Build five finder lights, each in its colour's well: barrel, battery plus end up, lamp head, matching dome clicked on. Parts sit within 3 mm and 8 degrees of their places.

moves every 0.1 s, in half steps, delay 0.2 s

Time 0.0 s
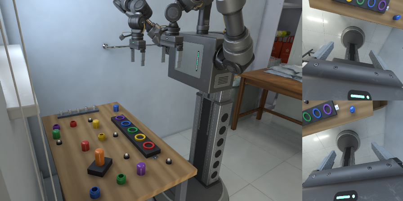C523 R480562538500600500449500586110e456481596 L522551486500600500449500586110e554469431

hold
R500496500 L500496500
R500484500e500484500 L500484500e500484500
R500468500e500466500 L500468500e500466500
R500454500e500454500 L501454502e500454500
R501444502e502452503 L503444500e504452502
R501446502e502452503 L500446500e506452501
R500452500e501454502 L500452500e503454500
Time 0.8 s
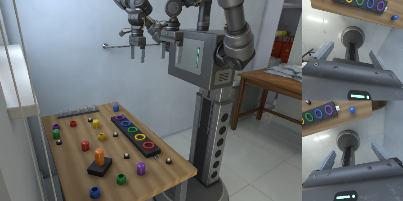C523 R480555538500600500449500586110e456472596 L522543486500600500449500586110e555461431

R500456500e500456500 L500458500e500456500
R500456500e500456500 L500456500e500456500
R502458499e499456498 L500456500e499456498
R502458499e499456498 L500458500e497458500
R500460500e499458498 L500460500e497458500
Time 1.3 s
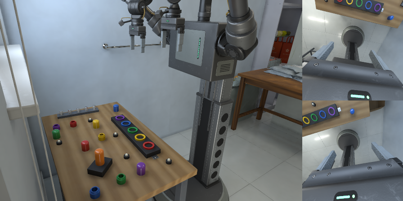C523 R480542538500600500449500586110e456461597 L521531486500600500449500586110e556449431

R500470500e495462497 L500470500e493462498
R500486500e495480497 L500486500
hold
hold
hold
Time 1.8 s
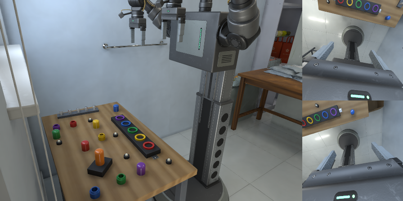C523 R481535538500600500449500586110e456454596 L522524486500600500449500586110e554442431

hold
hold
B499500502
B496500508
B492500517
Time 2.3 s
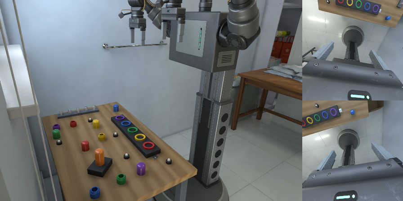C523 R481535538500600500449500586110e456454596 L522524486500600500449500586110e555442431

B487500527
L507498499 B482499536
B477499545
B474499552
R503498500 B471499557
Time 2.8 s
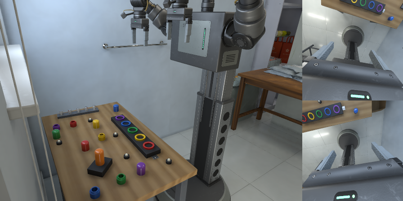C523 R486535533500600500441501580110e457454586 L532524484500600500441500580110e574442433

L501500502 B468498564
R500500500 B465498571
B463497575
B462497576
B460497579
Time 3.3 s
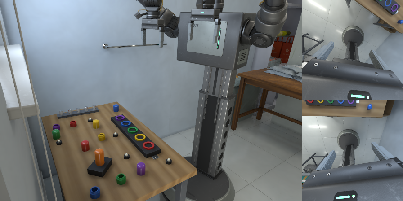C523 R505535522500600500423500564110e464454566 L562524486500600500423500564110e616443447

L500498503 B460497579
B461497579
B462497577
B462497574
B464497570
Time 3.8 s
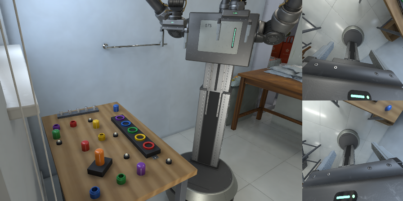C523 R532535515500600500407500537110e479454544 L597524498500600500407500538110e660442477

B467497566
B470498560
B472498553
B476498545
B480499538
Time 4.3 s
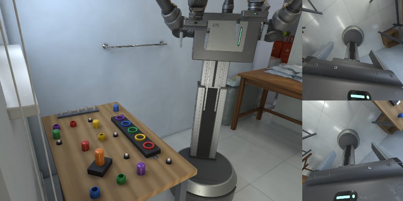C523 R555535516500600500401500513110e496454531 L622524516500600500401500513110e688442511

B485499530
R497500500 B490499522
L498500497 B494499514
B499499505
B508499496
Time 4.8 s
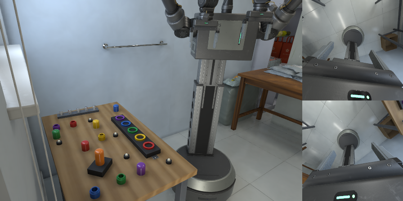C523 R565535519500600500400500501110e503454528 L632524527500600500400500501110e696442527

B519499490
L497502492 B529499486
R497504490 B539499482
B547499477
B555498470
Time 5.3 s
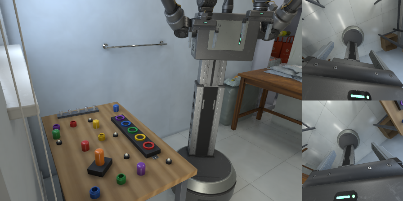C523 R561535513500600499400500505110e499454522 L628523518500600500400500505110e691442510

B559498466
B563498464
B566498462
R497500500 L497500500 B566498460
B564498461
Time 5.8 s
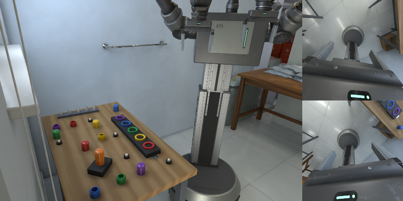C523 R547535488500600500402500518110e486454505 L614524483500600500402500518110e675442467

B561498463
B555498466
B549498470
B540499476
B532499482
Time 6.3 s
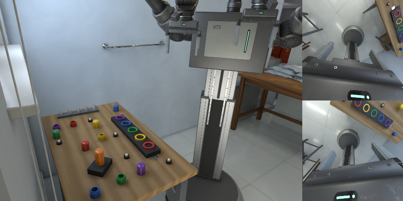C523 R528535464500600500405500533110e471454492 L593524450500600500405500533110e652442427

R505498503 L505498503 B521500488
B511500495
hold
hold
hold
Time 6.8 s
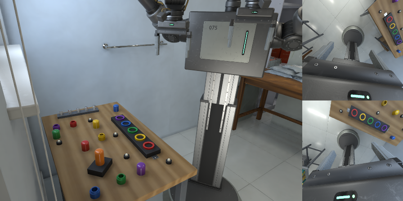C523 R520535456501600500407500537110e466454487 L585524438500600500407500537110e645442416

L498500501
hold
hold
hold
hold
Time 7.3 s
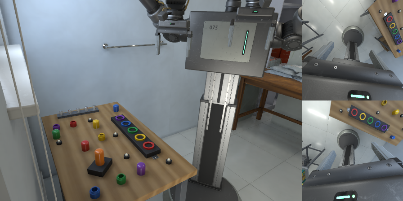C523 R520535457500600500407500537110e466454488 L585524439500600500407500537110e645442416

hold
hold
R499500498500504500500
R499500498500522500500
R500500500500546500500
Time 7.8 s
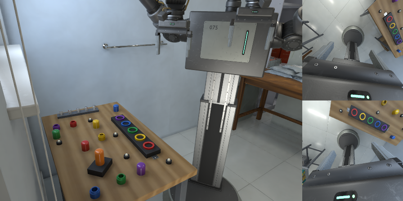C523 R521535457500600500407500538110e466454488 L585524440500600500407500537110e645442416

R501500502500576500500
R501500502500598500500e502494503
R500500500500610500500
R500500500500614500500
R500500500500614500500e502496506
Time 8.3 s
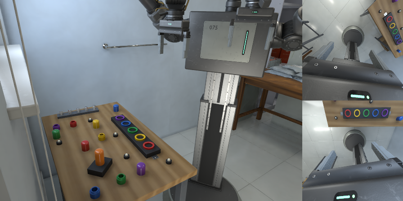C523 R520535457500600500444500583110e466453488 L585524440500600500407500537110e645442416

R500500500500612500500
R501498502500614500500
R501498502499614498500e502494506
R500500500499614498500
R500500500500612500500
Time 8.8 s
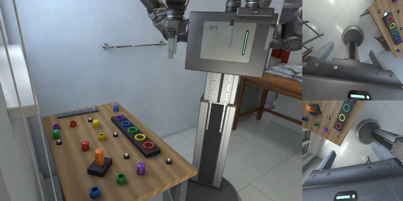C523 R521535457500600500540500592110e467452489 L585524439500600500407500537110e645442416

R500500500502612499500e504496502
R500500500500612500500
R500500500500614500500
R501500502500612500500e504496505
R500500500500614500500
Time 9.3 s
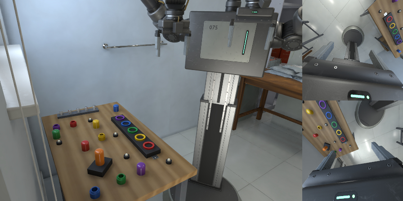C523 R520535457500600500599500517110e467451490 L585524439500600500407500537110e645442415

R500500500500612500500
R500500500500612500500e504494505
R500500500500612500500
R500498500500614500500
R501500502502614499500e502494503
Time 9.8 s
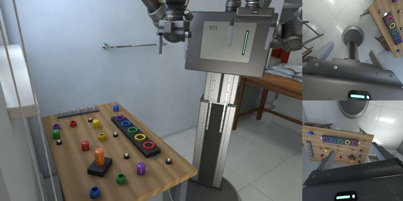C523 R520535457500600500567500426110e468450491 L585524439500600500407500537110e645443416

R500500500502612499500
R500500500500612500500
R500500500500612500500e504496505
R500500500500610500500
R500498500500590500500
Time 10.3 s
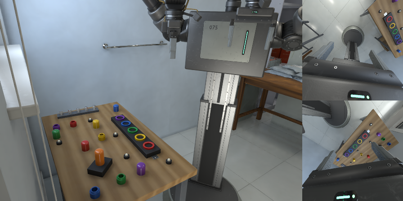C523 R520535457500600500474500403110e469449491 L585524439500600500407500537110e645442416

R501498502500568500500
R501500502500536500500
R500502500500514500500
hold
hold
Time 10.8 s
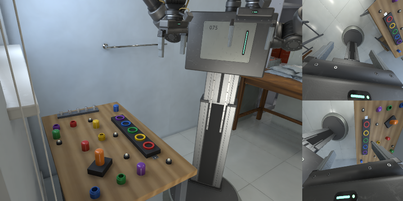C523 R521535457500600500424500435110e469449492 L585524440500600500407500537110e645442416

hold
R484508502500502500460
R464518506499506498460
R437534507499510498460e454532529
R415548509497512500460e442544536
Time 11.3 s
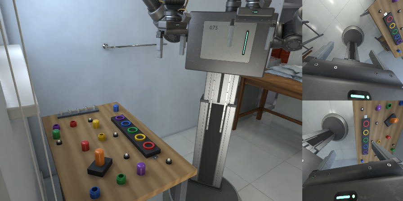C523 R517537457500600500422500437104e466451493 L586524439500600500407500537110e645442416

R403558510497514500460e434558540
R402560512496514501472e432566544
R403560513496514501500e437568550
R405560512496516501500e443570553
R402562512497516500500e448572557
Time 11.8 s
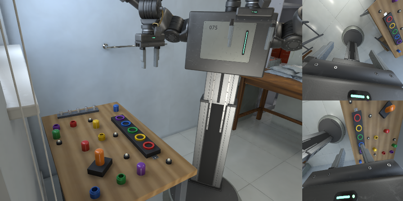C523 R494551459501600497415499447048e450466503 L585524439500600500407500537110e645442416

R401562510497516500500e455572556
R401562510496516501500e462568558
R401562510496516501500
R402562512496516501500
R403560510496516501500
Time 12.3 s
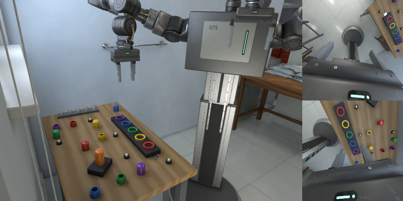C523 R469567462502600494409499459048e439484518 L585524439500600500407500537110e645442416

R403560510496516501500
R402562509496516501500
R402562509496514501500
R401562507496514501500
R402560509494516499500e495546519
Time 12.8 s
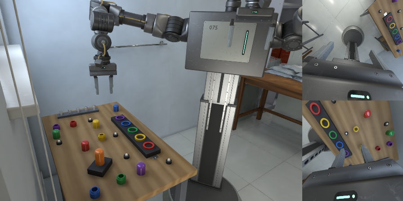C523 R444583464502600491404499472048e435498528 L585524440500600500407500537110e645442416

R402562509494516499500e496544511
R402562509496516501500e497538502
R401562507496516501500e497536490
R401560507496516501500
R404560508496516501500
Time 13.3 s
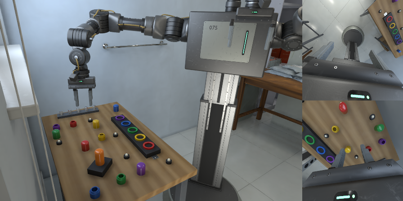C523 R419599466502599487401500485048e434509530 L585524440500600500407500537110e645443416

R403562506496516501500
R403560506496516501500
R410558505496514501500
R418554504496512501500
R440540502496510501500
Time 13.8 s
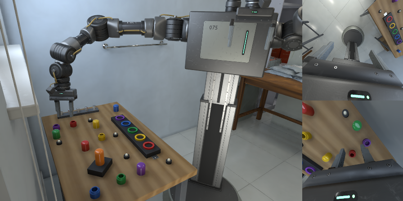C523 R395615469500599485400500499048e434517519 L585524440500600500407500537110e645442416

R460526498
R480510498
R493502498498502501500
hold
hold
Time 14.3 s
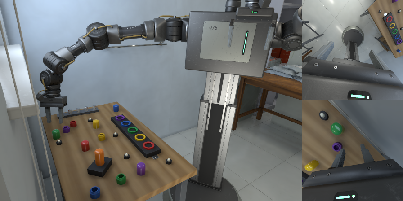C523 R386621469500599483400500504048e435524511 L585524439500600500407500537110e645442416

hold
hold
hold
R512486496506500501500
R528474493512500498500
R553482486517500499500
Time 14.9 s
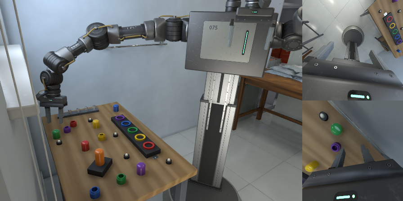C523 R386621469499599484400500504048e435523511 L585524440500600500407500537110e645442416

R569502481522500498500
R562516484520500499500
R540522489514500499500
R519516495
hold
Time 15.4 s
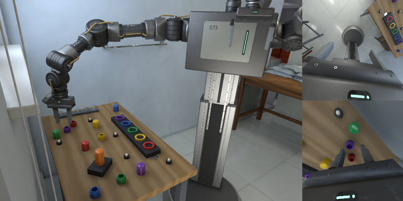C523 R400621466499600499400500504048e436520507 L585524439500600500407500537110e645442416

hold
hold
hold
hold
hold
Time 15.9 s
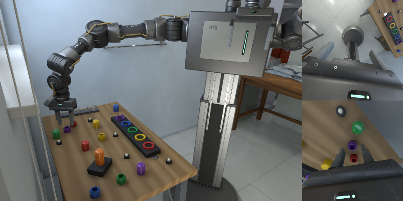C523 R400622466500600500400500504048e436521506 L585524440500600500407500537110e645442416

hold
hold
R501514502
R503530500
R503536500
R501530502
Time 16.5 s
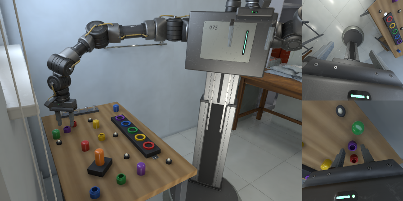C523 R401624466500600500400500504048e436523506 L585524440500600500407500537110e645442416

R500516503
hold
R501500502
R500500500500500500460
R500500500500500500460
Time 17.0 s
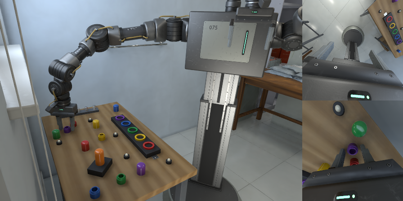C523 R401628466500600500400500504048e437525505 L585524440500600500407500537110e645442416

R502500499500500500460
R502500499500500500460
R500500500500500500469
hold
hold
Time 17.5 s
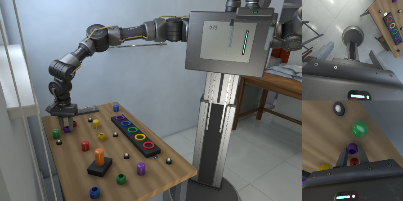C523 R401629466500600500400500504031e437525504 L585524440500600500407500537110e645442416

hold
R511484504
R523466510
R543444519
R566434529
R584438538
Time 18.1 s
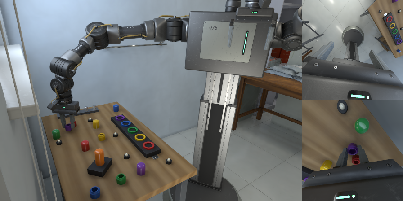C523 R405623468500600500400500504031e435520512 L585524439500600500407500537110e645442416

R596450541
R602468544
R605482545e503490562 Le500500500
R606496546
R609504546
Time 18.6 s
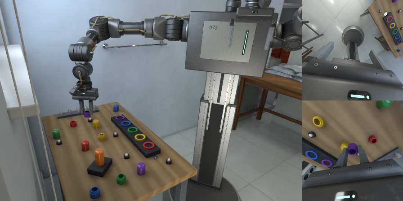C523 R428612479499600499400499504031e434515533 L585524440500600500407500537110e645442416

R606514546
R600522543
R586524537
R569524529
R549520520
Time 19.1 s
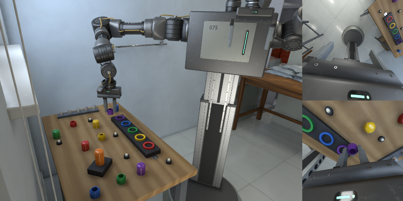C523 R453615490499600500400499504031e434517540 L585524440500600500407500537110e645442416

R531516513
R515508506
R505502503
hold
hold
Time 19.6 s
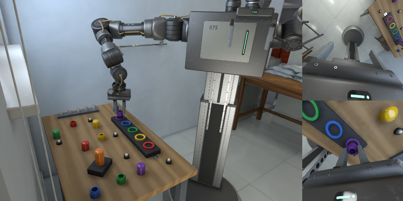C523 R461618493500600500400500504031e434518539 L585524440500600500407500537110e645442416

hold
R498506497
R498512494
R499516496
R499516498
R500516500
R500512500500498500514
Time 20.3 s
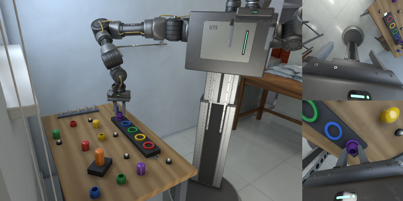C523 R460621493500600500400500504031e434519537 L585524439500600500407500537110e645442416

R501506502
hold
R500502500
hold
R500500500
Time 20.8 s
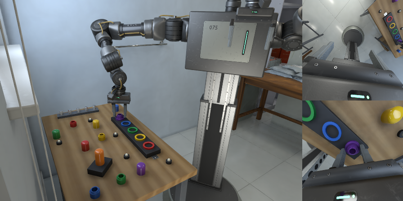C523 R460623493500600500400500503045e434520537 L585524439500600500407500537110e645442416

hold
hold
R500478500
R495460504500502500488
R475460520
R448474541
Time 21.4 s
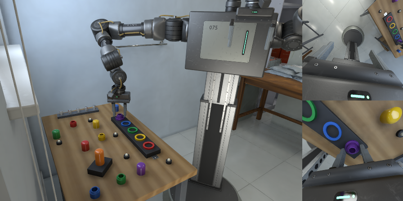C523 R460619493500600500400500504042e434519539 L585524439500600500407500537110e645442416

R428482557
R417486566
R416490564
R414494566
R414500566e526508556
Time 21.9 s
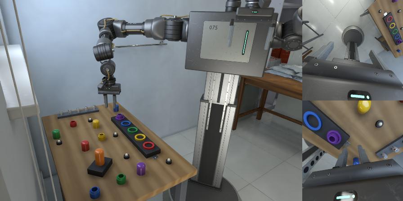C523 R442614506501600500400501504033e440518560 L585524440500600500407500537110e645442416

R416506564e522512541
R422512560
R434516552
R452520539
R471514521
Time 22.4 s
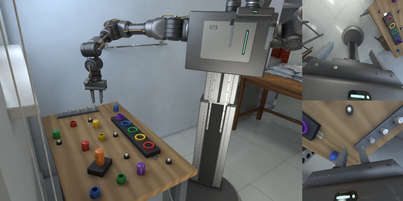C523 R422616521501600500400501504033e444519570 L585524440500600500407500537110e645442415

R486508508
hold
hold
hold
hold
R501512504
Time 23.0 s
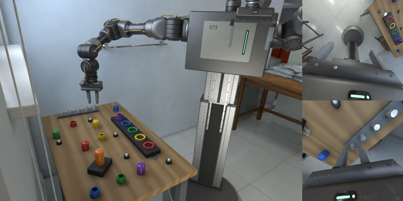C523 R418618524500600500400500504033e444519570 L585524440500600500407500537110e645442415

R502524506
R504528505
R501522502
R500514500
hold
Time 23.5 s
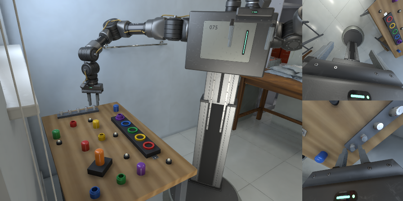C523 R418623525500600500400500504033e443519568 L585524440500600500407500537110e645442415

hold
R501498502500500500467
hold
R500500500
hold
hold
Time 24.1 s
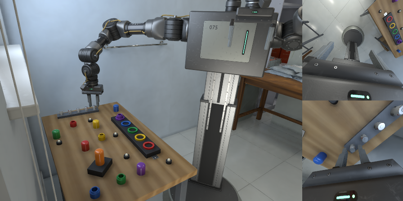C523 R418624525500600500400500504021e443519568 L585524440500600500407500537110e645442415

hold
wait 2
R500482500
R505464496
R525452480
R550450460
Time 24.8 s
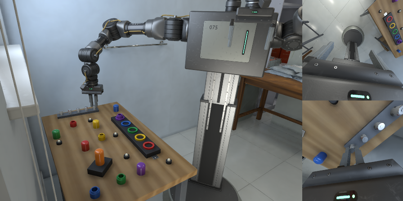C523 R418622525500600500400500504015e444519570 L585524439500600500407500537110e645442415

R572454445
R584462436e488502476
R590472431e479502458
R591482428
R590490431
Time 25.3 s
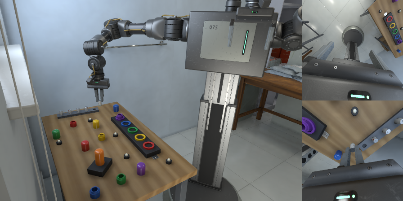C523 R434611513499600500400499504015e442518567 L585524440500600500407500537110e645442416

R589496432
R579502439
R564508452
R545508467
R529508479
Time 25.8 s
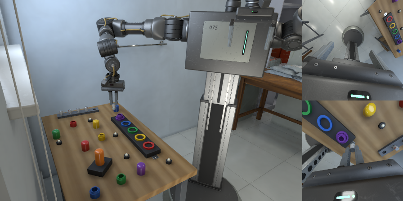C523 R455609497500600500400500504015e436517547 L585524439500600500407500537110e645442416

R514504492
R506502498
hold
hold
hold
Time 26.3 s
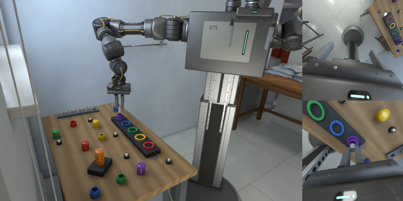C523 R461611493500600500400500504015e435517542 L585524440500600500407500537110e645442416

R498504497
R496508495
R498512497
R499516498
R500522500
R500526500
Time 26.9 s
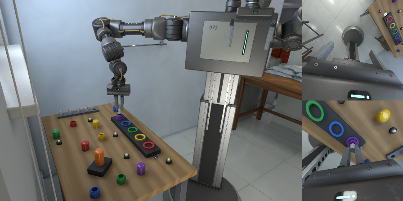C523 R460613493500600500400500504015e435518541 L585524440500600500407500537110e645442416

R500524500
R500518500500500500515e498498488
hold
R502502499
hold
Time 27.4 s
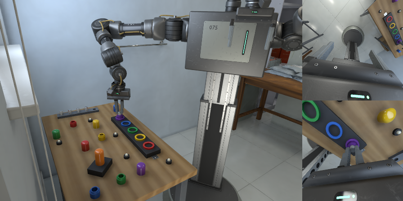C523 R460618493500600500400500504016e434518538 L585524440500600500407500537110e645442415

hold
hold
R500486500
R494472499500500500509
R467466501
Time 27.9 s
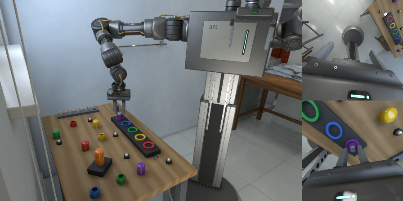C523 R460618493500600500400500504030e434518539 L585524439500600500407500537110e645442415

R436472503
R410490503
R397508503
R396524504
R399532501
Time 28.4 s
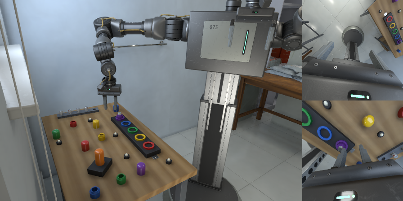C523 R444613493501600500400501504039e435517546 L585524440500600500407500537110e645442415

R409538501
R424538501
R447534501
R467524501
R484512500
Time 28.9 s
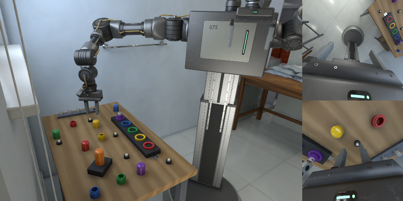C523 R422622493501600500400501504039e435518542 L585524439500600500407500537110e645442415

hold
hold
hold
hold
R500516503
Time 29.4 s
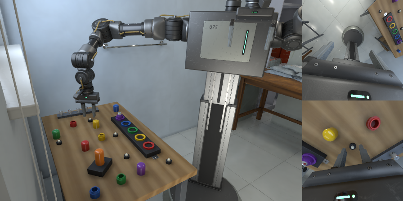C523 R420624493500600500400500504039e435519540 L585524440500600500407500537110e645442415

R501532504
R501536504
R502530503
R501516502
hold
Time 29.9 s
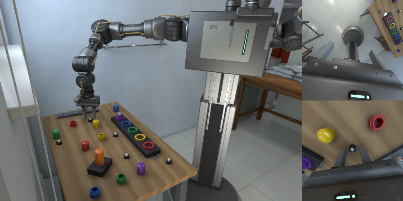C523 R420630493500600500400500504039e434521538 L585524439500600500407500537110e645442415

R500500500
R500500500500498500461
Re498494494
hold
hold
hold
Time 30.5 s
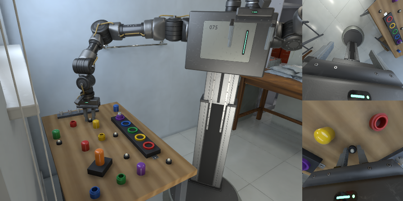C523 R420631493500600500400500503022e434520537 L585524440500600500407500537110e645442416

hold
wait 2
R510484500
R524466498
R547446498
R568434499
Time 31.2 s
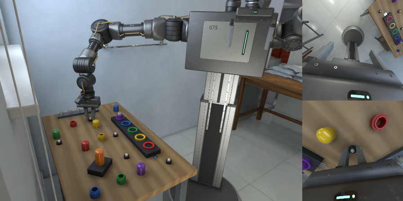C523 R422628493500600500400500503022e434519540 L585524439500600500407500537110e645442416

R584434500
R594442499
R600456497
R600470497502500499500
R590488497
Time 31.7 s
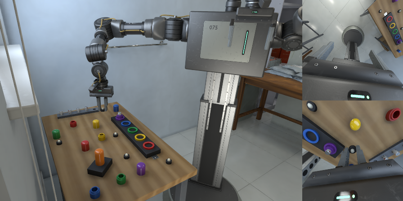C523 R443613493500600500400500503022e436517547 L585524440500600500407500537110e645442416

R576502499
R551512500
R531514501
R516508500
hold
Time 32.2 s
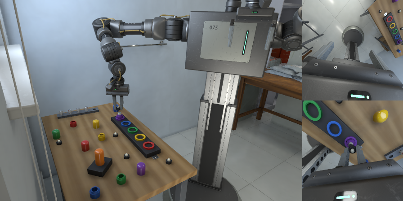C523 R460613493500600500400500504022e435518541 L585524439500600500407500537110e645442416

hold
R500500500
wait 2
R498506497
R496512495
R498514497
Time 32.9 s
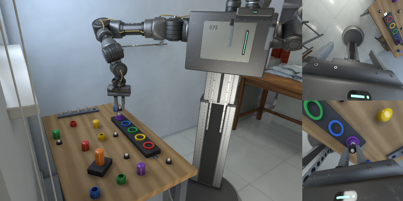C523 R461613493500600500400500504022e435518541 L585524439500600500407500537110e645442416

R499514498e498498491
R500514500
R500512500500500500514
hold
hold
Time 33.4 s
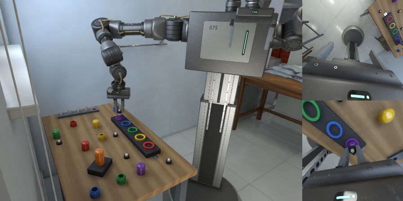C523 R460617493500600500400500503022e434518539 L585524439500600500407500537110e645443416

hold
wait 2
R500478500
R502460496500500500512
R511460468
R523474436
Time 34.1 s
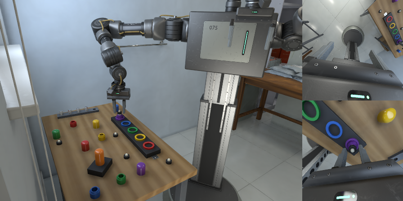C523 R460615493500600500400500503036e434517540 L585524439500600500407500537110e645443416

R529484408
R533492394
R535498396e507492374
R536500397e514490379
R535502396498502501500e521494381
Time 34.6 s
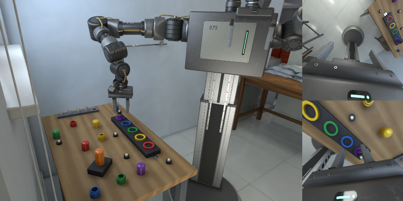C523 R467610474500600501400500503048e434515514 L585524439500600500407500537110e645442416

R535506396e528500388
R536508394
R535510396
R535510396
R534512399
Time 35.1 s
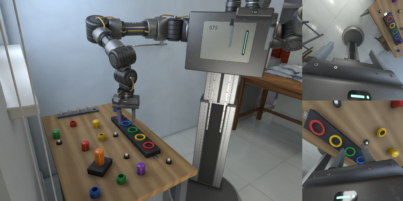C523 R476611447500600501400500504048e443515485 L585524440500600500407500537110e645443416

R534514399
R533514397e560506414
R533516397
R534516399
R533516407
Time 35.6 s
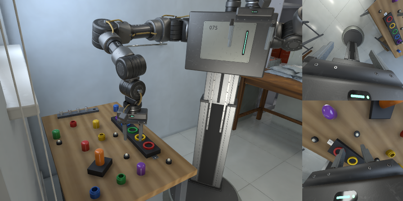C523 R485615421500600501400500504048e458518463 L585523440500600500407500537110e645442416

R529512418
R519510441
R511508463
R505504481
hold
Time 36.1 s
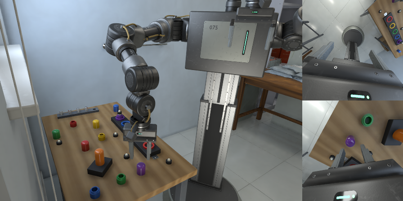C523 R493618401500600501400500504048e472522450 L585524439500600500407500537110e645442416

hold
hold
hold
R500520500
R501540502
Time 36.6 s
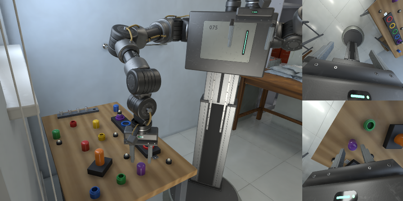C523 R493619399500600500400500504048e473522449 L585524440500600500407500537110e645442416

R501548502
R498540501
R498524501
hold
hold
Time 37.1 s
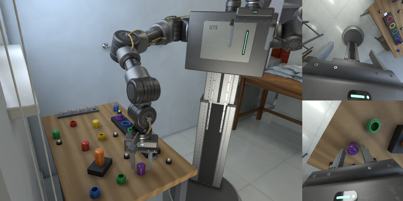C523 R493628399500600501400500504048e475528449 L585524439500600500407500537110e645442416

R500498500500500500460
R500500500500500500460
R500500500500500500460
R500500500500500500468
hold
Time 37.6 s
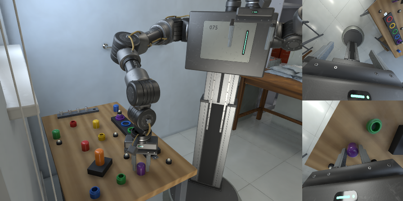C523 R493628399500600500400500504031e475528449 L585524439500600500407500537110e645442415

hold
R497486510
R493468523e471472518
R485446545e449452536
R478432566
R474432582
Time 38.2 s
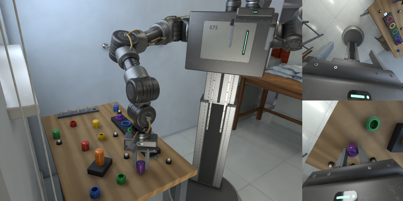C523 R492624402500600500400500504031e469523452 L585524439500600500407500537110e645442415

R471440592
R469452596
R466460601
R467468606
R466476609e444478593
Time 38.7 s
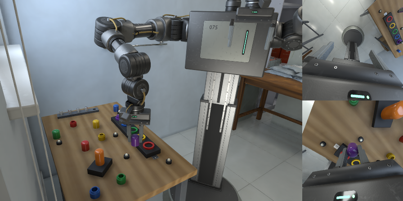C523 R485609424500600500400500504031e451514471 L585524439500600500407500537110e645442415

R465484607
R464490608
R465494610
R465498610
R466502609
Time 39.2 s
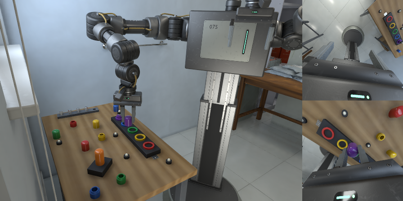C523 R475604451500600500400500504031e438511496 L585524440500600500407500537110e644442415

R465506610
R467508606
R467512600
R473512588
R478510571500500500500
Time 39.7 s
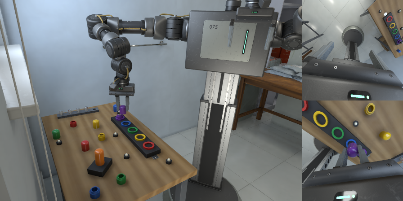C523 R466605479500600500400500504031e433514527 L585524440500600500407500537110e644442415

R485508548
R489506532
hold
R498500504
R500500500
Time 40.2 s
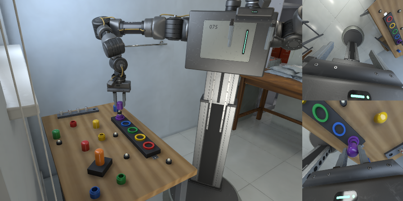C523 R461607493500600500400500504031e435516542 L585524440500600500407500537110e644442415

hold
hold
R499510498
R498522497
R498528497
R499530498
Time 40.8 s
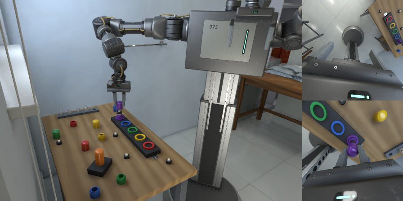C523 R460609493500600500400500504031e435516541 L585524440500600500407500537110e644442415

R500528500
R501528502
R502526499
R500522500
R500520500
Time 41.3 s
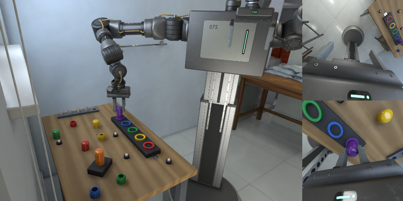C523 R460616493500600500400500504031e434518539 L585524440500600500407500537110e644442415

R500524500
hold
hold
hold
hold
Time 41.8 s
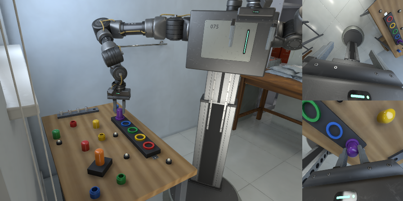C523 R460617492499600500400499504031e434519539 L586524440500600500407500537110e644442415

hold
R500512500
R500502500502500499514
R500500500
hold
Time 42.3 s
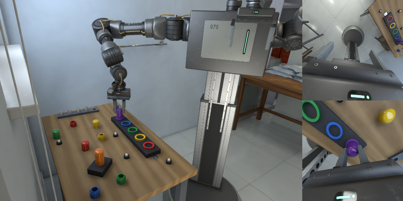C523 R460617492500600500400500504031e434519539 L586524440500600500407500537110e644442415

hold
hold
hold
hold
hold
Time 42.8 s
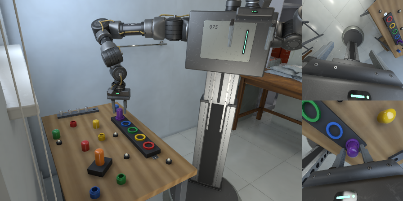C523 R460617492500600501400500504045e434519538 L585523440500600500407500537110e645442415

R500488500
R501474502
R501462502
R501460494498500501503
R499468463496502501500e494484477
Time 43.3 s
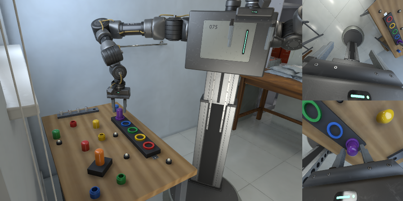C523 R460614493500600501400500504045e434517540 L585524439500600500407500537110e644442415

R495480427493504501500e492484442
R494484400493506501500
R497486390493506501500
R497486387491506502500
R497486387490508503500
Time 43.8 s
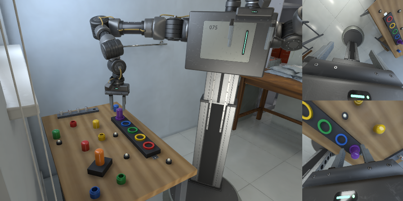C523 R460607477499600496400500507048e433514526 L585524440500600500407500537110e645442416

R497486390488508502500e508488417
R497488387488506502500e510490420
R496490388490506503500e515492416
R496490386490506503500e518494419
R497492387488506502500e522496421
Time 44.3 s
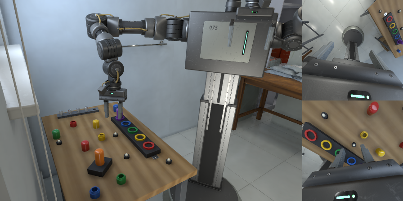C523 R459604448497599487401499513048e436512504 L585524440500600500407500537110e645442416

R498496389488506502500
R496496388490506503500
R496500388490506503500
R497504387490508503500
R496508388490508503500e541512424
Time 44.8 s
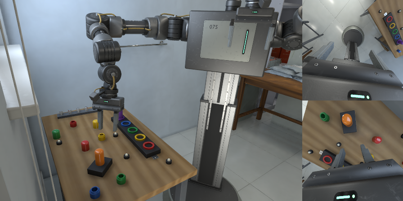C523 R459603419495598479402499519048e443512484 L585524440500600500407500537110e644442415

R496512388488506502500e545512425
R494518390488506502500
R495528394490506503500
R496540398490506503500
R497554413490506503500
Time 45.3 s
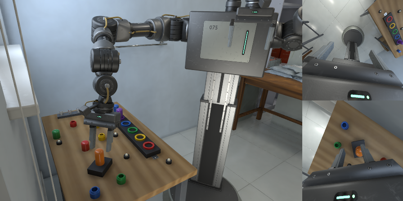C523 R459606391493595471403500525048e456517465 L585524439500600500407500537110e645442416

R496562434491506502500
R497556461492504503500
R496540483494504502500
R498522497
hold
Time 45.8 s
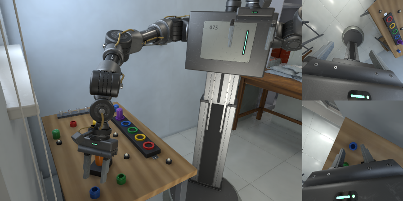C523 R459619373490593465404500529048e469529454 L585524439500600500407500537110e645442416

hold
R500500500
hold
hold
hold
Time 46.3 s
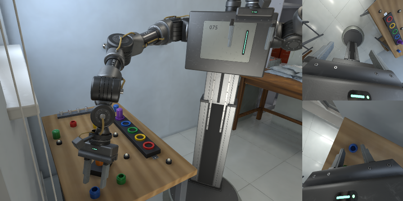C523 R458621373489593464405500530048e469530454 L585524439500600500407500537110e645442415

R500516500
R500530500
R501536502
R500530500
R500518500
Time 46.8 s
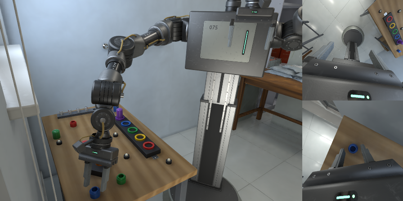C523 R458625373489593464405500530048e471534453 L585524439500600500407500537110e645442415

hold
hold
R501500502500500500460
R500500500500500500460
R500500500500500500460
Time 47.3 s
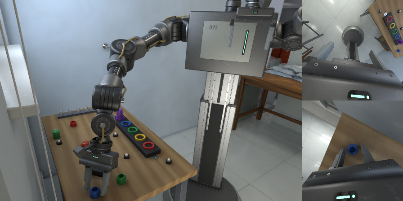C523 R458628373489593464405500530047e472536453 L585524440500600500407500537110e645442415

R500500500500500500468
hold
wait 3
R507482502500498500500
R515464509500494500500e473462511
R524440527500492500500
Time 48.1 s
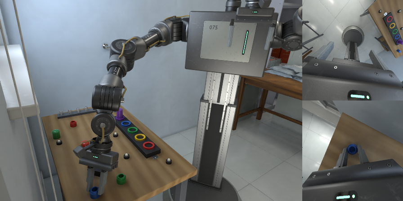C523 R459628373489593464405500530030e471535453 L585524439500600500407500537110e645442415

R531428549500490500500
R535424567500488500500
R534432581502486499500
R529442592502486499500e441452570
R527452598502486499500
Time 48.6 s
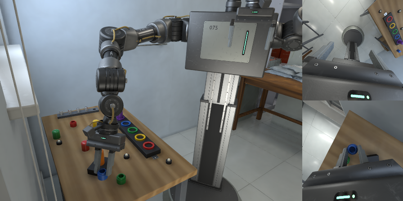C523 R465612383492592463402500522030e456521465 L585524440500600500407500537110e645443416

R525462602502486499500
R524468604502486499500
R522474608500486500500e460478581
R519478610500486500500
R516484610502486499500
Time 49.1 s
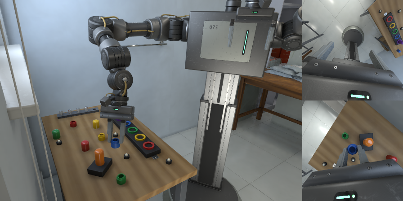C523 R471601409496593462400500510030e443513485 L585524439500600500407500537110e645442415

R514490611502486499500
R512496611502488499500
R510502612502488499500
R509508611500486500500
R506514610500486500500e492510609
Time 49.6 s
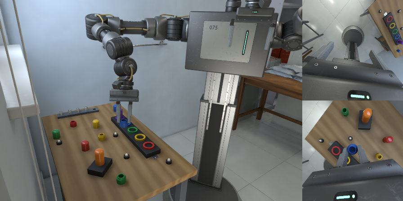C523 R475598437501593462400500498030e435513509 L585524439500600500407500537110e645442416

R503524610500486500500
R499532605502488499500
R493546597502488499500
R487554587500488500500
R483558565500488500500
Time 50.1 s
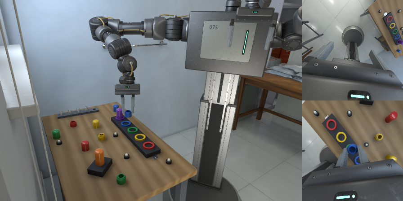C523 R475604465505593463401500487030e434518538 L585524440500600500407500537110e645442415

R481554543500490500500
R485544522
R489532512500496500500
hold
R498504501
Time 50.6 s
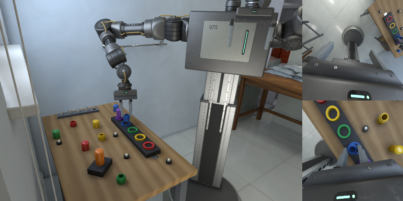C523 R471617478509593463402501479030e436520550 L585524440500600500407500537110e645442415

hold
hold
hold
hold
hold
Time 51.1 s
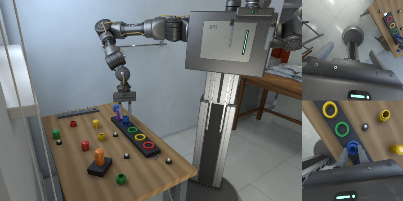C523 R470618478509593463403501478030e437520550 L585524439500600500407500537110e645442415

R502500499
hold
hold
R502498499
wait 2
R498506501
R497510500
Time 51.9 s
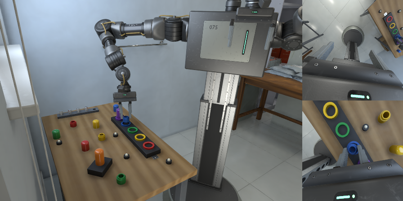C523 R470618478509593463403500478030e436520549 L585524439500600500407500537110e645442415

R497514500
R500516500
R501516502
R501514502500500500515
hold
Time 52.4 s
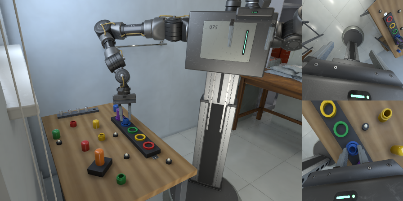C523 R470621478509593463403501478030e436521548 L585524439500600500407500537110e645442415

R500502500
hold
hold
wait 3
R500480500
R496460501501500502488
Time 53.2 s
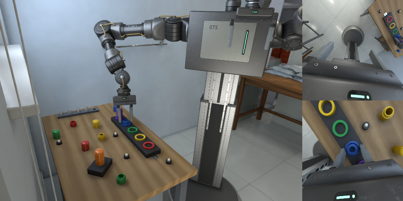C523 R470622478509593463402501478045e436522547 L585524439500600500407500537110e645442415

R468450502504504502500
R437452507511508501500
R411462517514510502500
R400470529516510500500
R397482541516510500500
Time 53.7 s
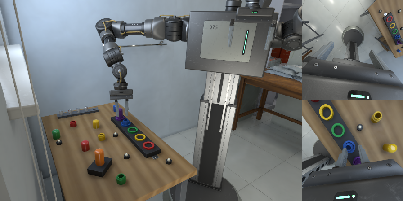C523 R462612479507594467402500481033e437518554 L585524440500600500407500537110e645442415

R399490547516510500500
R404500556517510502500
R405504560517510502500
R410512567515510503500
R414516571515512503500e506504508
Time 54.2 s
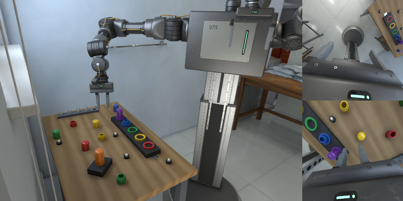C523 R436609490504598480401502490033e439516559 L585524440500600500407500537110e645442415

R419522578517512502500e504506505
R424524578517510502500e502504499
R437528578515508503500e502502499
R452528574512508503500e501502502
R467522562511508501500e504502502
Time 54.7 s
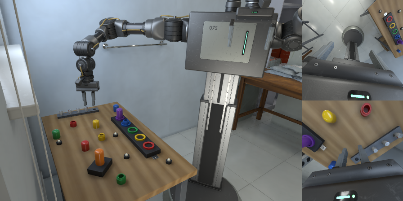C523 R414614508501600493400501500033e440517560 L585523440500600500407500537110e645443416

R481514541e501504502
R492508519504502502500
hold
hold
hold
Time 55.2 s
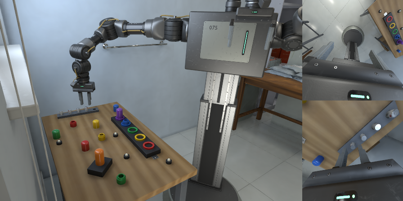C523 R408619520500600500400500504033e440518561 L585524440500600500407500537110e645443416

hold
hold
R501510502
R501522502
R500526500
R502522499
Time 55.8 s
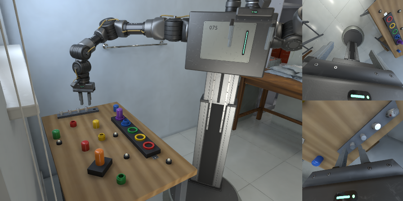C523 R408620520500600500400500504033e440518560 L585524440500600500407500537110e645443416

R502514499
hold
hold
R500498500500500500467
hold
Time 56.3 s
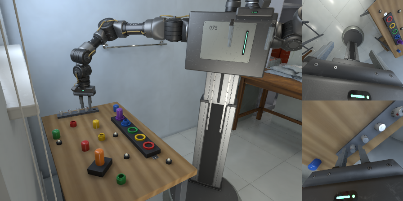C523 R408624519500600500400500504033e439518558 L585524440500600500407500537110e645443416

hold
R500500500
hold
hold
hold
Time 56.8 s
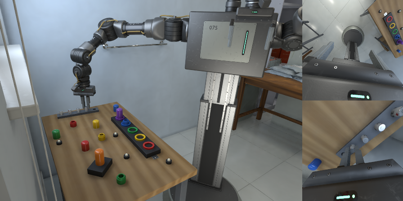C523 R408624519500600500400500504015e439518558 L585524439500600500407500537110e645443416

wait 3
R500500503
hold
hold
R500500500
hold
hold
R500484500
R502466496
R513452469
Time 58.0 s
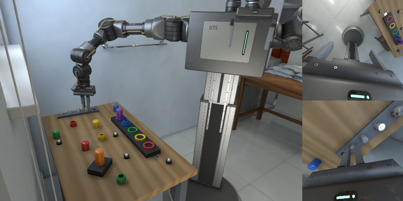C523 R408624520500600500400500504015e439518559 L585524439500600500407500537110e645443416

R531450442
R549454420
R565462415
R575470415
R584476420
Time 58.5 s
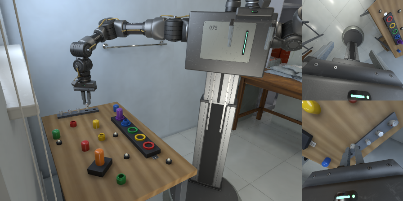C523 R415613508499600500400499504015e438517556 L585524440500600500407500537110e645443416

R591484428
R594490432e484496444
R600496436e485496436
R605500439e485496427
R605504449e489500425
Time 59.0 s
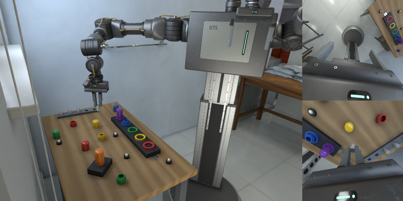C523 R438608489499600500400499504015e435516542 L585523440500600500407500537110e645442415

R604506458
R593508472
R579510483
R556508494
R537506499
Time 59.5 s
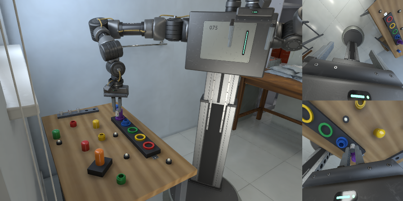C523 R463609479499600500400499504015e433518524 L585524439500600500407500537110e645442416

R518502501
hold
hold
R500500500
hold
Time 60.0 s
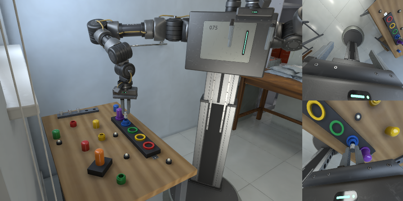C523 R470610478500600500400500504015e434519520 L585524440500600500407500537110e645442416

hold
R500506497
R501512494
R499516496
R499516498
R500522500
R501526502
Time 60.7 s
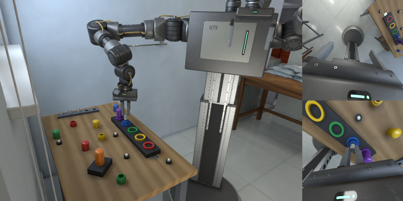C523 R470613477500600500400500504015e434520519 L585524439500600500407500537110e645443416

R501524502
R500518500500500500515
hold
hold
R500500500
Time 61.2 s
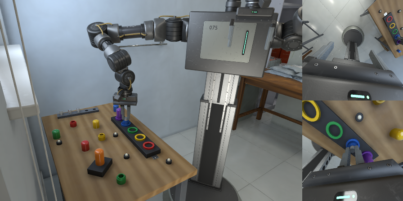C523 R470619478500600501400500504028e434523518 L585524439500600500407500537110e645443416

hold
hold
R500486500
R495472497500500500509
R469468484497500500500e498474514
R439474469
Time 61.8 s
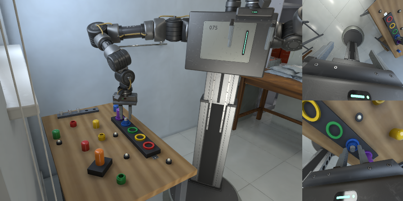C523 R470616477500600500400500504030e434522519 L585524439500600500407500537110e645443416

R415480458496500501500
R406488452496500501500
R400494449496500501500
R398500449496500501500
R400506449496500501500
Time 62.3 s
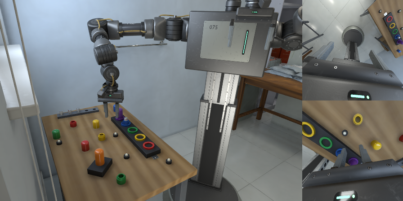C523 R450612467500600497400500504039e434518521 L585524440500600500407500537110e645442415

R400510449496500501500
R402514450496500501500
R402518450494500502500e506504449
R400524449
R403528449496500501500
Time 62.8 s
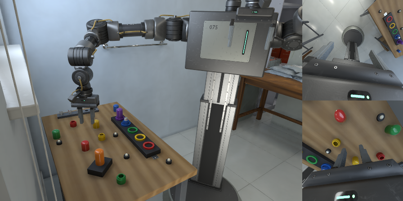C523 R424614453501600493400501504039e435519512 L585524440500600500407500537110e645442415

R414532453496500501500
R426536462497500502500
R445530472497500502500
R464522480
R484512492
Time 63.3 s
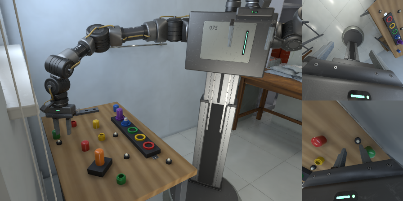C523 R404622442501599490400501504039e441526492 L585524439500600500407500537110e645443416

R496504495500500503500
hold
hold
hold
hold
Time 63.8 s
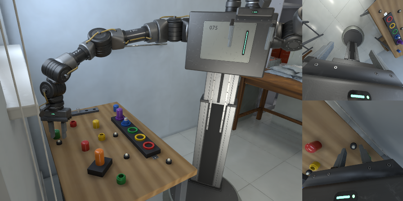C523 R402623441500599489400500504039e442528489 L585524440500600500407500537110e645443416

R497516500
R496532501
R498538501
R500530500
R500516500
hold
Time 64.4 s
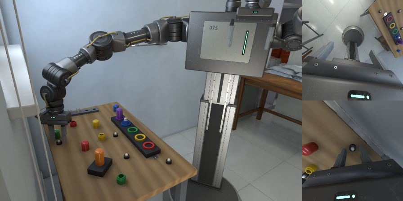C523 R401629441500599490400500504039e445533485 L585524439500600500407500537110e645443416

hold
R500500500500500500461
hold
hold
hold
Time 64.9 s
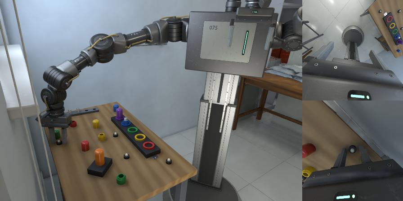C523 R401631441500599490400500504032e445534485 L585524440500600500407500537110e645443416

R500498500
hold
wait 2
R509486505
R523468513
R546448525
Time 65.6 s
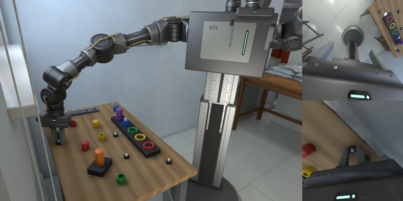C523 R401630441500599490400500504022e444533486 L585524439500600500407500537110e645443416

R566434534e459438599
R583432544e467442603
R591442547
R597456548
R600466548
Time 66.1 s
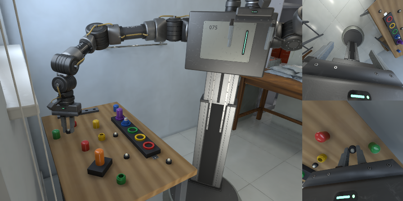C523 R416616449499599489400499504022e435520510 L585524440500600500407500537110e645442415

R602476551
R605482555
R606490556
R605498555
R604506553
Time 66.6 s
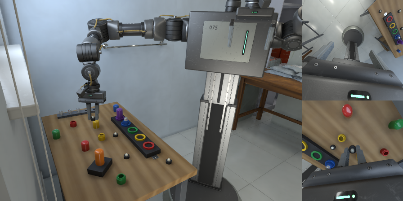C523 R441609462499599489400499504022e433518526 L585524440500600500407500537110e645442415

R600512551e501504507
R589516544
R571516535
R548516525
R530512515
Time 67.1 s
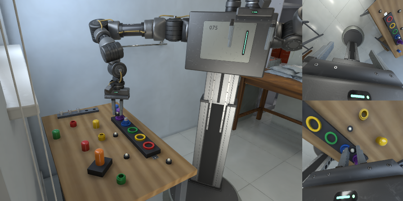C523 R465611475499599489400500504022e434519528 L585524440500600500407500537110e645443416

R516508508
hold
hold
hold
hold
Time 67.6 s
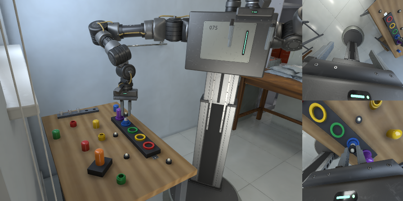C523 R470613478500599490400500504022e434521527 L585524440500600500407500537110e645443416

R497504500
R497510500
R499514498
R500514500
R500514500
R500512500500500500514
hold
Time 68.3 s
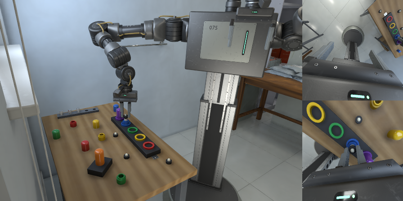C523 R470616478500599490400500504022e434522527 L585524439500600500407500537110e645443416

R501502502
hold
hold
hold
R500478500
R498458504500500500512
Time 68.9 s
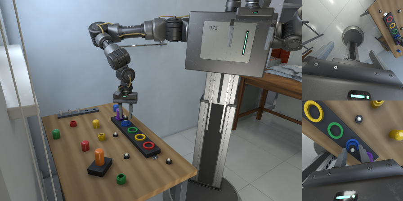C523 R470617478500599490400500504036e434523527 L585524440500600500407500537110e645443416

R488448527
R478452556503502500500
R468468585506502501500
R462488600507500499500
R458508605507500499500
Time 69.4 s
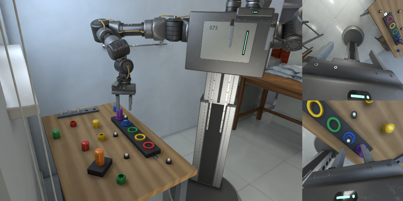C523 R466607488499600491400500505048e435518541 L585524439500600500407500537110e645443416

R458522605507500499500
R462532600
R462538597506500501500e544496590
R464538593506500501500
R467534580506500501500
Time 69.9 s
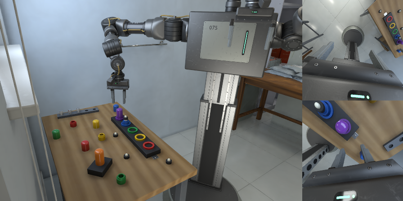C523 R455613514500600497400500504048e444516569 L585524439500600500407500537110e645443416

R475526561
R484516538503500500500
R494508518
hold
R500500500
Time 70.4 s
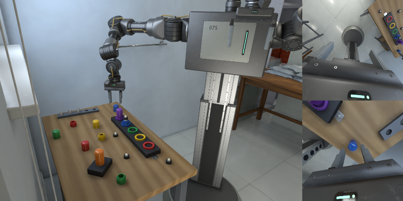C523 R449619527500600500400500504048e449515579 L585524440500600500407500537110e645443416

hold
hold
R501520502
R504540502
R503548500
R500540500
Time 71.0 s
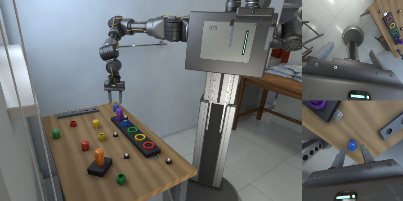C523 R449621528500600500400500504048e448516577 L585524440500600500407500537110e645443416

R500524500
hold
hold
R501498502500500500460
R500498500500500500460
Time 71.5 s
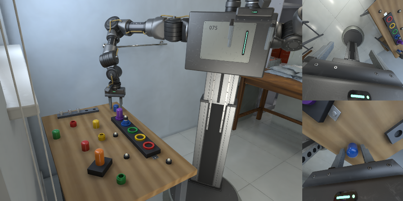C523 R449628528500600500400500504048e446517573 L585524439500600500407500537110e645443416

R500500500500500500460
R500500500500500500460
R500500500500500500468
hold
hold
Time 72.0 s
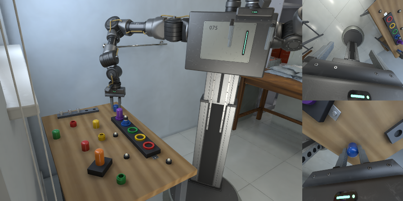C523 R449628528500600500400500504031e446516573 L585524440500600500407500537110e645443416

hold
R503484495
R507466487e507500512
R512442473e506502511
R518424458
R522420444
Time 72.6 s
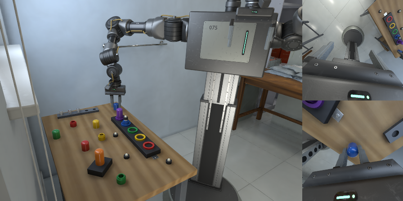C523 R450622525500600499400500504031e447516575 L585524440500600500407500537110e645442416

R526426430
R532438418
R536452410
R538470403
R540484399
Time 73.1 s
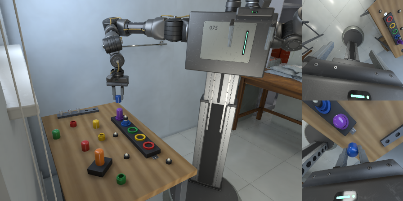C523 R458604507500600500400500504031e440516561 L585524440500600500407500537110e645443416

R540500402e467500365
R537512409e479502371
R531518424e488496392
R525520439e495500414
R516518459e499502444
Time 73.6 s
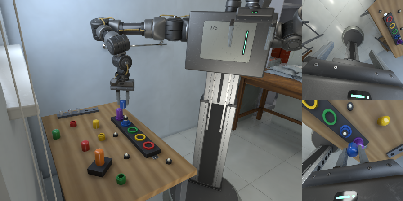C523 R468605484500600500400500504031e433517529 L585524439500600500407500537110e645442416

R510514477e499504470
R504506489e500498484
R502502496e499498496
hold
hold
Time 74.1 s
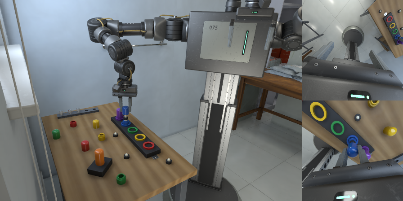C523 R470608478500600500400500504031e434517520 L585524440500600500407500537110e645443416

hold
R500512500
R497522500
R497528500
R499528498
R500528500
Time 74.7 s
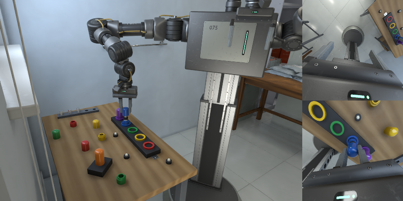C523 R470610478500600500400500504031e434519520 L585524440500600500407500537110e645443416

R503528500
R501526502
R500524500
R500520500
R500524500
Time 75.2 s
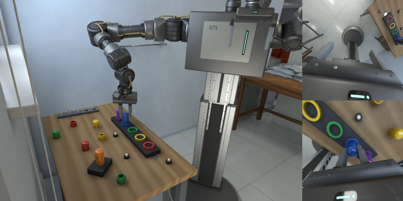C523 R470617478500600500400500504031e434522519 L585524439500600500407500537110e645442416

R500526500
hold
hold
R500512500
R498502501502500499514
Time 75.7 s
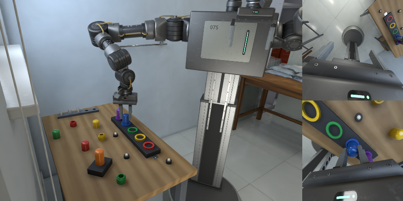C523 R470617478499600499400499504031e434522519 L586524440500600500407500537110e645443415

R498500501
R500498500
hold
hold
hold
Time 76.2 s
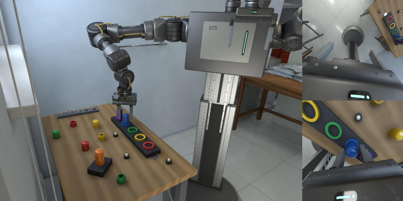C523 R470618478500600500400500504045e434522518 L585524439500600500407500537110e645443416

hold
hold
R500490500
R501476502
R501462502
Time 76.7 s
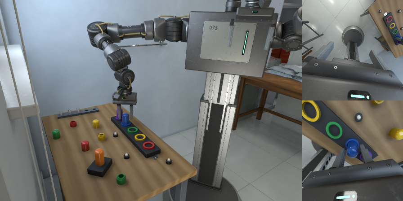C523 R470617478500600500400500504045e434522519 L585524439500600500407500537110e645443416

R501458494500500500503
R503468462
R504484428e505488432
R505494401e512482403
R507498390e519478395
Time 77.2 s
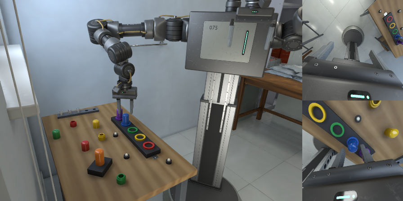C523 R470609473500600500400500504048e434518513 L585523440500600500407500537110e645442416

R507500384e526484395
R507502387e530494399
R507506390e536500407
R506510388e540506409
R506514388e545508413
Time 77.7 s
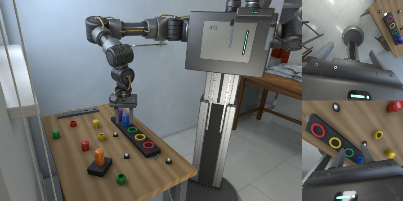C523 R473609445500600501400500504048e442515487 L585524439500600500407500537110e645442416

R506514388e550510412
R507516390e556510417
R508518391
R506524393
R506528393
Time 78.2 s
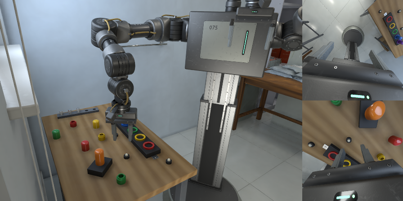C523 R475613416500600501400500504048e456518465 L585524439500600500407500537110e645442416

R504532399
R504532412
R503526436
R502520460
R499510483
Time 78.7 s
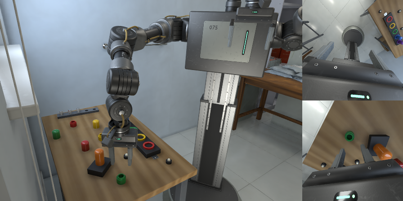C523 R477620391501600501400501504048e479526446 L585524439500600500407500537110e645442416

hold
hold
hold
hold
R500516497
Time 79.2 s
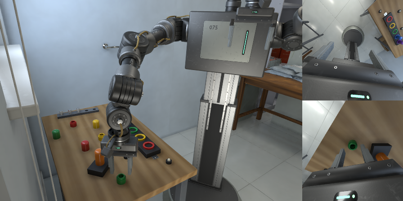C523 R477622388500600500400500504048e483528444 L585524440500600500407500537110e645442416

R500530497
R500538500
R498530501
R500518500
hold
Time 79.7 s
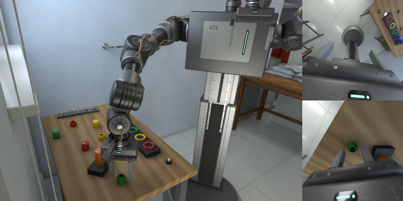C523 R477627388500600500400500504048e487533443 L585524439500600500407500537110e645442416

hold
R500498500500500500460
R500498500500500500460
R500500500500500500460
R500500500500500500465
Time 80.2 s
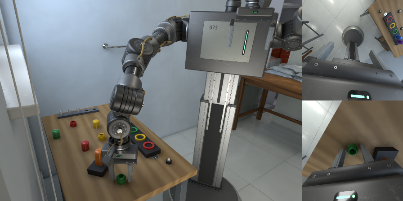C523 R477629388500600500400500504042e487533443 L585524439500600500407500537110e645442415

hold
hold
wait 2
R499486511
R500470526
R503446549
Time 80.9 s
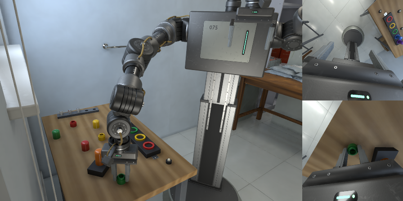C523 R477629388500600500400500504030e486533443 L585524439500600500407500537110e645442416

R505436570
R504434589
R507444599e411458581
R508456606e424454578
R509468611502500499500e435456575 Le502498499
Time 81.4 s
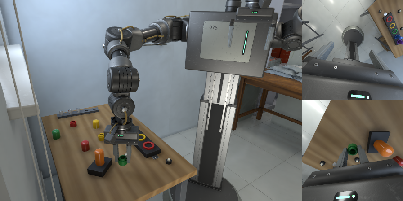C523 R477615404500600499400500504030e461521460 L585524440500600500407500537110e645443416

R509480613e443472576
R508492616e449488577
R508500619
R508510616
R509522611
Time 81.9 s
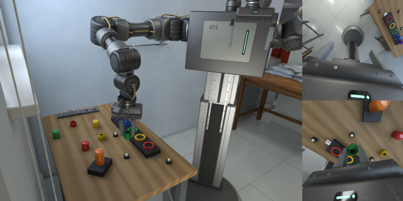C523 R479609432500600499400500504030e446515479 L585524439500600500407500537110e645442416

R508530606
R506534587
R506536569
R503530546
R502522529e496506514
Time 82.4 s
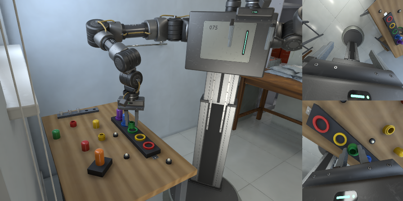C523 R480615457500600500400500504030e439521495 L585524440500600500407500537110e645442416

Re500500503
hold
R500500500
hold
hold
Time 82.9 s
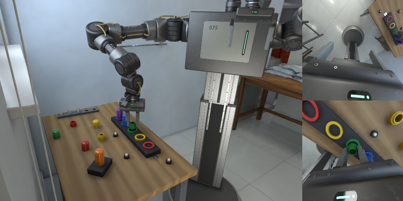C523 R480619463500600500400500504030e438522497 L585524439500600500407500537110e645442416

hold
R500504500
R500508497
R500512497
R499516498
R500516500
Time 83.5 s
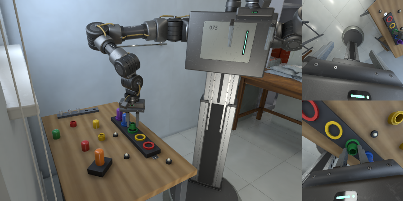C523 R480620462500600500400500504030e439523496 L585524440500600500407500537110e645442416

R500514500500500500515
hold
R500502500
hold
hold
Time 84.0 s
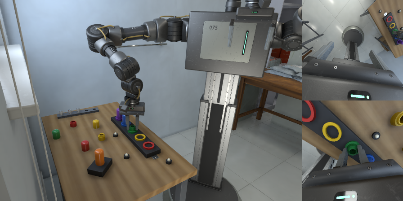C523 R480623462500600500400500504039e439524496 L585524440500600500407500537110e645442416

hold
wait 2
R500480500
R494462502500500500488
R467460506
R435472511
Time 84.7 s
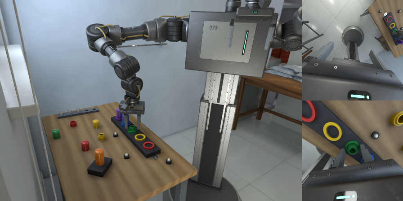C523 R479620462500600500400500504045e438522497 L585524439500600500407500537110e645442416

R409482521
R398486533
R397490541e489486588
R401494546e494486582
R403496549
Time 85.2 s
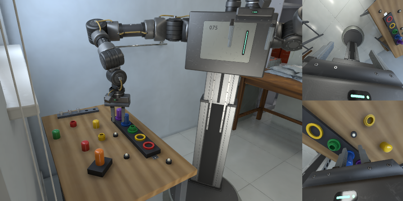C523 R458615468501600500400501504033e434518517 L585524440500600500407500537110e645442416

R404498553
R406500555
R408502558
R412504563
R411506565
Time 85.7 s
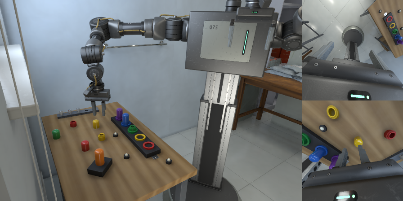C523 R433614481501600500400501504033e434517535 L585524440500600500407500537110e645442415

R414506569
R416508572
R422510575
R426510577
R433510576
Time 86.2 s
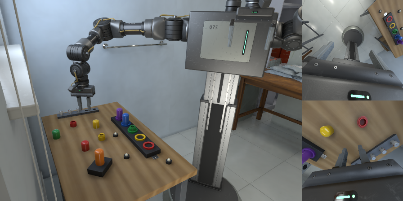C523 R411616498501600500400501504033e435518546 L585524440500600500407500537110e645442415

R447510568
R464510554
R480506536
R492502516
hold
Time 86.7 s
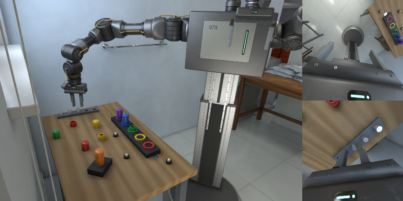C523 R398619514500600500400500504033e437518550 L585524440500600500407500537110e645442415

hold
hold
hold
R500512500
R500522500
R502526499
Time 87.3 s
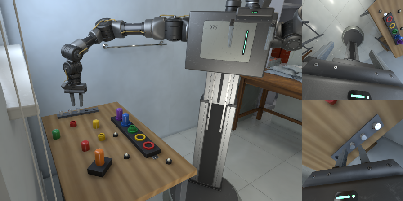C523 R398619514500600500400500504033e437518550 L585524440500600500407500537110e645442415

R502522499
R500512500
R500504500
hold
R501500502500500500467
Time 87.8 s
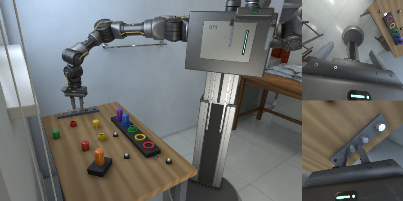C523 R398624514500600500400500504033e436520548 L585524440500600500407500537110e645442415

hold
R500500500
hold
hold
hold
hold
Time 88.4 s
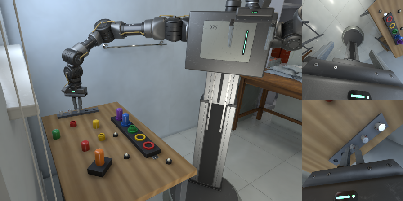C523 R398624514500600500400500504015e436520548 L585524440500600500407500537110e645442415

hold
R500482500
R503464495
R517450473
R534448447
R552450428
R564456420
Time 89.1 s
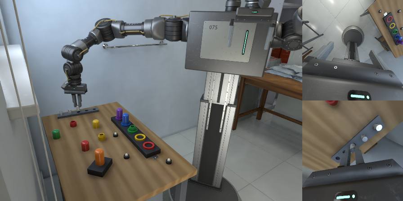C523 R400617511500600500400500504015e437518550 L585524440500600500407500537110e645442415

R576466419
R581474422
R587482426
R589486429
R593492434e489496448
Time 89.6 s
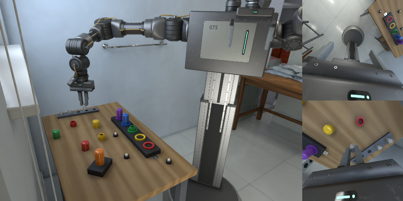C523 R419608491500600500400500504015e435517544 L585524439500600500407500537110e645442415

R597496436e489494442
R601500437
R599504441
R603506446
R604510451
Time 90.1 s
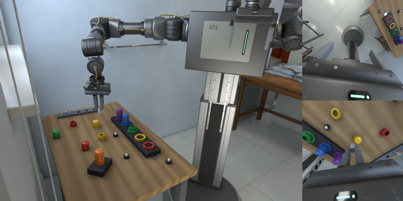C523 R443606475500600500400500504015e433516529 L585524439500600500407500537110e645442416

R605510455e505498409
R604512461e511496402
R591510473e514500415
R576510483e513506433
R555508492
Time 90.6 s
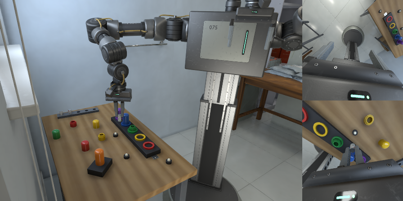C523 R470609464500600500400500504015e436517506 L585524439500600500407500537110e645442415

R534506498
R516502500
hold
hold
hold
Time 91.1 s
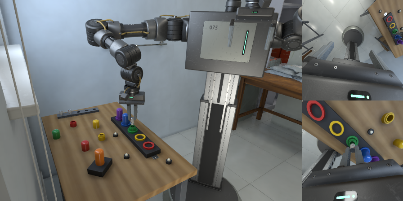C523 R480610463500600500400500504015e438518499 L585524439500600500407500537110e645442416

hold
R500506497
R501512494
R500518497
R500518500
R500522500
R500526500
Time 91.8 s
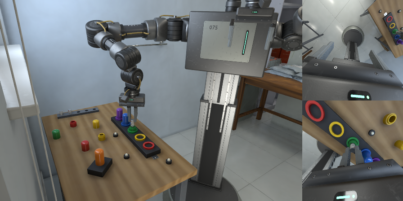C523 R480614462500600500400500504015e438520498 L585524439500600500407500537110e645442416

R500524500
R500518500500500500515
hold
hold
hold
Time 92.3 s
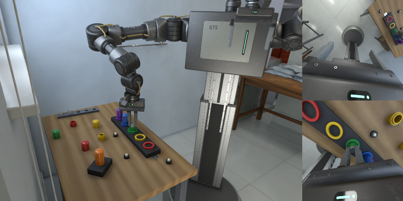C523 R480619462500600500400500504020e438524498 L585524439500600500407500537110e645442416

R500500500
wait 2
R500486500
R496472498500502500509
R471466495500510500500
R444474494500518500500
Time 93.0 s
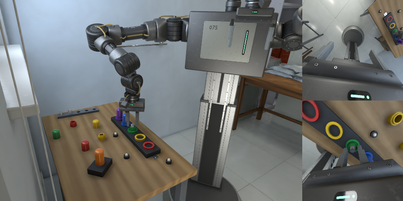C523 R480617462500600500400500504030e438522498 L585524439500600500407500537110e645442416

R424490491500522500500
R421510491500522500500
R435536493500522500500e497506518
R457554494500520500500e501518502
R476548496501516502500
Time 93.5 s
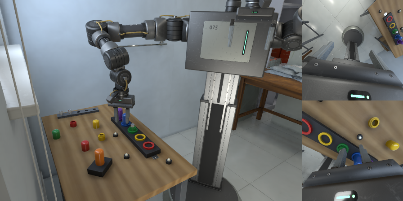C523 R464615460501600500402501520039e436520506 L585524440500600500407500537110e645442416

R489534499500510503500
R496516501
R498506501
hold
hold
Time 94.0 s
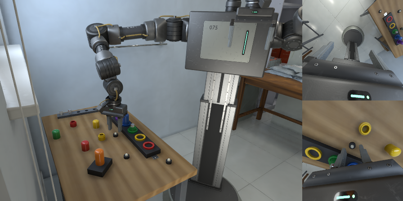C523 R460624459500600500404500530039e436524506 L585524439500600500407500537110e645442416

hold
R503514498
R506530498
R504536499
R500528500
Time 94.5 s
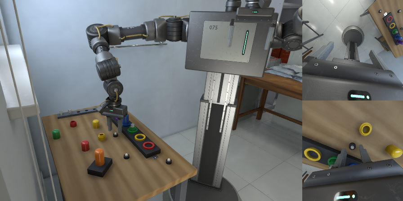C523 R460627459500600500404500529039e437525505 L585524440500600500407500537110e645442416

R500516500
R500506500
hold
R500498500500500500461
hold
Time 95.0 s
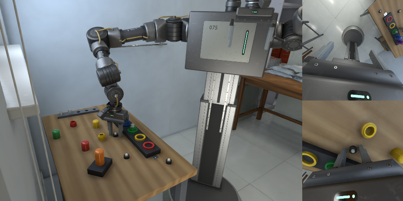C523 R460631459500600500404500529039e437528504 L585524440500600500407500537110e645442416

hold
hold
hold
hold
hold
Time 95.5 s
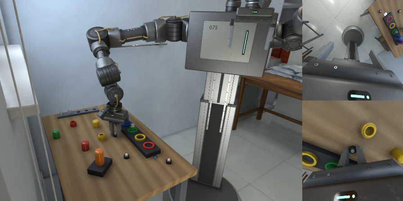C523 R460631459500600500404500529022e437528504 L585524440500600500407500537110e645442416

hold
R503484500
R506466501500496500500
R518440503500492500500
R533424507500490500500
R553426509502490499500
R567442510502490499500e503470478
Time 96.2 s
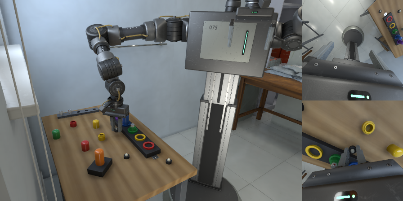C523 R464620460500600499403500525022e436523506 L585524439500600500407500537110e645442416

R570466511502490499500
R562486510502492499500
R543502506
R527510504500496500500
R512508503
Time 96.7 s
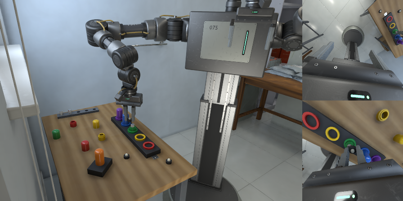C523 R479612462500600500402500518022e437519499 L585524439500600500407500537110e645442416

hold
hold
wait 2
R497506500
R496514498
R497516500
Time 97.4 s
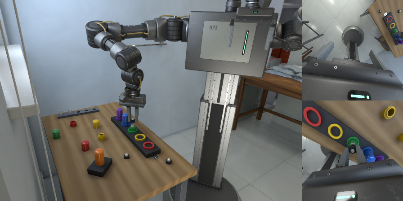C523 R480613462500600500401500517022e438520498 L585524439500600500407500537110e645442416

R499516498
R499514498
R500512500500500500514
hold
hold
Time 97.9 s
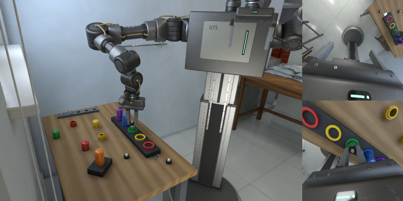C523 R480617462500600500401500517022e438523498 L585524439500600500407500537110e645442416

hold
hold
hold
R502480499
R494462499500500500512
R466460496498502501500
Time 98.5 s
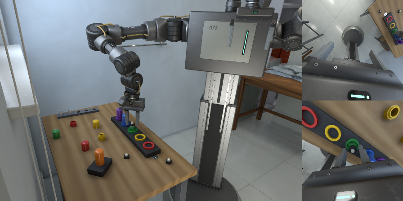C523 R480617462500600500401500517036e438522498 L585524439500600500407500537110e645442416

R434474494497504500500
R407484492497504500500e486478560
R394492492497504500500
R390498490497504502500
R393502491497506502500
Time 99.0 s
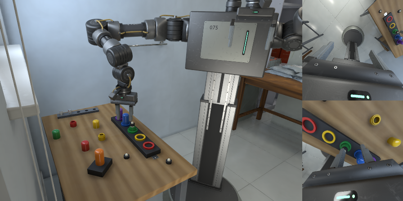C523 R466610461500600499402501519048e435517509 L585523440500600500407500537110e645442415

R393504488497506502500
R392508489496504501500
R393512491494504502500
R393514491495504504500
R393514491497506502500e501502482
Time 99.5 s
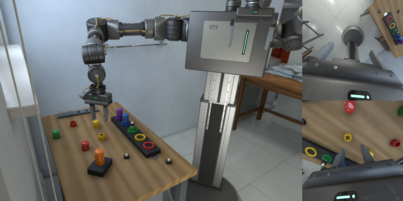C523 R438611457500600496403501523048e434517516 L585524439500600500407500537110e645442415

R394516489497506502500e503502472
R393516488497504502500
R398518487497504502500
R404518489497504502500
R414516492497504502500
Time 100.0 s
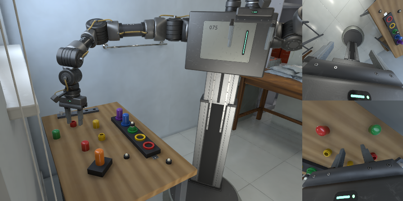C523 R410615454498600493404501527048e435520508 L585524439500600500407500537110e645442416

R437512494497504502500
R459508494
R482504497
hold
hold
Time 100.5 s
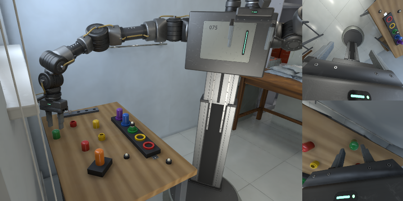C523 R393618452497599490405500530048e439525496 L585524439500600500407500537110e645442416

hold
hold
hold
hold
R504500502
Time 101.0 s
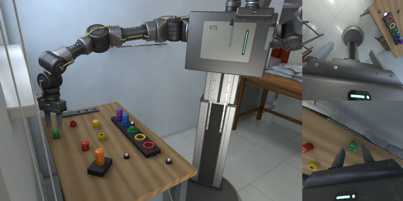C523 R393618452497599490405500530048e439525496 L585524439500600500407500537110e645442416

hold
R501500502
hold
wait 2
R501520502
R502540503
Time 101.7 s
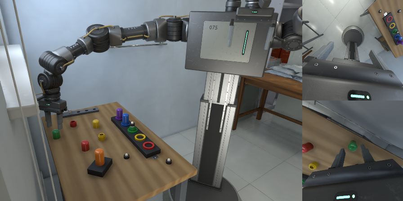C523 R393618453497599490405500530048e439525497 L585524439500600500407500537110e645442416

R502548503
R498540501
R500522500
hold
R501500502
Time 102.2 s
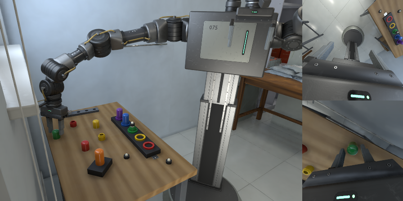C523 R393627453497600491405500530048e441531494 L585524439500600500407500537110e645442416

R501500502500500500460
R500500500500500500460
R500500500500500500460
R500500500500500500468
hold
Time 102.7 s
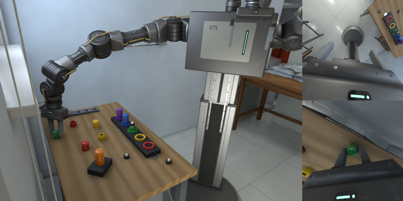C523 R393628453497599490405500530031e441531494 L585524440500600500407500537110e645442416

hold
R508484501500498500500
R522466503500496500500
R545442505500494500500e476440566
R565428507499492498500
R583426508499492498500
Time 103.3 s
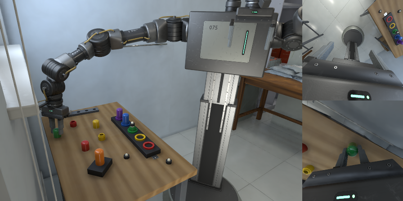C523 R396624453497599490404500528031e437525502 L585524439500600500407500537110e645442415

R594438509500492500500
R604448509500490500500
R607460509500490497500
R611470511500490497500
R613480510502490499500
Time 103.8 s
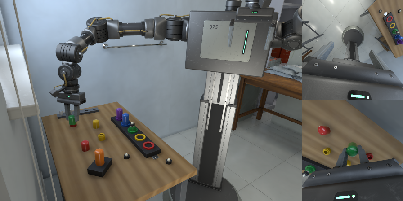C523 R419607456497599489402499521031e434515519 L585524440500600500407500537110e644442415

R616486510502490499500e499490508
R616494510502492499500
R616500510500492497500
R616506510500490497500
R614510509502490499500
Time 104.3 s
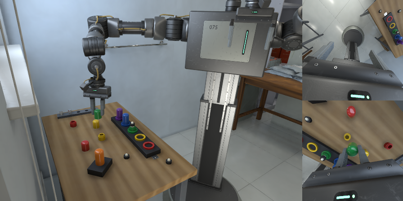C523 R447603459498599489401499513031e434514521 L585524440500600500407500537110e645442415

R610512510502492499500
R594512509500492500500e504508448
R576512506499494498500e509502450
R555510505e506504462
R534508504502498499500
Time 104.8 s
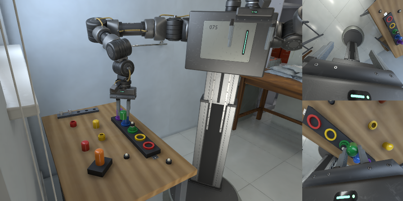C523 R474606462499599489400499506031e435516509 L585524439500600500407500537110e645442415

R518504503
hold
hold
hold
hold
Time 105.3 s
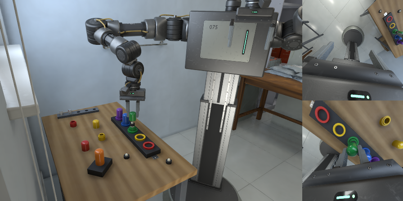C523 R480607463500599490400500504031e436517505 L585524440500600500407500537110e645442415

R497512500
R496524498
R497530500
R500528500
R500528500
R500528500
R500526500
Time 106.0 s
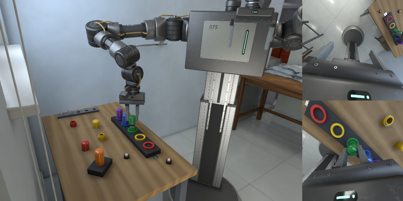C523 R480613463500599490400500504031e436521505 L585524439500600500407500537110e645442415

R500522500
R500520500
R499524498
R499526498
hold
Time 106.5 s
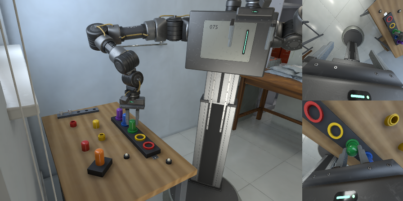C523 R480617463499599490400500504031e436524504 L586523440500600500407500537110e644442415

hold
R500512500
R500502500502500499514
R500500500
hold
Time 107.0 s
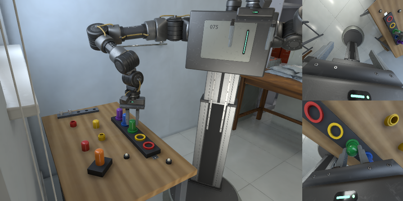C523 R480617463499599489400500504031e436524505 L586524440500600500407500537110e645442415

hold
hold
R500498500
hold
hold
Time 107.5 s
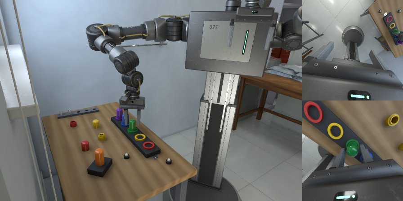C523 R480617463500599490400500504045e436524504 L585523440500600500407500537110e645442415

R500488500
R500476500
R500462500
R496458498500500500503
R471458490
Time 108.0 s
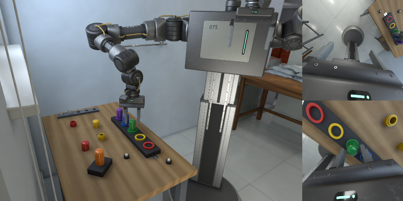C523 R480614463500599490400500504045e436521505 L585524439500600500407500537110e645442415

R441466483506500501500e493470523
R414486476507500499500e496476521
R404506472507500499500
R402528470507500499500
R412542473508500501500
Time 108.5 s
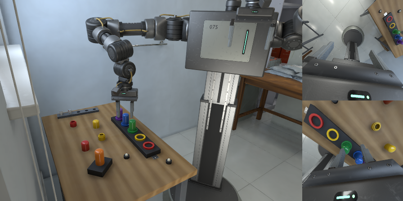C523 R467607458500600493400501504048e435516510 L585524440500600500407500537110e645442415

R426556477507500502500
R439558482506500501500
R460550488
R478534495503500500500
R490518497
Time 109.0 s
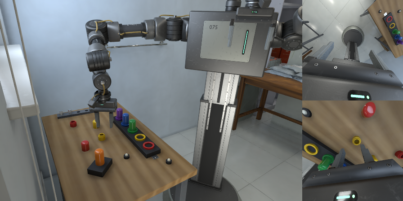C523 R447618452501600499400501504048e436521505 L585524439500600500407500537110e645442415

R499506498
hold
hold
hold
R500516500
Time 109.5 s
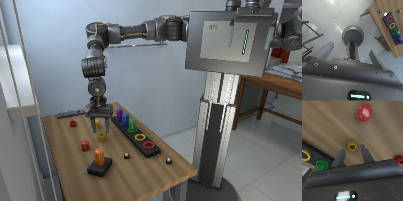C523 R445622451500600500400500504048e437522503 L585524439500600500407500537110e645442415

R501530502
R503534500
R502528499
R502518499
hold
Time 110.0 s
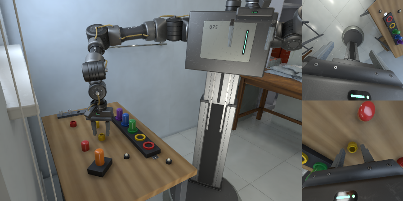C523 R446627451500600500400500504048e437526502 L585524440500600500407500537110e645442415

hold
R500498500498500501460
R500498500500500500460
R500500500500500500460
R500500500
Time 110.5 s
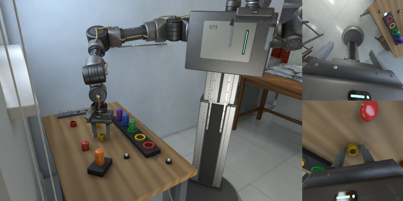C523 R446629451500600500400500504048e437526502 L585524440500600500407500537110e645442415

R500500500500500500468
hold
hold
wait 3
R510482500e499486498
R524464498e497478500
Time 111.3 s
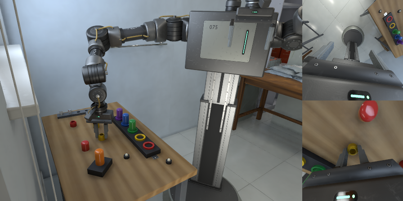C523 R446629451500600500400500504030e437526502 L585524440500600500407500537110e645442415

R549444494e498470497
R573434493
R595440491
R607460489
R614484489
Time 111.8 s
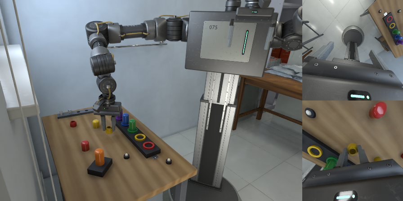C523 R460616450500600499400500504030e437520500 L585524440500600500407500537110e645442415

R610502487e527508428
R598516491
R581522492
R555522495
R533518497
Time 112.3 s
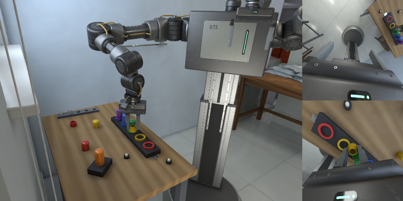C523 R485616448500600500400500504030e444522484 L585524439500600500407500537110e645442415

R514510499
hold
hold
hold
hold
R499506498
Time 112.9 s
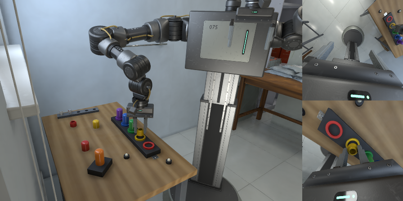C523 R490618448500600500400500504030e446525481 L585524439500600500407500537110e645442415

R498512497
R498516497
R499516498
R502516499
R502512499498500501515
R500508500
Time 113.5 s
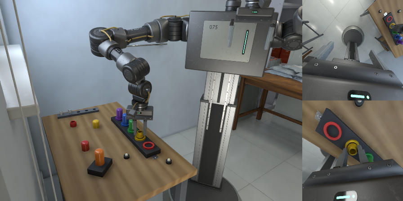C523 R489622447500600500400500504030e446527481 L585524439500600500407500537110e645442415

hold
hold
hold
hold
R500480500
R496462501500500500488
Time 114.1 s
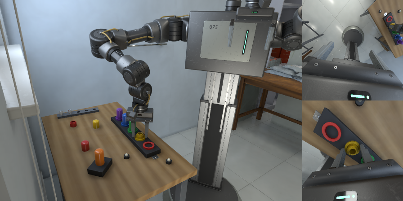C523 R489623447500600499400500504045e446528481 L585524439500600500407500537110e645442415

R465460507
R426472516e471470556
R399482527502500499500e464474580
R389488537e466476589
R390490544
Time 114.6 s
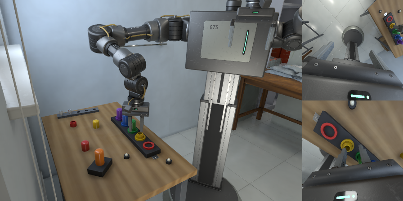C523 R480616449500600499400500504033e441521491 L585524439500600500407500537110e645442415

R392492548
R393494552
R394496554
R395500558
R397502559e495492568
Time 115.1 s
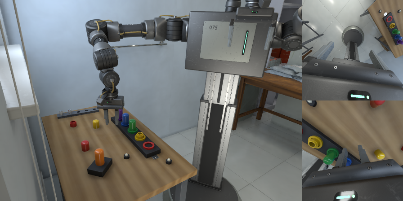C523 R452614460501600500400501504033e434518514 L585524439500600500407500537110e645442416

R399502563e499494562
R402502563e500496554
R404504569e500496548
R407504569
R404506572
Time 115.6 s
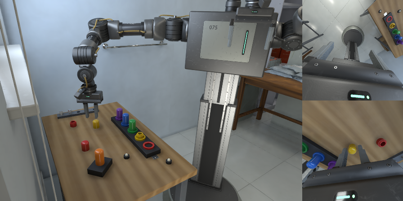C523 R425615475501600500400501504033e434517530 L585524440500600500407500537110e645442415

R408508574
R410510577
R416510577
R423510580
R436508574
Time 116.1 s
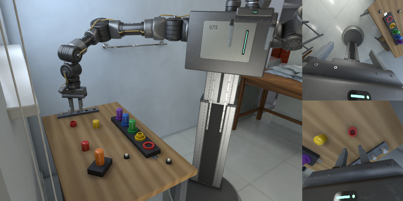C523 R401617494501600500400501504033e434518536 L585524440500600500407500537110e645442415

R455508559
R472506538
R487502518
hold
hold
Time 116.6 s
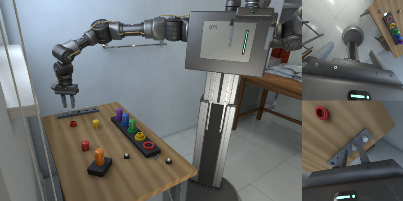C523 R388619509501600500400501504033e434520537 L585524440500600500407500537110e645442415

hold
hold
R501512504
R502524506
R502528503
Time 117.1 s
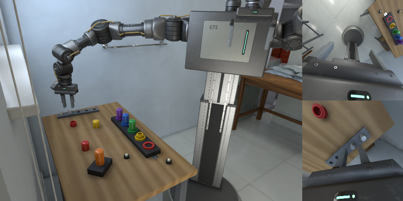C523 R388619509500600500400500504033e434520537 L585524440500600500407500537110e645442415

R500524500
R500514500
hold
hold
R502498499500498500467
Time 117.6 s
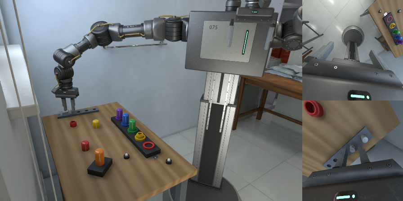C523 R388624509500600500400500504033e434522536 L585524439500600500407500537110e645442415

R502500499
R500500500500500500500
hold
hold
hold
hold
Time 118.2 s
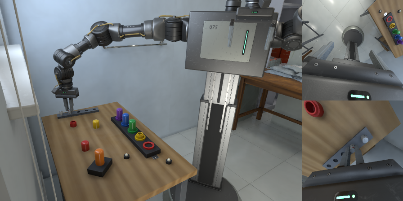C523 R388624509500600500400500504015e434522536 L585524440500600500407500537110e645442415

hold
R502482499
R505464496
R520454474
R537454450
R558456431
R570460424e498476501
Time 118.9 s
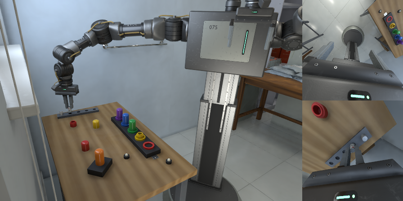C523 R390617506500600500400500504015e434519539 L585524440500600500407500537110e645442415

R577466423e499482493
R583472424e499488486
R588480430
R590484431
R592490432
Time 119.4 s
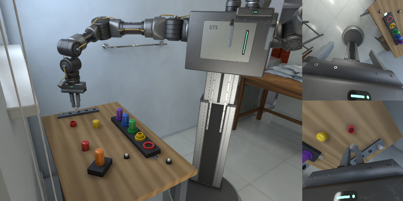C523 R409609488500600500400500504015e434515537 L585524439500600500407500537110e645442415

R593494434
R597496436
R597496438e497496441
R596500441e499494434
R598502443500500500500
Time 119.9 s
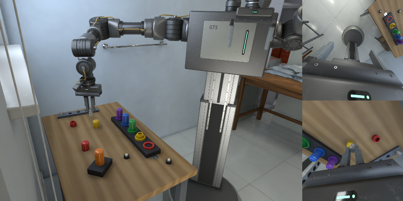C523 R434606471500600500400500504015e433515526 L585524439500600500407500537110e645442415

R600504446
R600504449
R604508451
R603510453e520504407
R604510458e525488403
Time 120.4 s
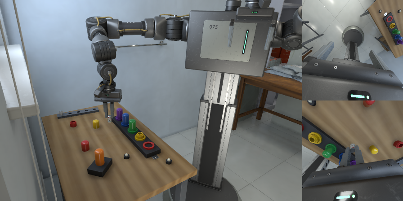C523 R459607458499600500400499504015e436516505 L585524439500600500407500537110e644442415

R599508464e530492407
R588510476e529500424
R573508483
R551506490
R535504495
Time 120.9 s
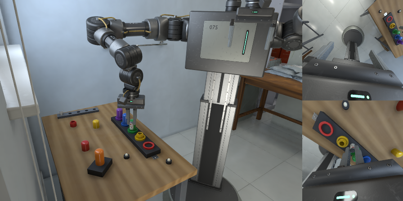C523 R484610449500600500400500504015e444516484 L585524439500600500407500537110e645442415

hold
hold
R500500500
hold
hold
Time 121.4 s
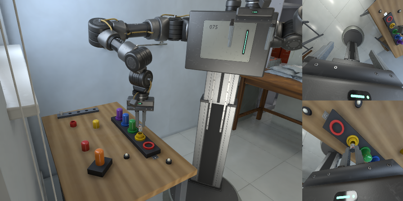C523 R490611448500600500400500504015e445517480 L585524440500600500407500537110e644442415

R499504496
R497510492
R498514494
R499518498
R500522500
R501526502
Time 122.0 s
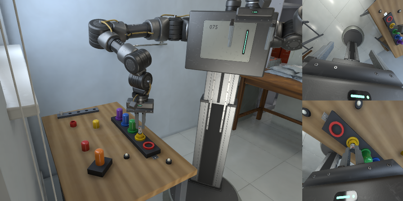C523 R490613447500600500400500504015e446519479 L585524439500600500407500537110e645442415

R501522502
R500518500500500500515
hold
R500504500
hold
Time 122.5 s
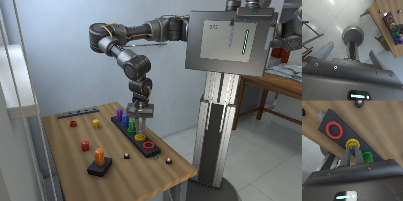C523 R490619447500600500400500504029e446522479 L585524439500600500407500537110e645442415

hold
hold
R500484500
R498472494500500500509
R486468470
R474480444
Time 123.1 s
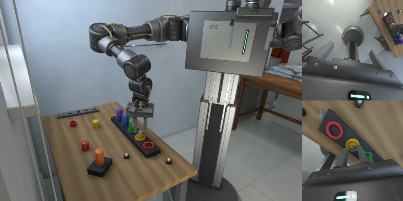C523 R490616447500600500400500504030e446521479 L585524439500600500407500537110e644442415

R462504420e516494472
R457528411e524508460
R461542416e529518456
R465542428
R474532449
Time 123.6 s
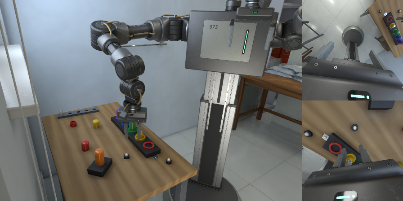C523 R481618428500600501400500504039e451521472 L585524439500600500407500537110e645442415

R485524468
R493512485
hold
hold
hold
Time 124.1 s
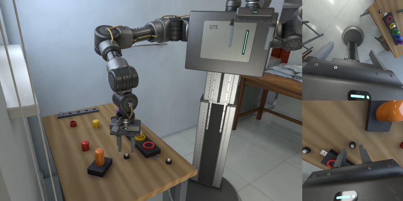C523 R477624420500600500400500504039e455524467 L585524439500600500407500537110e645442415

hold
R500516500
R502532499
R502538499
R500530500
R501518502
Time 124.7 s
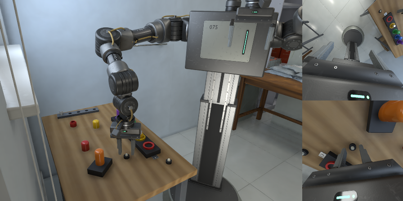C523 R478629420500600500400500504039e456527467 L585524440500600500407500537110e645442415

hold
hold
R500498500500500500461
hold
hold
R500500500
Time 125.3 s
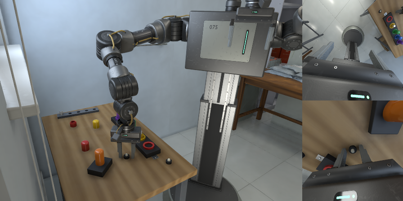C523 R478631420500600500400500504030e456529467 L585524440500600500407500537110e645442415

hold
hold
R505486509
R509468521
R521446542e472462530
R530434563e467458539
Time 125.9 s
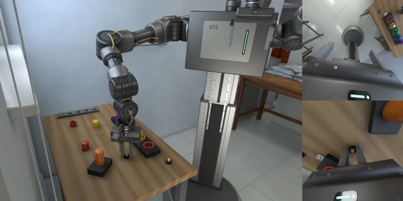C523 R478629421500600500400500504022e454527468 L585524439500600500407500537110e645442415

R537434578e465458546
R538444583e471466541
R537462578502500499500e479478532
R531480565
R521496549
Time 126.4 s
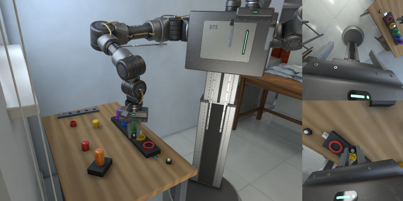C523 R486614438500600499400500504022e447518478 L585524440500600500407500537110e645442415

R514502530
R507504515
hold
hold
hold
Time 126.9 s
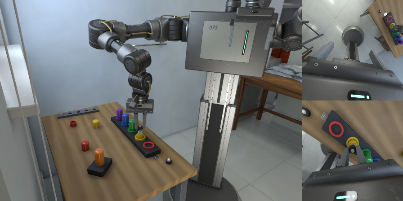C523 R490613448500600500400500504022e446519480 L585524440500600500407500537110e645442416

hold
R502506499
R500512497
R499514498
R500514500
R500514500
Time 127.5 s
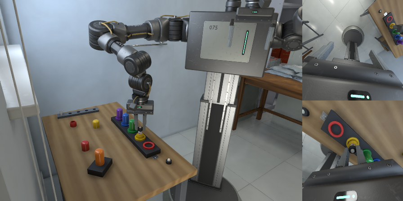C523 R490615447500600500400500504022e446520480 L585524439500600500407500537110e645442416

R500512500500500500514
R500508500
hold
hold
hold
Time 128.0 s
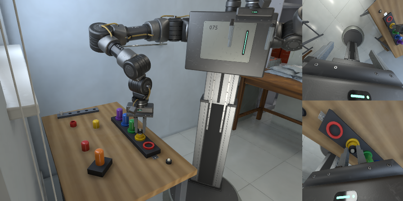C523 R490618447500600500400500504036e446522479 L585524439500600500407500537110e645442416

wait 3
R500478500
R495458504500500500512
R472452517
R445458534
R422468547e460472588
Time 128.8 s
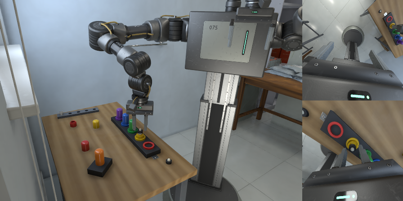C523 R489612448500600500400500504047e444518482 L585524439500600500407500537110e645442416

R407480554e464480603
R401492556e468488607
R404502556e475500604
R404508556e482502599
R404516556
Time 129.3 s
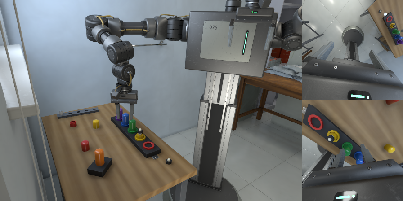C523 R467607460501600500400501504048e435513508 L585524440500600500407500537110e645442415

R406524555
R407532554
R416536549
R428536542
R450530530
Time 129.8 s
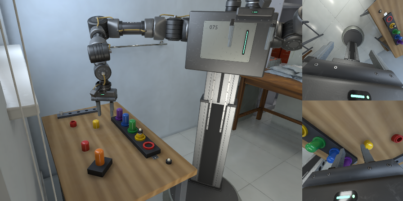C523 R443612473501600500400501504048e433516527 L585524440500600500407500537110e645442415

R468522518
R486512508
hold
R500500500
hold
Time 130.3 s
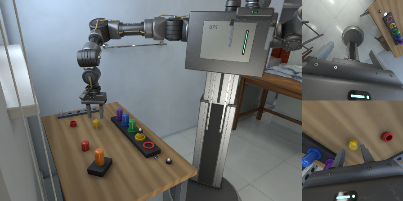C523 R433619479500600500400500504048e434518531 L585524439500600500407500537110e645442415

hold
R499520498
R499540498
R500548500e499510480
R500540500
R499522498
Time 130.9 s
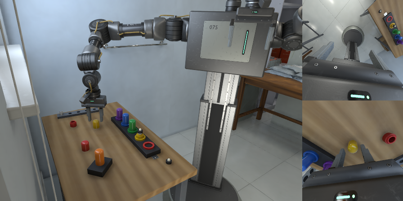C523 R433625479500600500400500504048e434520528 L585524440500600500407500537110e645442416

hold
hold
R500498500498500501460
R500500500500500500460
R502500499500500500460
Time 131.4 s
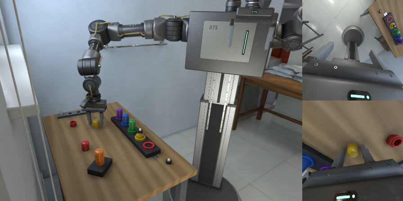C523 R432628479500600500400500504048e434521527 L585524440500600500407500537110e645442416

R502500499500500500462
hold
hold
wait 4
R509484495
R523466487
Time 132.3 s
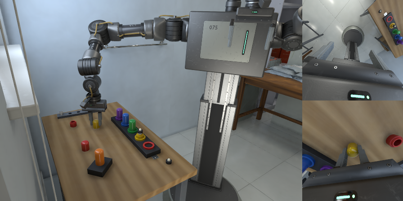C523 R432628478500600500400500504031e434521527 L585524439500600500407500537110e645442416

R544446475
R564436465
R578432456
R584438451
R590446449e500478433
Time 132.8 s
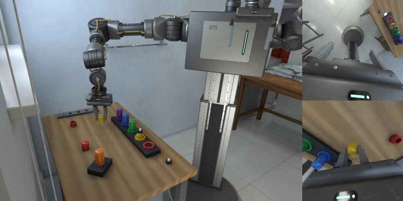C523 R445615472500600499400500504031e433517524 L585524440500600500407500537110e645442416

R594454445e508476420
R597466446e512478409
R599474444
R599486444e528482391
R596496447e535484390
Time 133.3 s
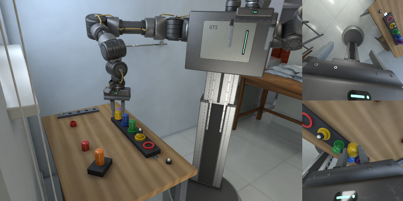C523 R469604459500600500400500504031e436512503 L585524440500600500407500537110e645442415

R585508453e535494403
R567516462e533504423
R544520475
R526518484
R512510493
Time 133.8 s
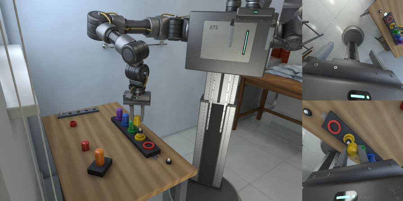C523 R488606448500600500400500504031e445511481 L585524439500600500407500537110e645442416

hold
hold
hold
hold
R498512501
R498524501
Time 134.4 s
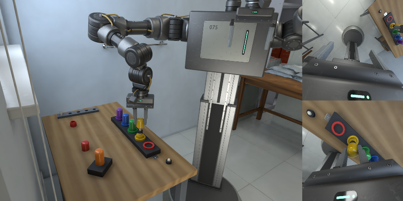C523 R490607447500600500400500504031e446512479 L585524439500600500407500537110e645442415

R500530503
R500528500
R500528500
R500528500
R500526500
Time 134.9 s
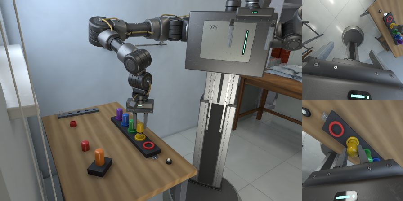C523 R490614447500600500400500504031e446517479 L585524439500600500407500537110e645442415

R500524500
R500520500
R500526500
R500528500
hold
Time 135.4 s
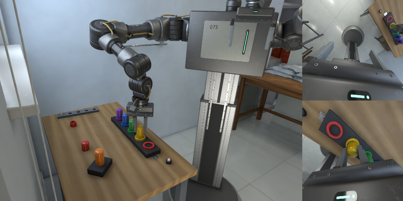C523 R490617447499600499400499504031e447519478 L586523440500600500407500537110e645442415

hold
hold
R500514500
R500502500502502499514
R500500500
R500500500500500500500
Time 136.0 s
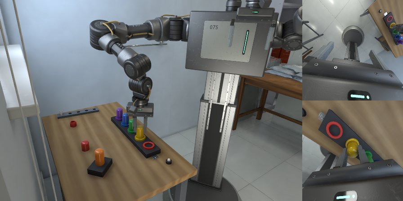C523 R490617447500600500400500504035e446519478 L585524440500600500407500537110e645442415

hold
hold
R501498502
hold
hold
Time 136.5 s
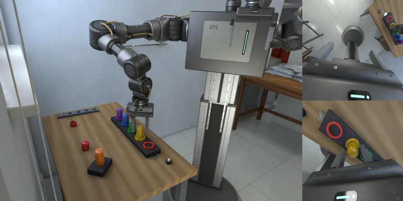C523 R490617447500600500400500504045e446519478 L585523440500600500407500537110e645442416

hold
hold
R501488502
R500476500
R500464500
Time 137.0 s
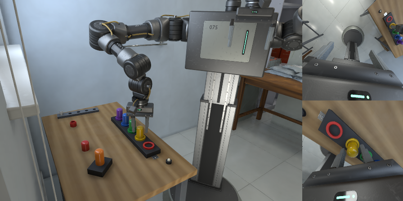C523 R490617448500600500400500504045e446519479 L585524440500600500407500537110e645442415

R494460502500500500503e493466508
R467464513
R434472527
R407484538
R394492544
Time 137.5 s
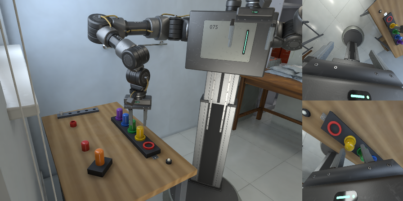C523 R483608450500600500400500504048e442512486 L585524439500600500407500537110e645442415

R390498544
R391502543e478496591
R393508542e485498581
R396510542e487500577
R396514542
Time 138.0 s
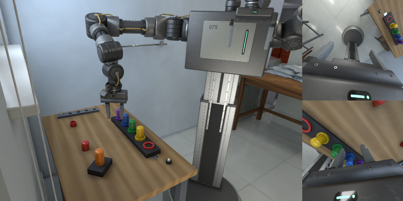C523 R455608460500600500400500504048e435511510 L585524440500600500407500537110e645442415

R394518544
R392522545
R393524542
R396528539
R399530540
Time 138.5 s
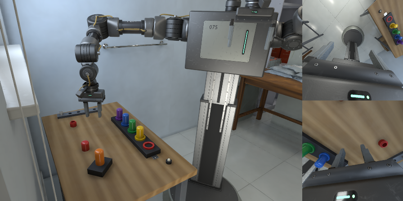C523 R428612471500600500400500504048e433514524 L585524440500600500407500537110e645442415

R405532538e499510496
R417534533e502510486
R439528523
R463520514
R482510507
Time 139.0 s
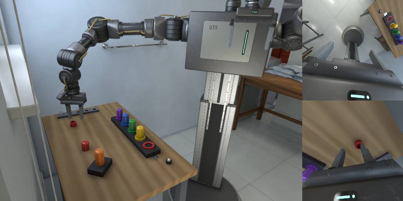C523 R405621479500600500400500504048e434517522 L585523440500600500407500537110e645442415

hold
hold
hold
R501500502
hold
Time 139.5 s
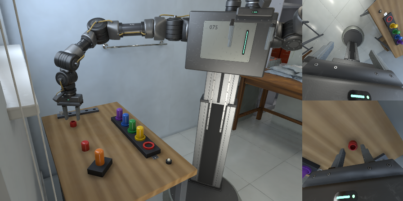C523 R403622480500600500400500504048e434518521 L585524440500600500407500537110e645442415

hold
hold
R500514500
R497528500
R497534500
R499528498
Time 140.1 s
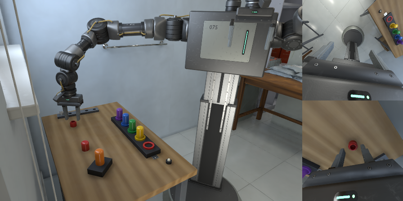C523 R403624480500600500400500504048e434520520 L585524440500600500407500537110e645442415

R502518499e502518499
hold
hold
R501498502500500500460
R501498502500500500460
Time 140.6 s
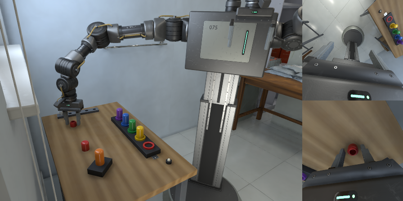C523 R403629480500600500400500504048e434523519 L585524439500600500407500537110e645442416

R500500500500500500460
R500500500500500500463
R500500500
hold
hold
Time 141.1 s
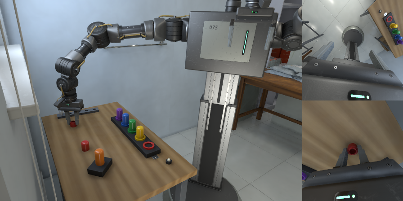C523 R403629480500600500400500504030e434523520 L585524440500600500407500537110e645442416

hold
R501484492
R503464482
R520442464
R540432448
R561436436
R577448433
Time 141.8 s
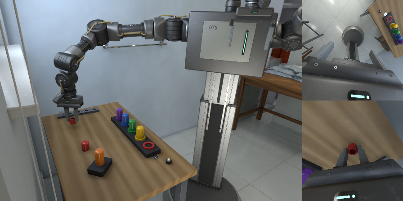C523 R407619473500600500400500504030e434518519 L585524440500600500407500537110e645442416

R589462435e503478472
R593474436e506480462
R595482440
R598488443
R602494442
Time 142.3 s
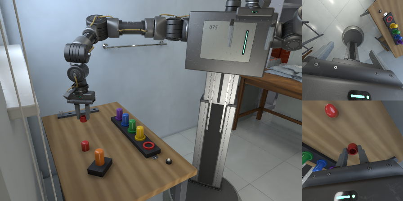C523 R429609457499600500400499504030e435513512 L585524440500600500407500537110e645442416

R602498445
R603502446
R603504446e520504428
R605508449e525504422
R605510452e530508422
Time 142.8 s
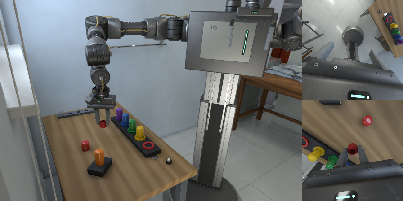C523 R455609444500600500400500504030e438515496 L585524440500600500407500537110e645442416

R606512456e535512421
R606518459e539518423
R605522465499500498500e541522426
R602522470e545524428
R587522481e539522443
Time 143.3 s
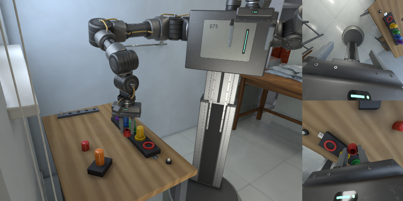C523 R483613433500600500400500504030e448518476 L585524439500600500407500537110e644442415

R573522493e535520454
R549518504
R529514508
R512508506
hold
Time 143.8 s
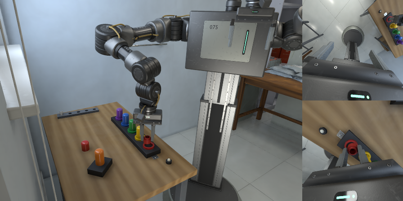C523 R499618432500600500400500504030e456523466 L585524439500600500407500537110e645442415

hold
hold
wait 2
R498506501
R498512501
R498518501
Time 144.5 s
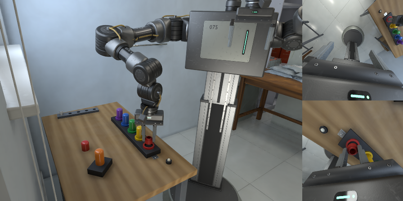C523 R499619432500600500400500504030e456523465 L585524439500600500407500537110e645442415

R500516500
R500516500
R500512500500500500515
R501508502
hold
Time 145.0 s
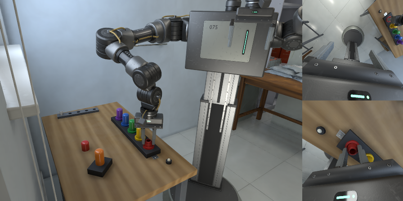C523 R499623432500600500400500504030e456526465 L585524439500600500407500537110e645442415

hold
hold
hold
R500480500
R493462501500500500488
R465456507
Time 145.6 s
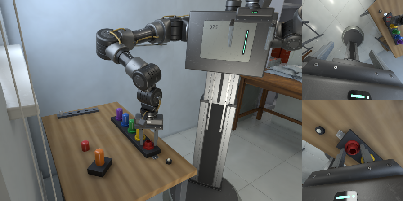C523 R499622432500600500400500504045e456526466 L585524439500600500407500537110e645442415

R431462516
R407468528
R396474537e451472577
R391480543e454472583
R391484546
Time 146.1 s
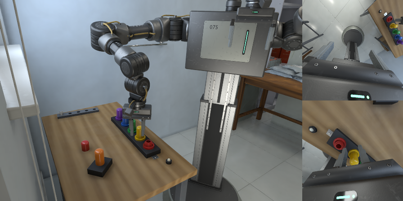C523 R482613437500600500400500504033e446519479 L585524439500600500407500537110e645442415

R395490548
R395490551
R397494554
R397498557
R398500558e485492571 Le500502500
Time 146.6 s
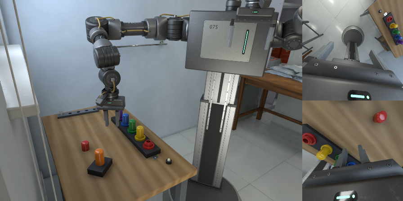C523 R454610449501600500400501504033e437515501 L585524439500600500407500537110e645442415

R398500558
R401502561
R400506564
R401508566
R401508566
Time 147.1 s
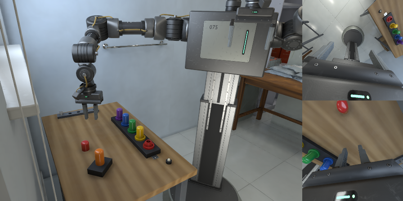C523 R428610464501600500400501504033e434515518 L585524439500600500407500537110e645442415

R406510565
R407510569e499500524
R406512572
R409512572
R412516575
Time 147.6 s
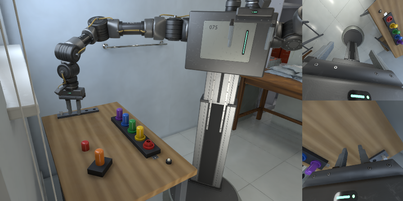C523 R403613481501600500400501504033e433516526 L585524439500600500407500537110e645443415

R415518576
R423518574
R435518570
R452514556
R470510536
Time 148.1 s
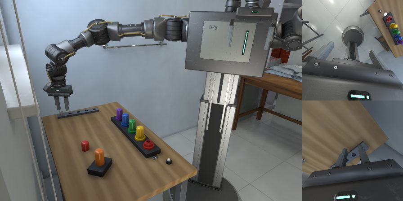C523 R382617499501600500400501504033e434521522 L585524440500600500407500537110e645442415

R485504517
hold
hold
hold
hold
R503512500
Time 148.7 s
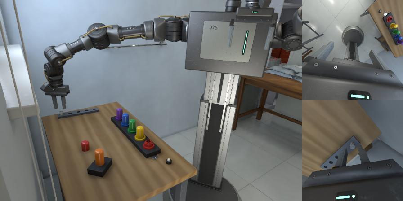C523 R378619504500600500400500504033e434524520 L585524439500600500407500537110e645443415

R503524500
R500528500
R499522498
R500512500
hold
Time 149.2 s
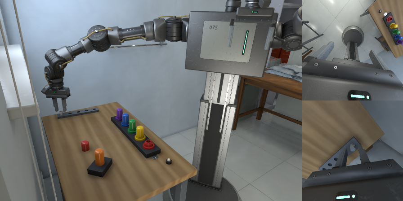C523 R378624504500600500400500504033e435528518 L585524440500600500407500537110e645443415

R501500502
R500500500500500500467
R500500500
hold
hold
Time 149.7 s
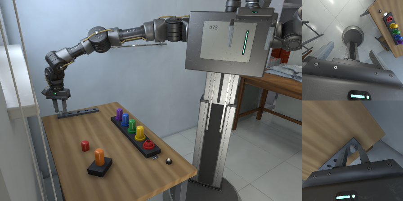C523 R378624504500600500400500504026e435529518 L585524440500600500407500537110e645443415

hold
hold
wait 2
R500482500
R505464496
R520452477
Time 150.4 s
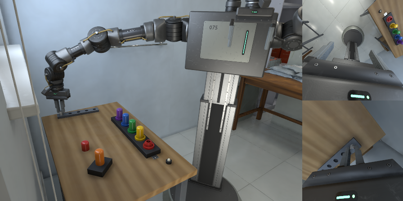C523 R378624504500600500400500504015e435528518 L585524439500600500407500537110e645443415

R541450452
R560450434
R571454428500500500500
R577462426
R582470427
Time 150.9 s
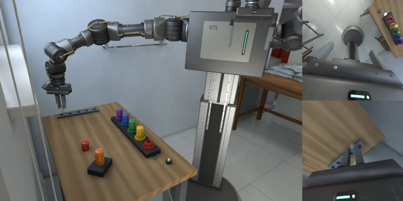C523 R387612494500600500400500504015e433517527 L585524440500600500407500537110e645443415

R586478429
R588482430e501488489
R592486432e499486480
R593490434
R594494435
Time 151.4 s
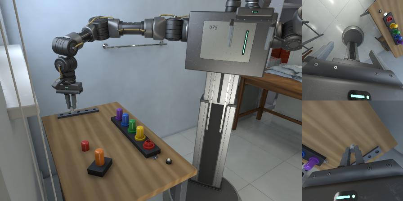C523 R409606476499600500400499504015e433514527 L585523440500600500407500537110e645442415

R594496435
R597498438
R597500438
R596502441
R599504441e509498431
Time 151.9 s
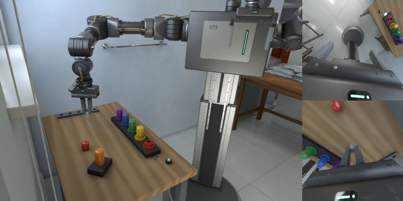C523 R433604461500600500400500504015e434514516 L585524440500600500407500537110e644442415

R598506447
R598508447
R601508447e522492416
R603510449e529490411
R601510453e530498412
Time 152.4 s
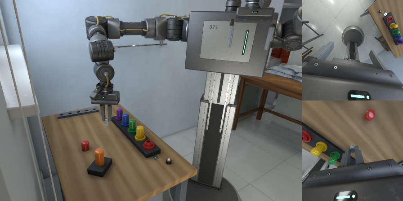C523 R459606447500600500400500504015e438514496 L585524440500600500407500537110e644442415

R603512456e537512414
R603510459e542512415
R598512466e546514417
R586510473
R571508480
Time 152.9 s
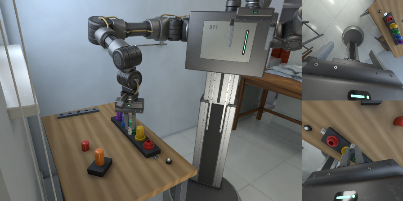C523 R485609436500600500400500504015e449516474 L585524439500600500407500537110e645442415

R550506489
R533504494
R516502498
R506500501
hold
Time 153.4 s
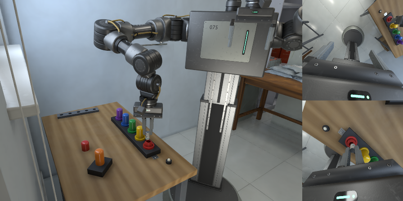C523 R499611432500600500400500504015e455518466 L585524439500600500407500537110e645442415

R500500500
hold
hold
R500504500497500500500
R499510498496500498500
R499514498
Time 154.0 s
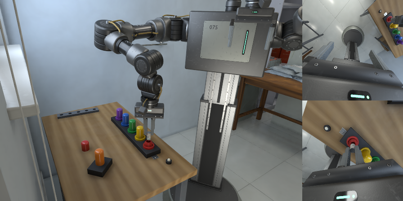C523 R500611432500600499400500504015e455518466 L585524439500600500407500537110e645442415

R500516500499500498500
R500522500
R500526500
R500524500
R500518500500500500515
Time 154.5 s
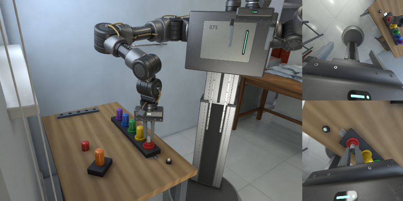C523 R499616432501600498400502504015e455522467 L585524439500600500407500537110e645442415

R500510500
hold
hold
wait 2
R500484500
R503470498500500500509
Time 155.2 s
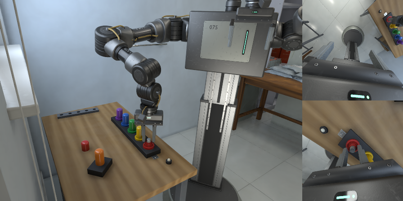C523 R499619432501600498400502504030e455524467 L585524439500600500407500537110e645442415

R522466480500496500500
R544474459501492502500e540478450
R560498444501488502500e560496434
R567524436501488502500e572514430
R562542443501488502500
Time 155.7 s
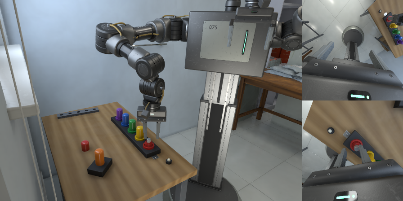C523 R505613427501600498400501501039e462520459 L585524440500600500407500537110e644442415

R552548453501490502500
R536538469501492502500
R522528483500494500500
R508514494
R503506498
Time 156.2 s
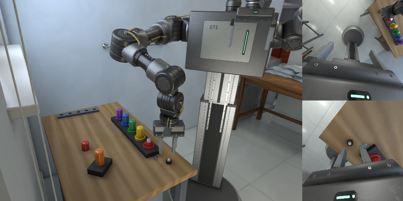C523 R519622415500600500400500492039e476527448 L585524439500600500407500537110e645442415

hold
R500500500
hold
hold
R500514497
R502530496
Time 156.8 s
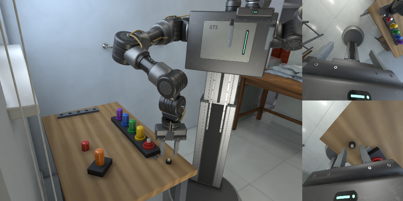C523 R519624415500600500400500491039e476527448 L585524439500600500407500537110e645442415

R502536499
R499530498
R500518500
hold
hold
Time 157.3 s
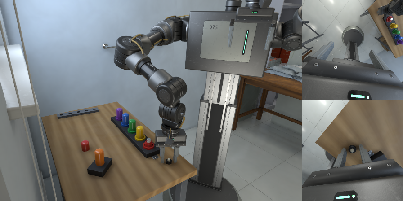C523 R519631414500600500400500491039e478532448 L585524439500600500407500537110e645442415

R500498500500500500461
hold
hold
hold
hold
hold
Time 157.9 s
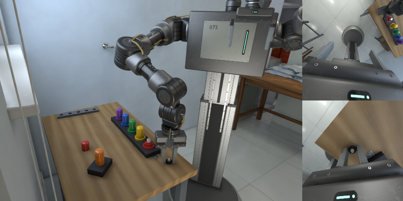C523 R519631414500600500400500491022e478532448 L585524439500600500407500537110e645442415

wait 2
R497484505
R489466512
R473442527e461452518
R457430542e447446532
R446432554e433448548
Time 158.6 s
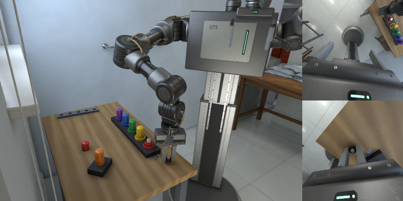C523 R518626415500600500400500491022e474527450 L585524439500600500407500537110e645442415

R441444560
R442466559
R451482547
R463498534
R476504522
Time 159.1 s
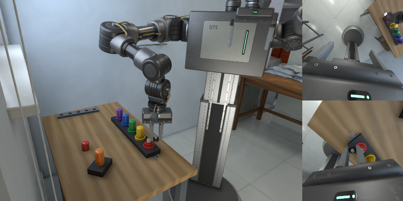C523 R504612429500600499400500491022e458519462 L585524440500600500407500537110e645442415

R490506510
hold
hold
R500500500
hold
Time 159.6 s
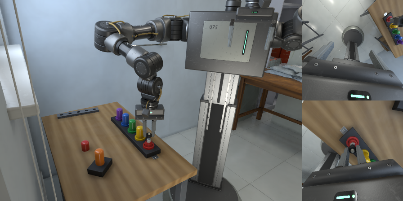C523 R500613433500600500400500491022e456519465 L585524439500600500407500537110e645442415

hold
R500506500
R499512498
R500514497
R502514499
R500514500
R500512500500500500514
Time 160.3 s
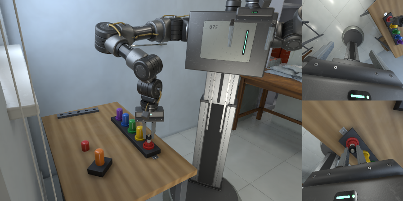C523 R499616432500600500400500491022e456521465 L585524439500600500407500537110e645442415

R500506500
hold
hold
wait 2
R500480500
R496462501500500500512
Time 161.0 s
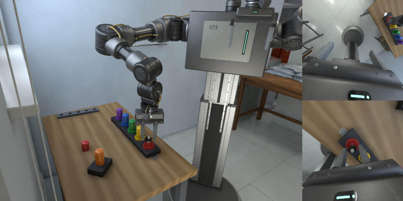C523 R499617432500600500400500491036e456522465 L585524439500600500407500537110e645442415

R466460502e482464519
R433472502
R404484502
R392494502
R386504501
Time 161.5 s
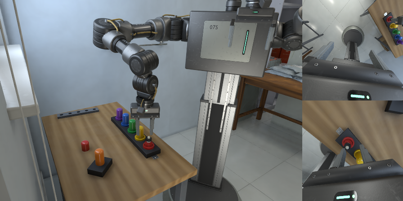C523 R491610432500600500400500491048e450516472 L585524439500600500407500537110e645442415

R388510500
R392514502e479496535
R392516502e487500531
R392520499e491506520
R392524502
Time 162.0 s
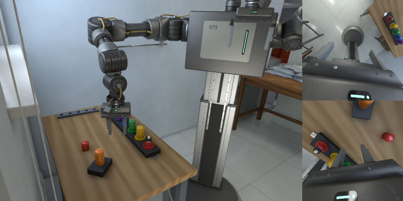C523 R462612432501600500400501491048e444515484 L585524439500600500407500537110e645442415

R402522502
R410520503
R436516500
R459512500
R482504499
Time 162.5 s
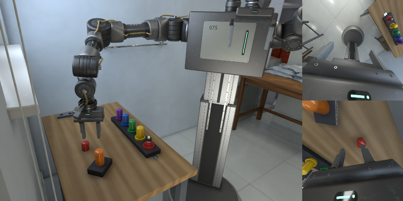C523 R437617432501600500400501491048e443519485 L585524440500600500407500537110e645443416

hold
R500500500
hold
hold
R501522502
R500542503
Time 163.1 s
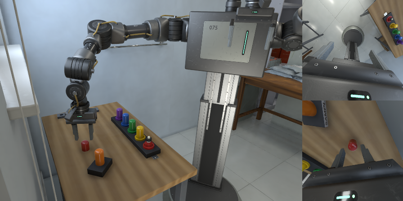C523 R433619432500600500400500491048e443519484 L585524440500600500407500537110e645443415

R500548503
R500540500
R500522500
R501508502
hold
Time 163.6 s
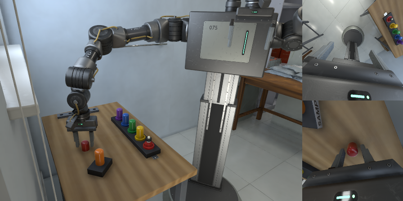C523 R433628432500600500400500491048e445526482 L585524439500600500407500537110e645443415

R500498500500500500460
R500500500500500500460
R500500500500500500460
R500500500500500500468
hold
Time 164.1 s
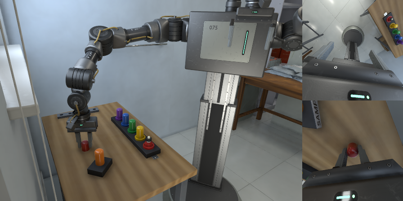C523 R433628432500600500400500491031e445526483 L585524439500600500407500537110e645443415

hold
R510484500
R526466500e493470511
R548442500
R571430500
R590430497
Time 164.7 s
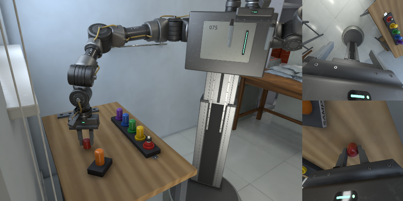C523 R438622432500600500400500491031e443521484 L585524439500600500407500537110e645442415

R601442499
R607456499
R613464497e510478474
R616476497
R617484499
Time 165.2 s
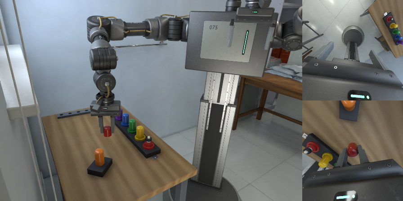C523 R463608432500600500400500491031e443514484 L585524440500600500407500537110e645442415

R617494499
R611498498
R596506498e536498443 Le501500502
R578508499e537484447
R557508498e527488460
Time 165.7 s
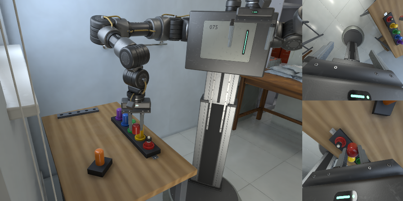C523 R491606432500600500400500491031e451514471 L585524439500600500407500537110e645442415

R538506500e518496475
R518504501e507502489
hold
hold
hold
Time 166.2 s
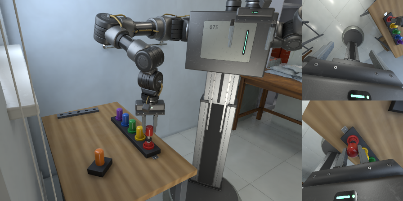C523 R500608432500600500400500491031e456512465 L585524439500600500407500537110e645442415

hold
R502510499
R500520497
R499528498
R500530500
R500530500498500501500
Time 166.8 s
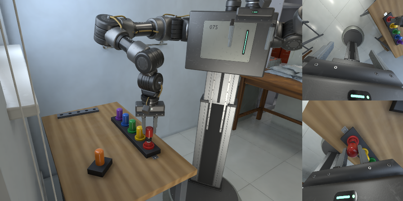C523 R500610432500600500400500491031e456515464 L585524439500600500407500537110e645442415

R500528500
R500526500
R500522500
R500520500
R500524500
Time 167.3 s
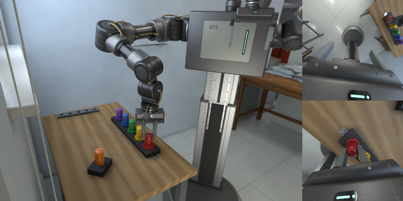C523 R500617432500600500400500491031e457520464 L585524440500600500407500537110e645442415

hold
R500526500
hold
hold
hold
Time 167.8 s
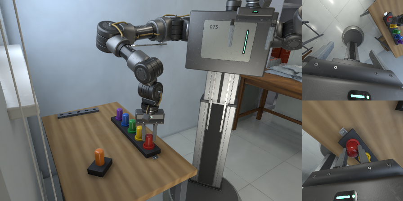C523 R500618432499600499400499491031e457520464 L586524440500600500407500537110e644442415

R500512500
R500502500502500499514
R500500500
hold
R501500502
hold
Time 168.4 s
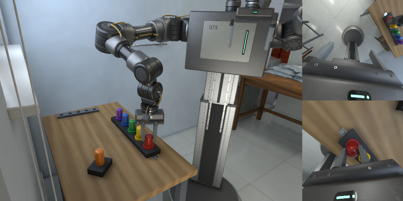C523 R499618432500600500400500491045e457520464 L585524439500600500407500537110e645442415

hold
hold
R500488500
R500476500
R500462500e497468502 Le501500502
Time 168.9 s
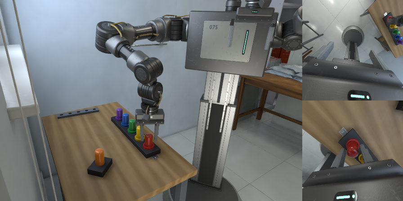C523 R500617432500600500400500491045e457519464 L585524439500600500407500537110e645442415

R497456502500502500540e494464505
R476454512500512500540e483464524
R453454522500524500540
R437452527500534500540
R434448530500536500532
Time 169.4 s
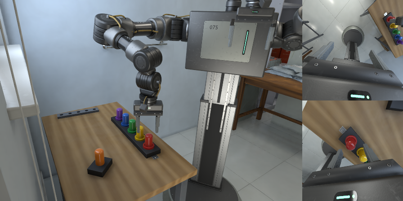C523 R495606434500600500400500499078e453511469 L585524439500600500407500537110e645442416

R434446530500536500500e462458568
R435446531500536500500e471450564
R435448531500536500500e474452567
R432450531500536500500
R432462531502534499500
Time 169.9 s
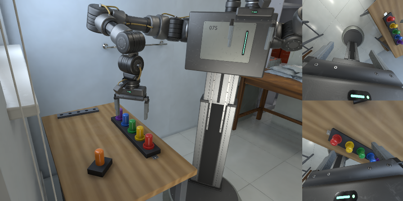C523 R478592441500600499405500531110e444500486 L585523439500600500407500537110e645442416

R436468528502532499500e484480557
R449484523501524502500e491480537
R467496513501516502500e495488522
R485502507e497494510
hold
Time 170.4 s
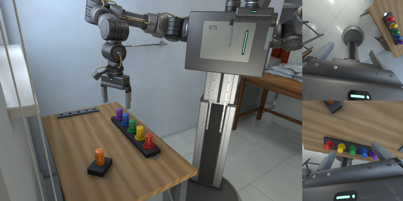C523 R464586447500600500415500553110e439496498 L585524440500600500407500537110e645442416

hold
hold
hold
hold
hold
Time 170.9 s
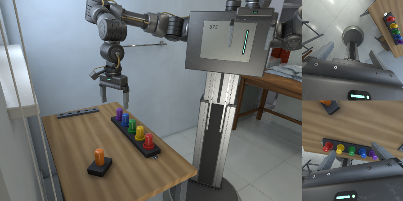C523 R463586448500600500416500554110e439495499 L585524440500600500407500537110e645442415

hold
hold
hold
hold
hold
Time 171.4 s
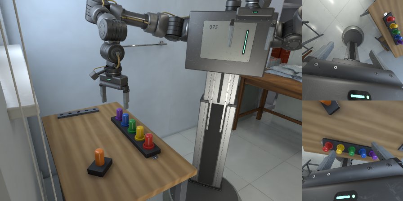C523 R463586448500600500415500553110e439495499 L585524439500600500407500537110e645442415

hold
hold
hold
hold
hold
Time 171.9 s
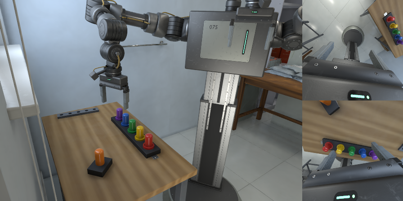C523 R463586448500600500415500553110e439495499 L585524440500600500407500537110e645442415

done
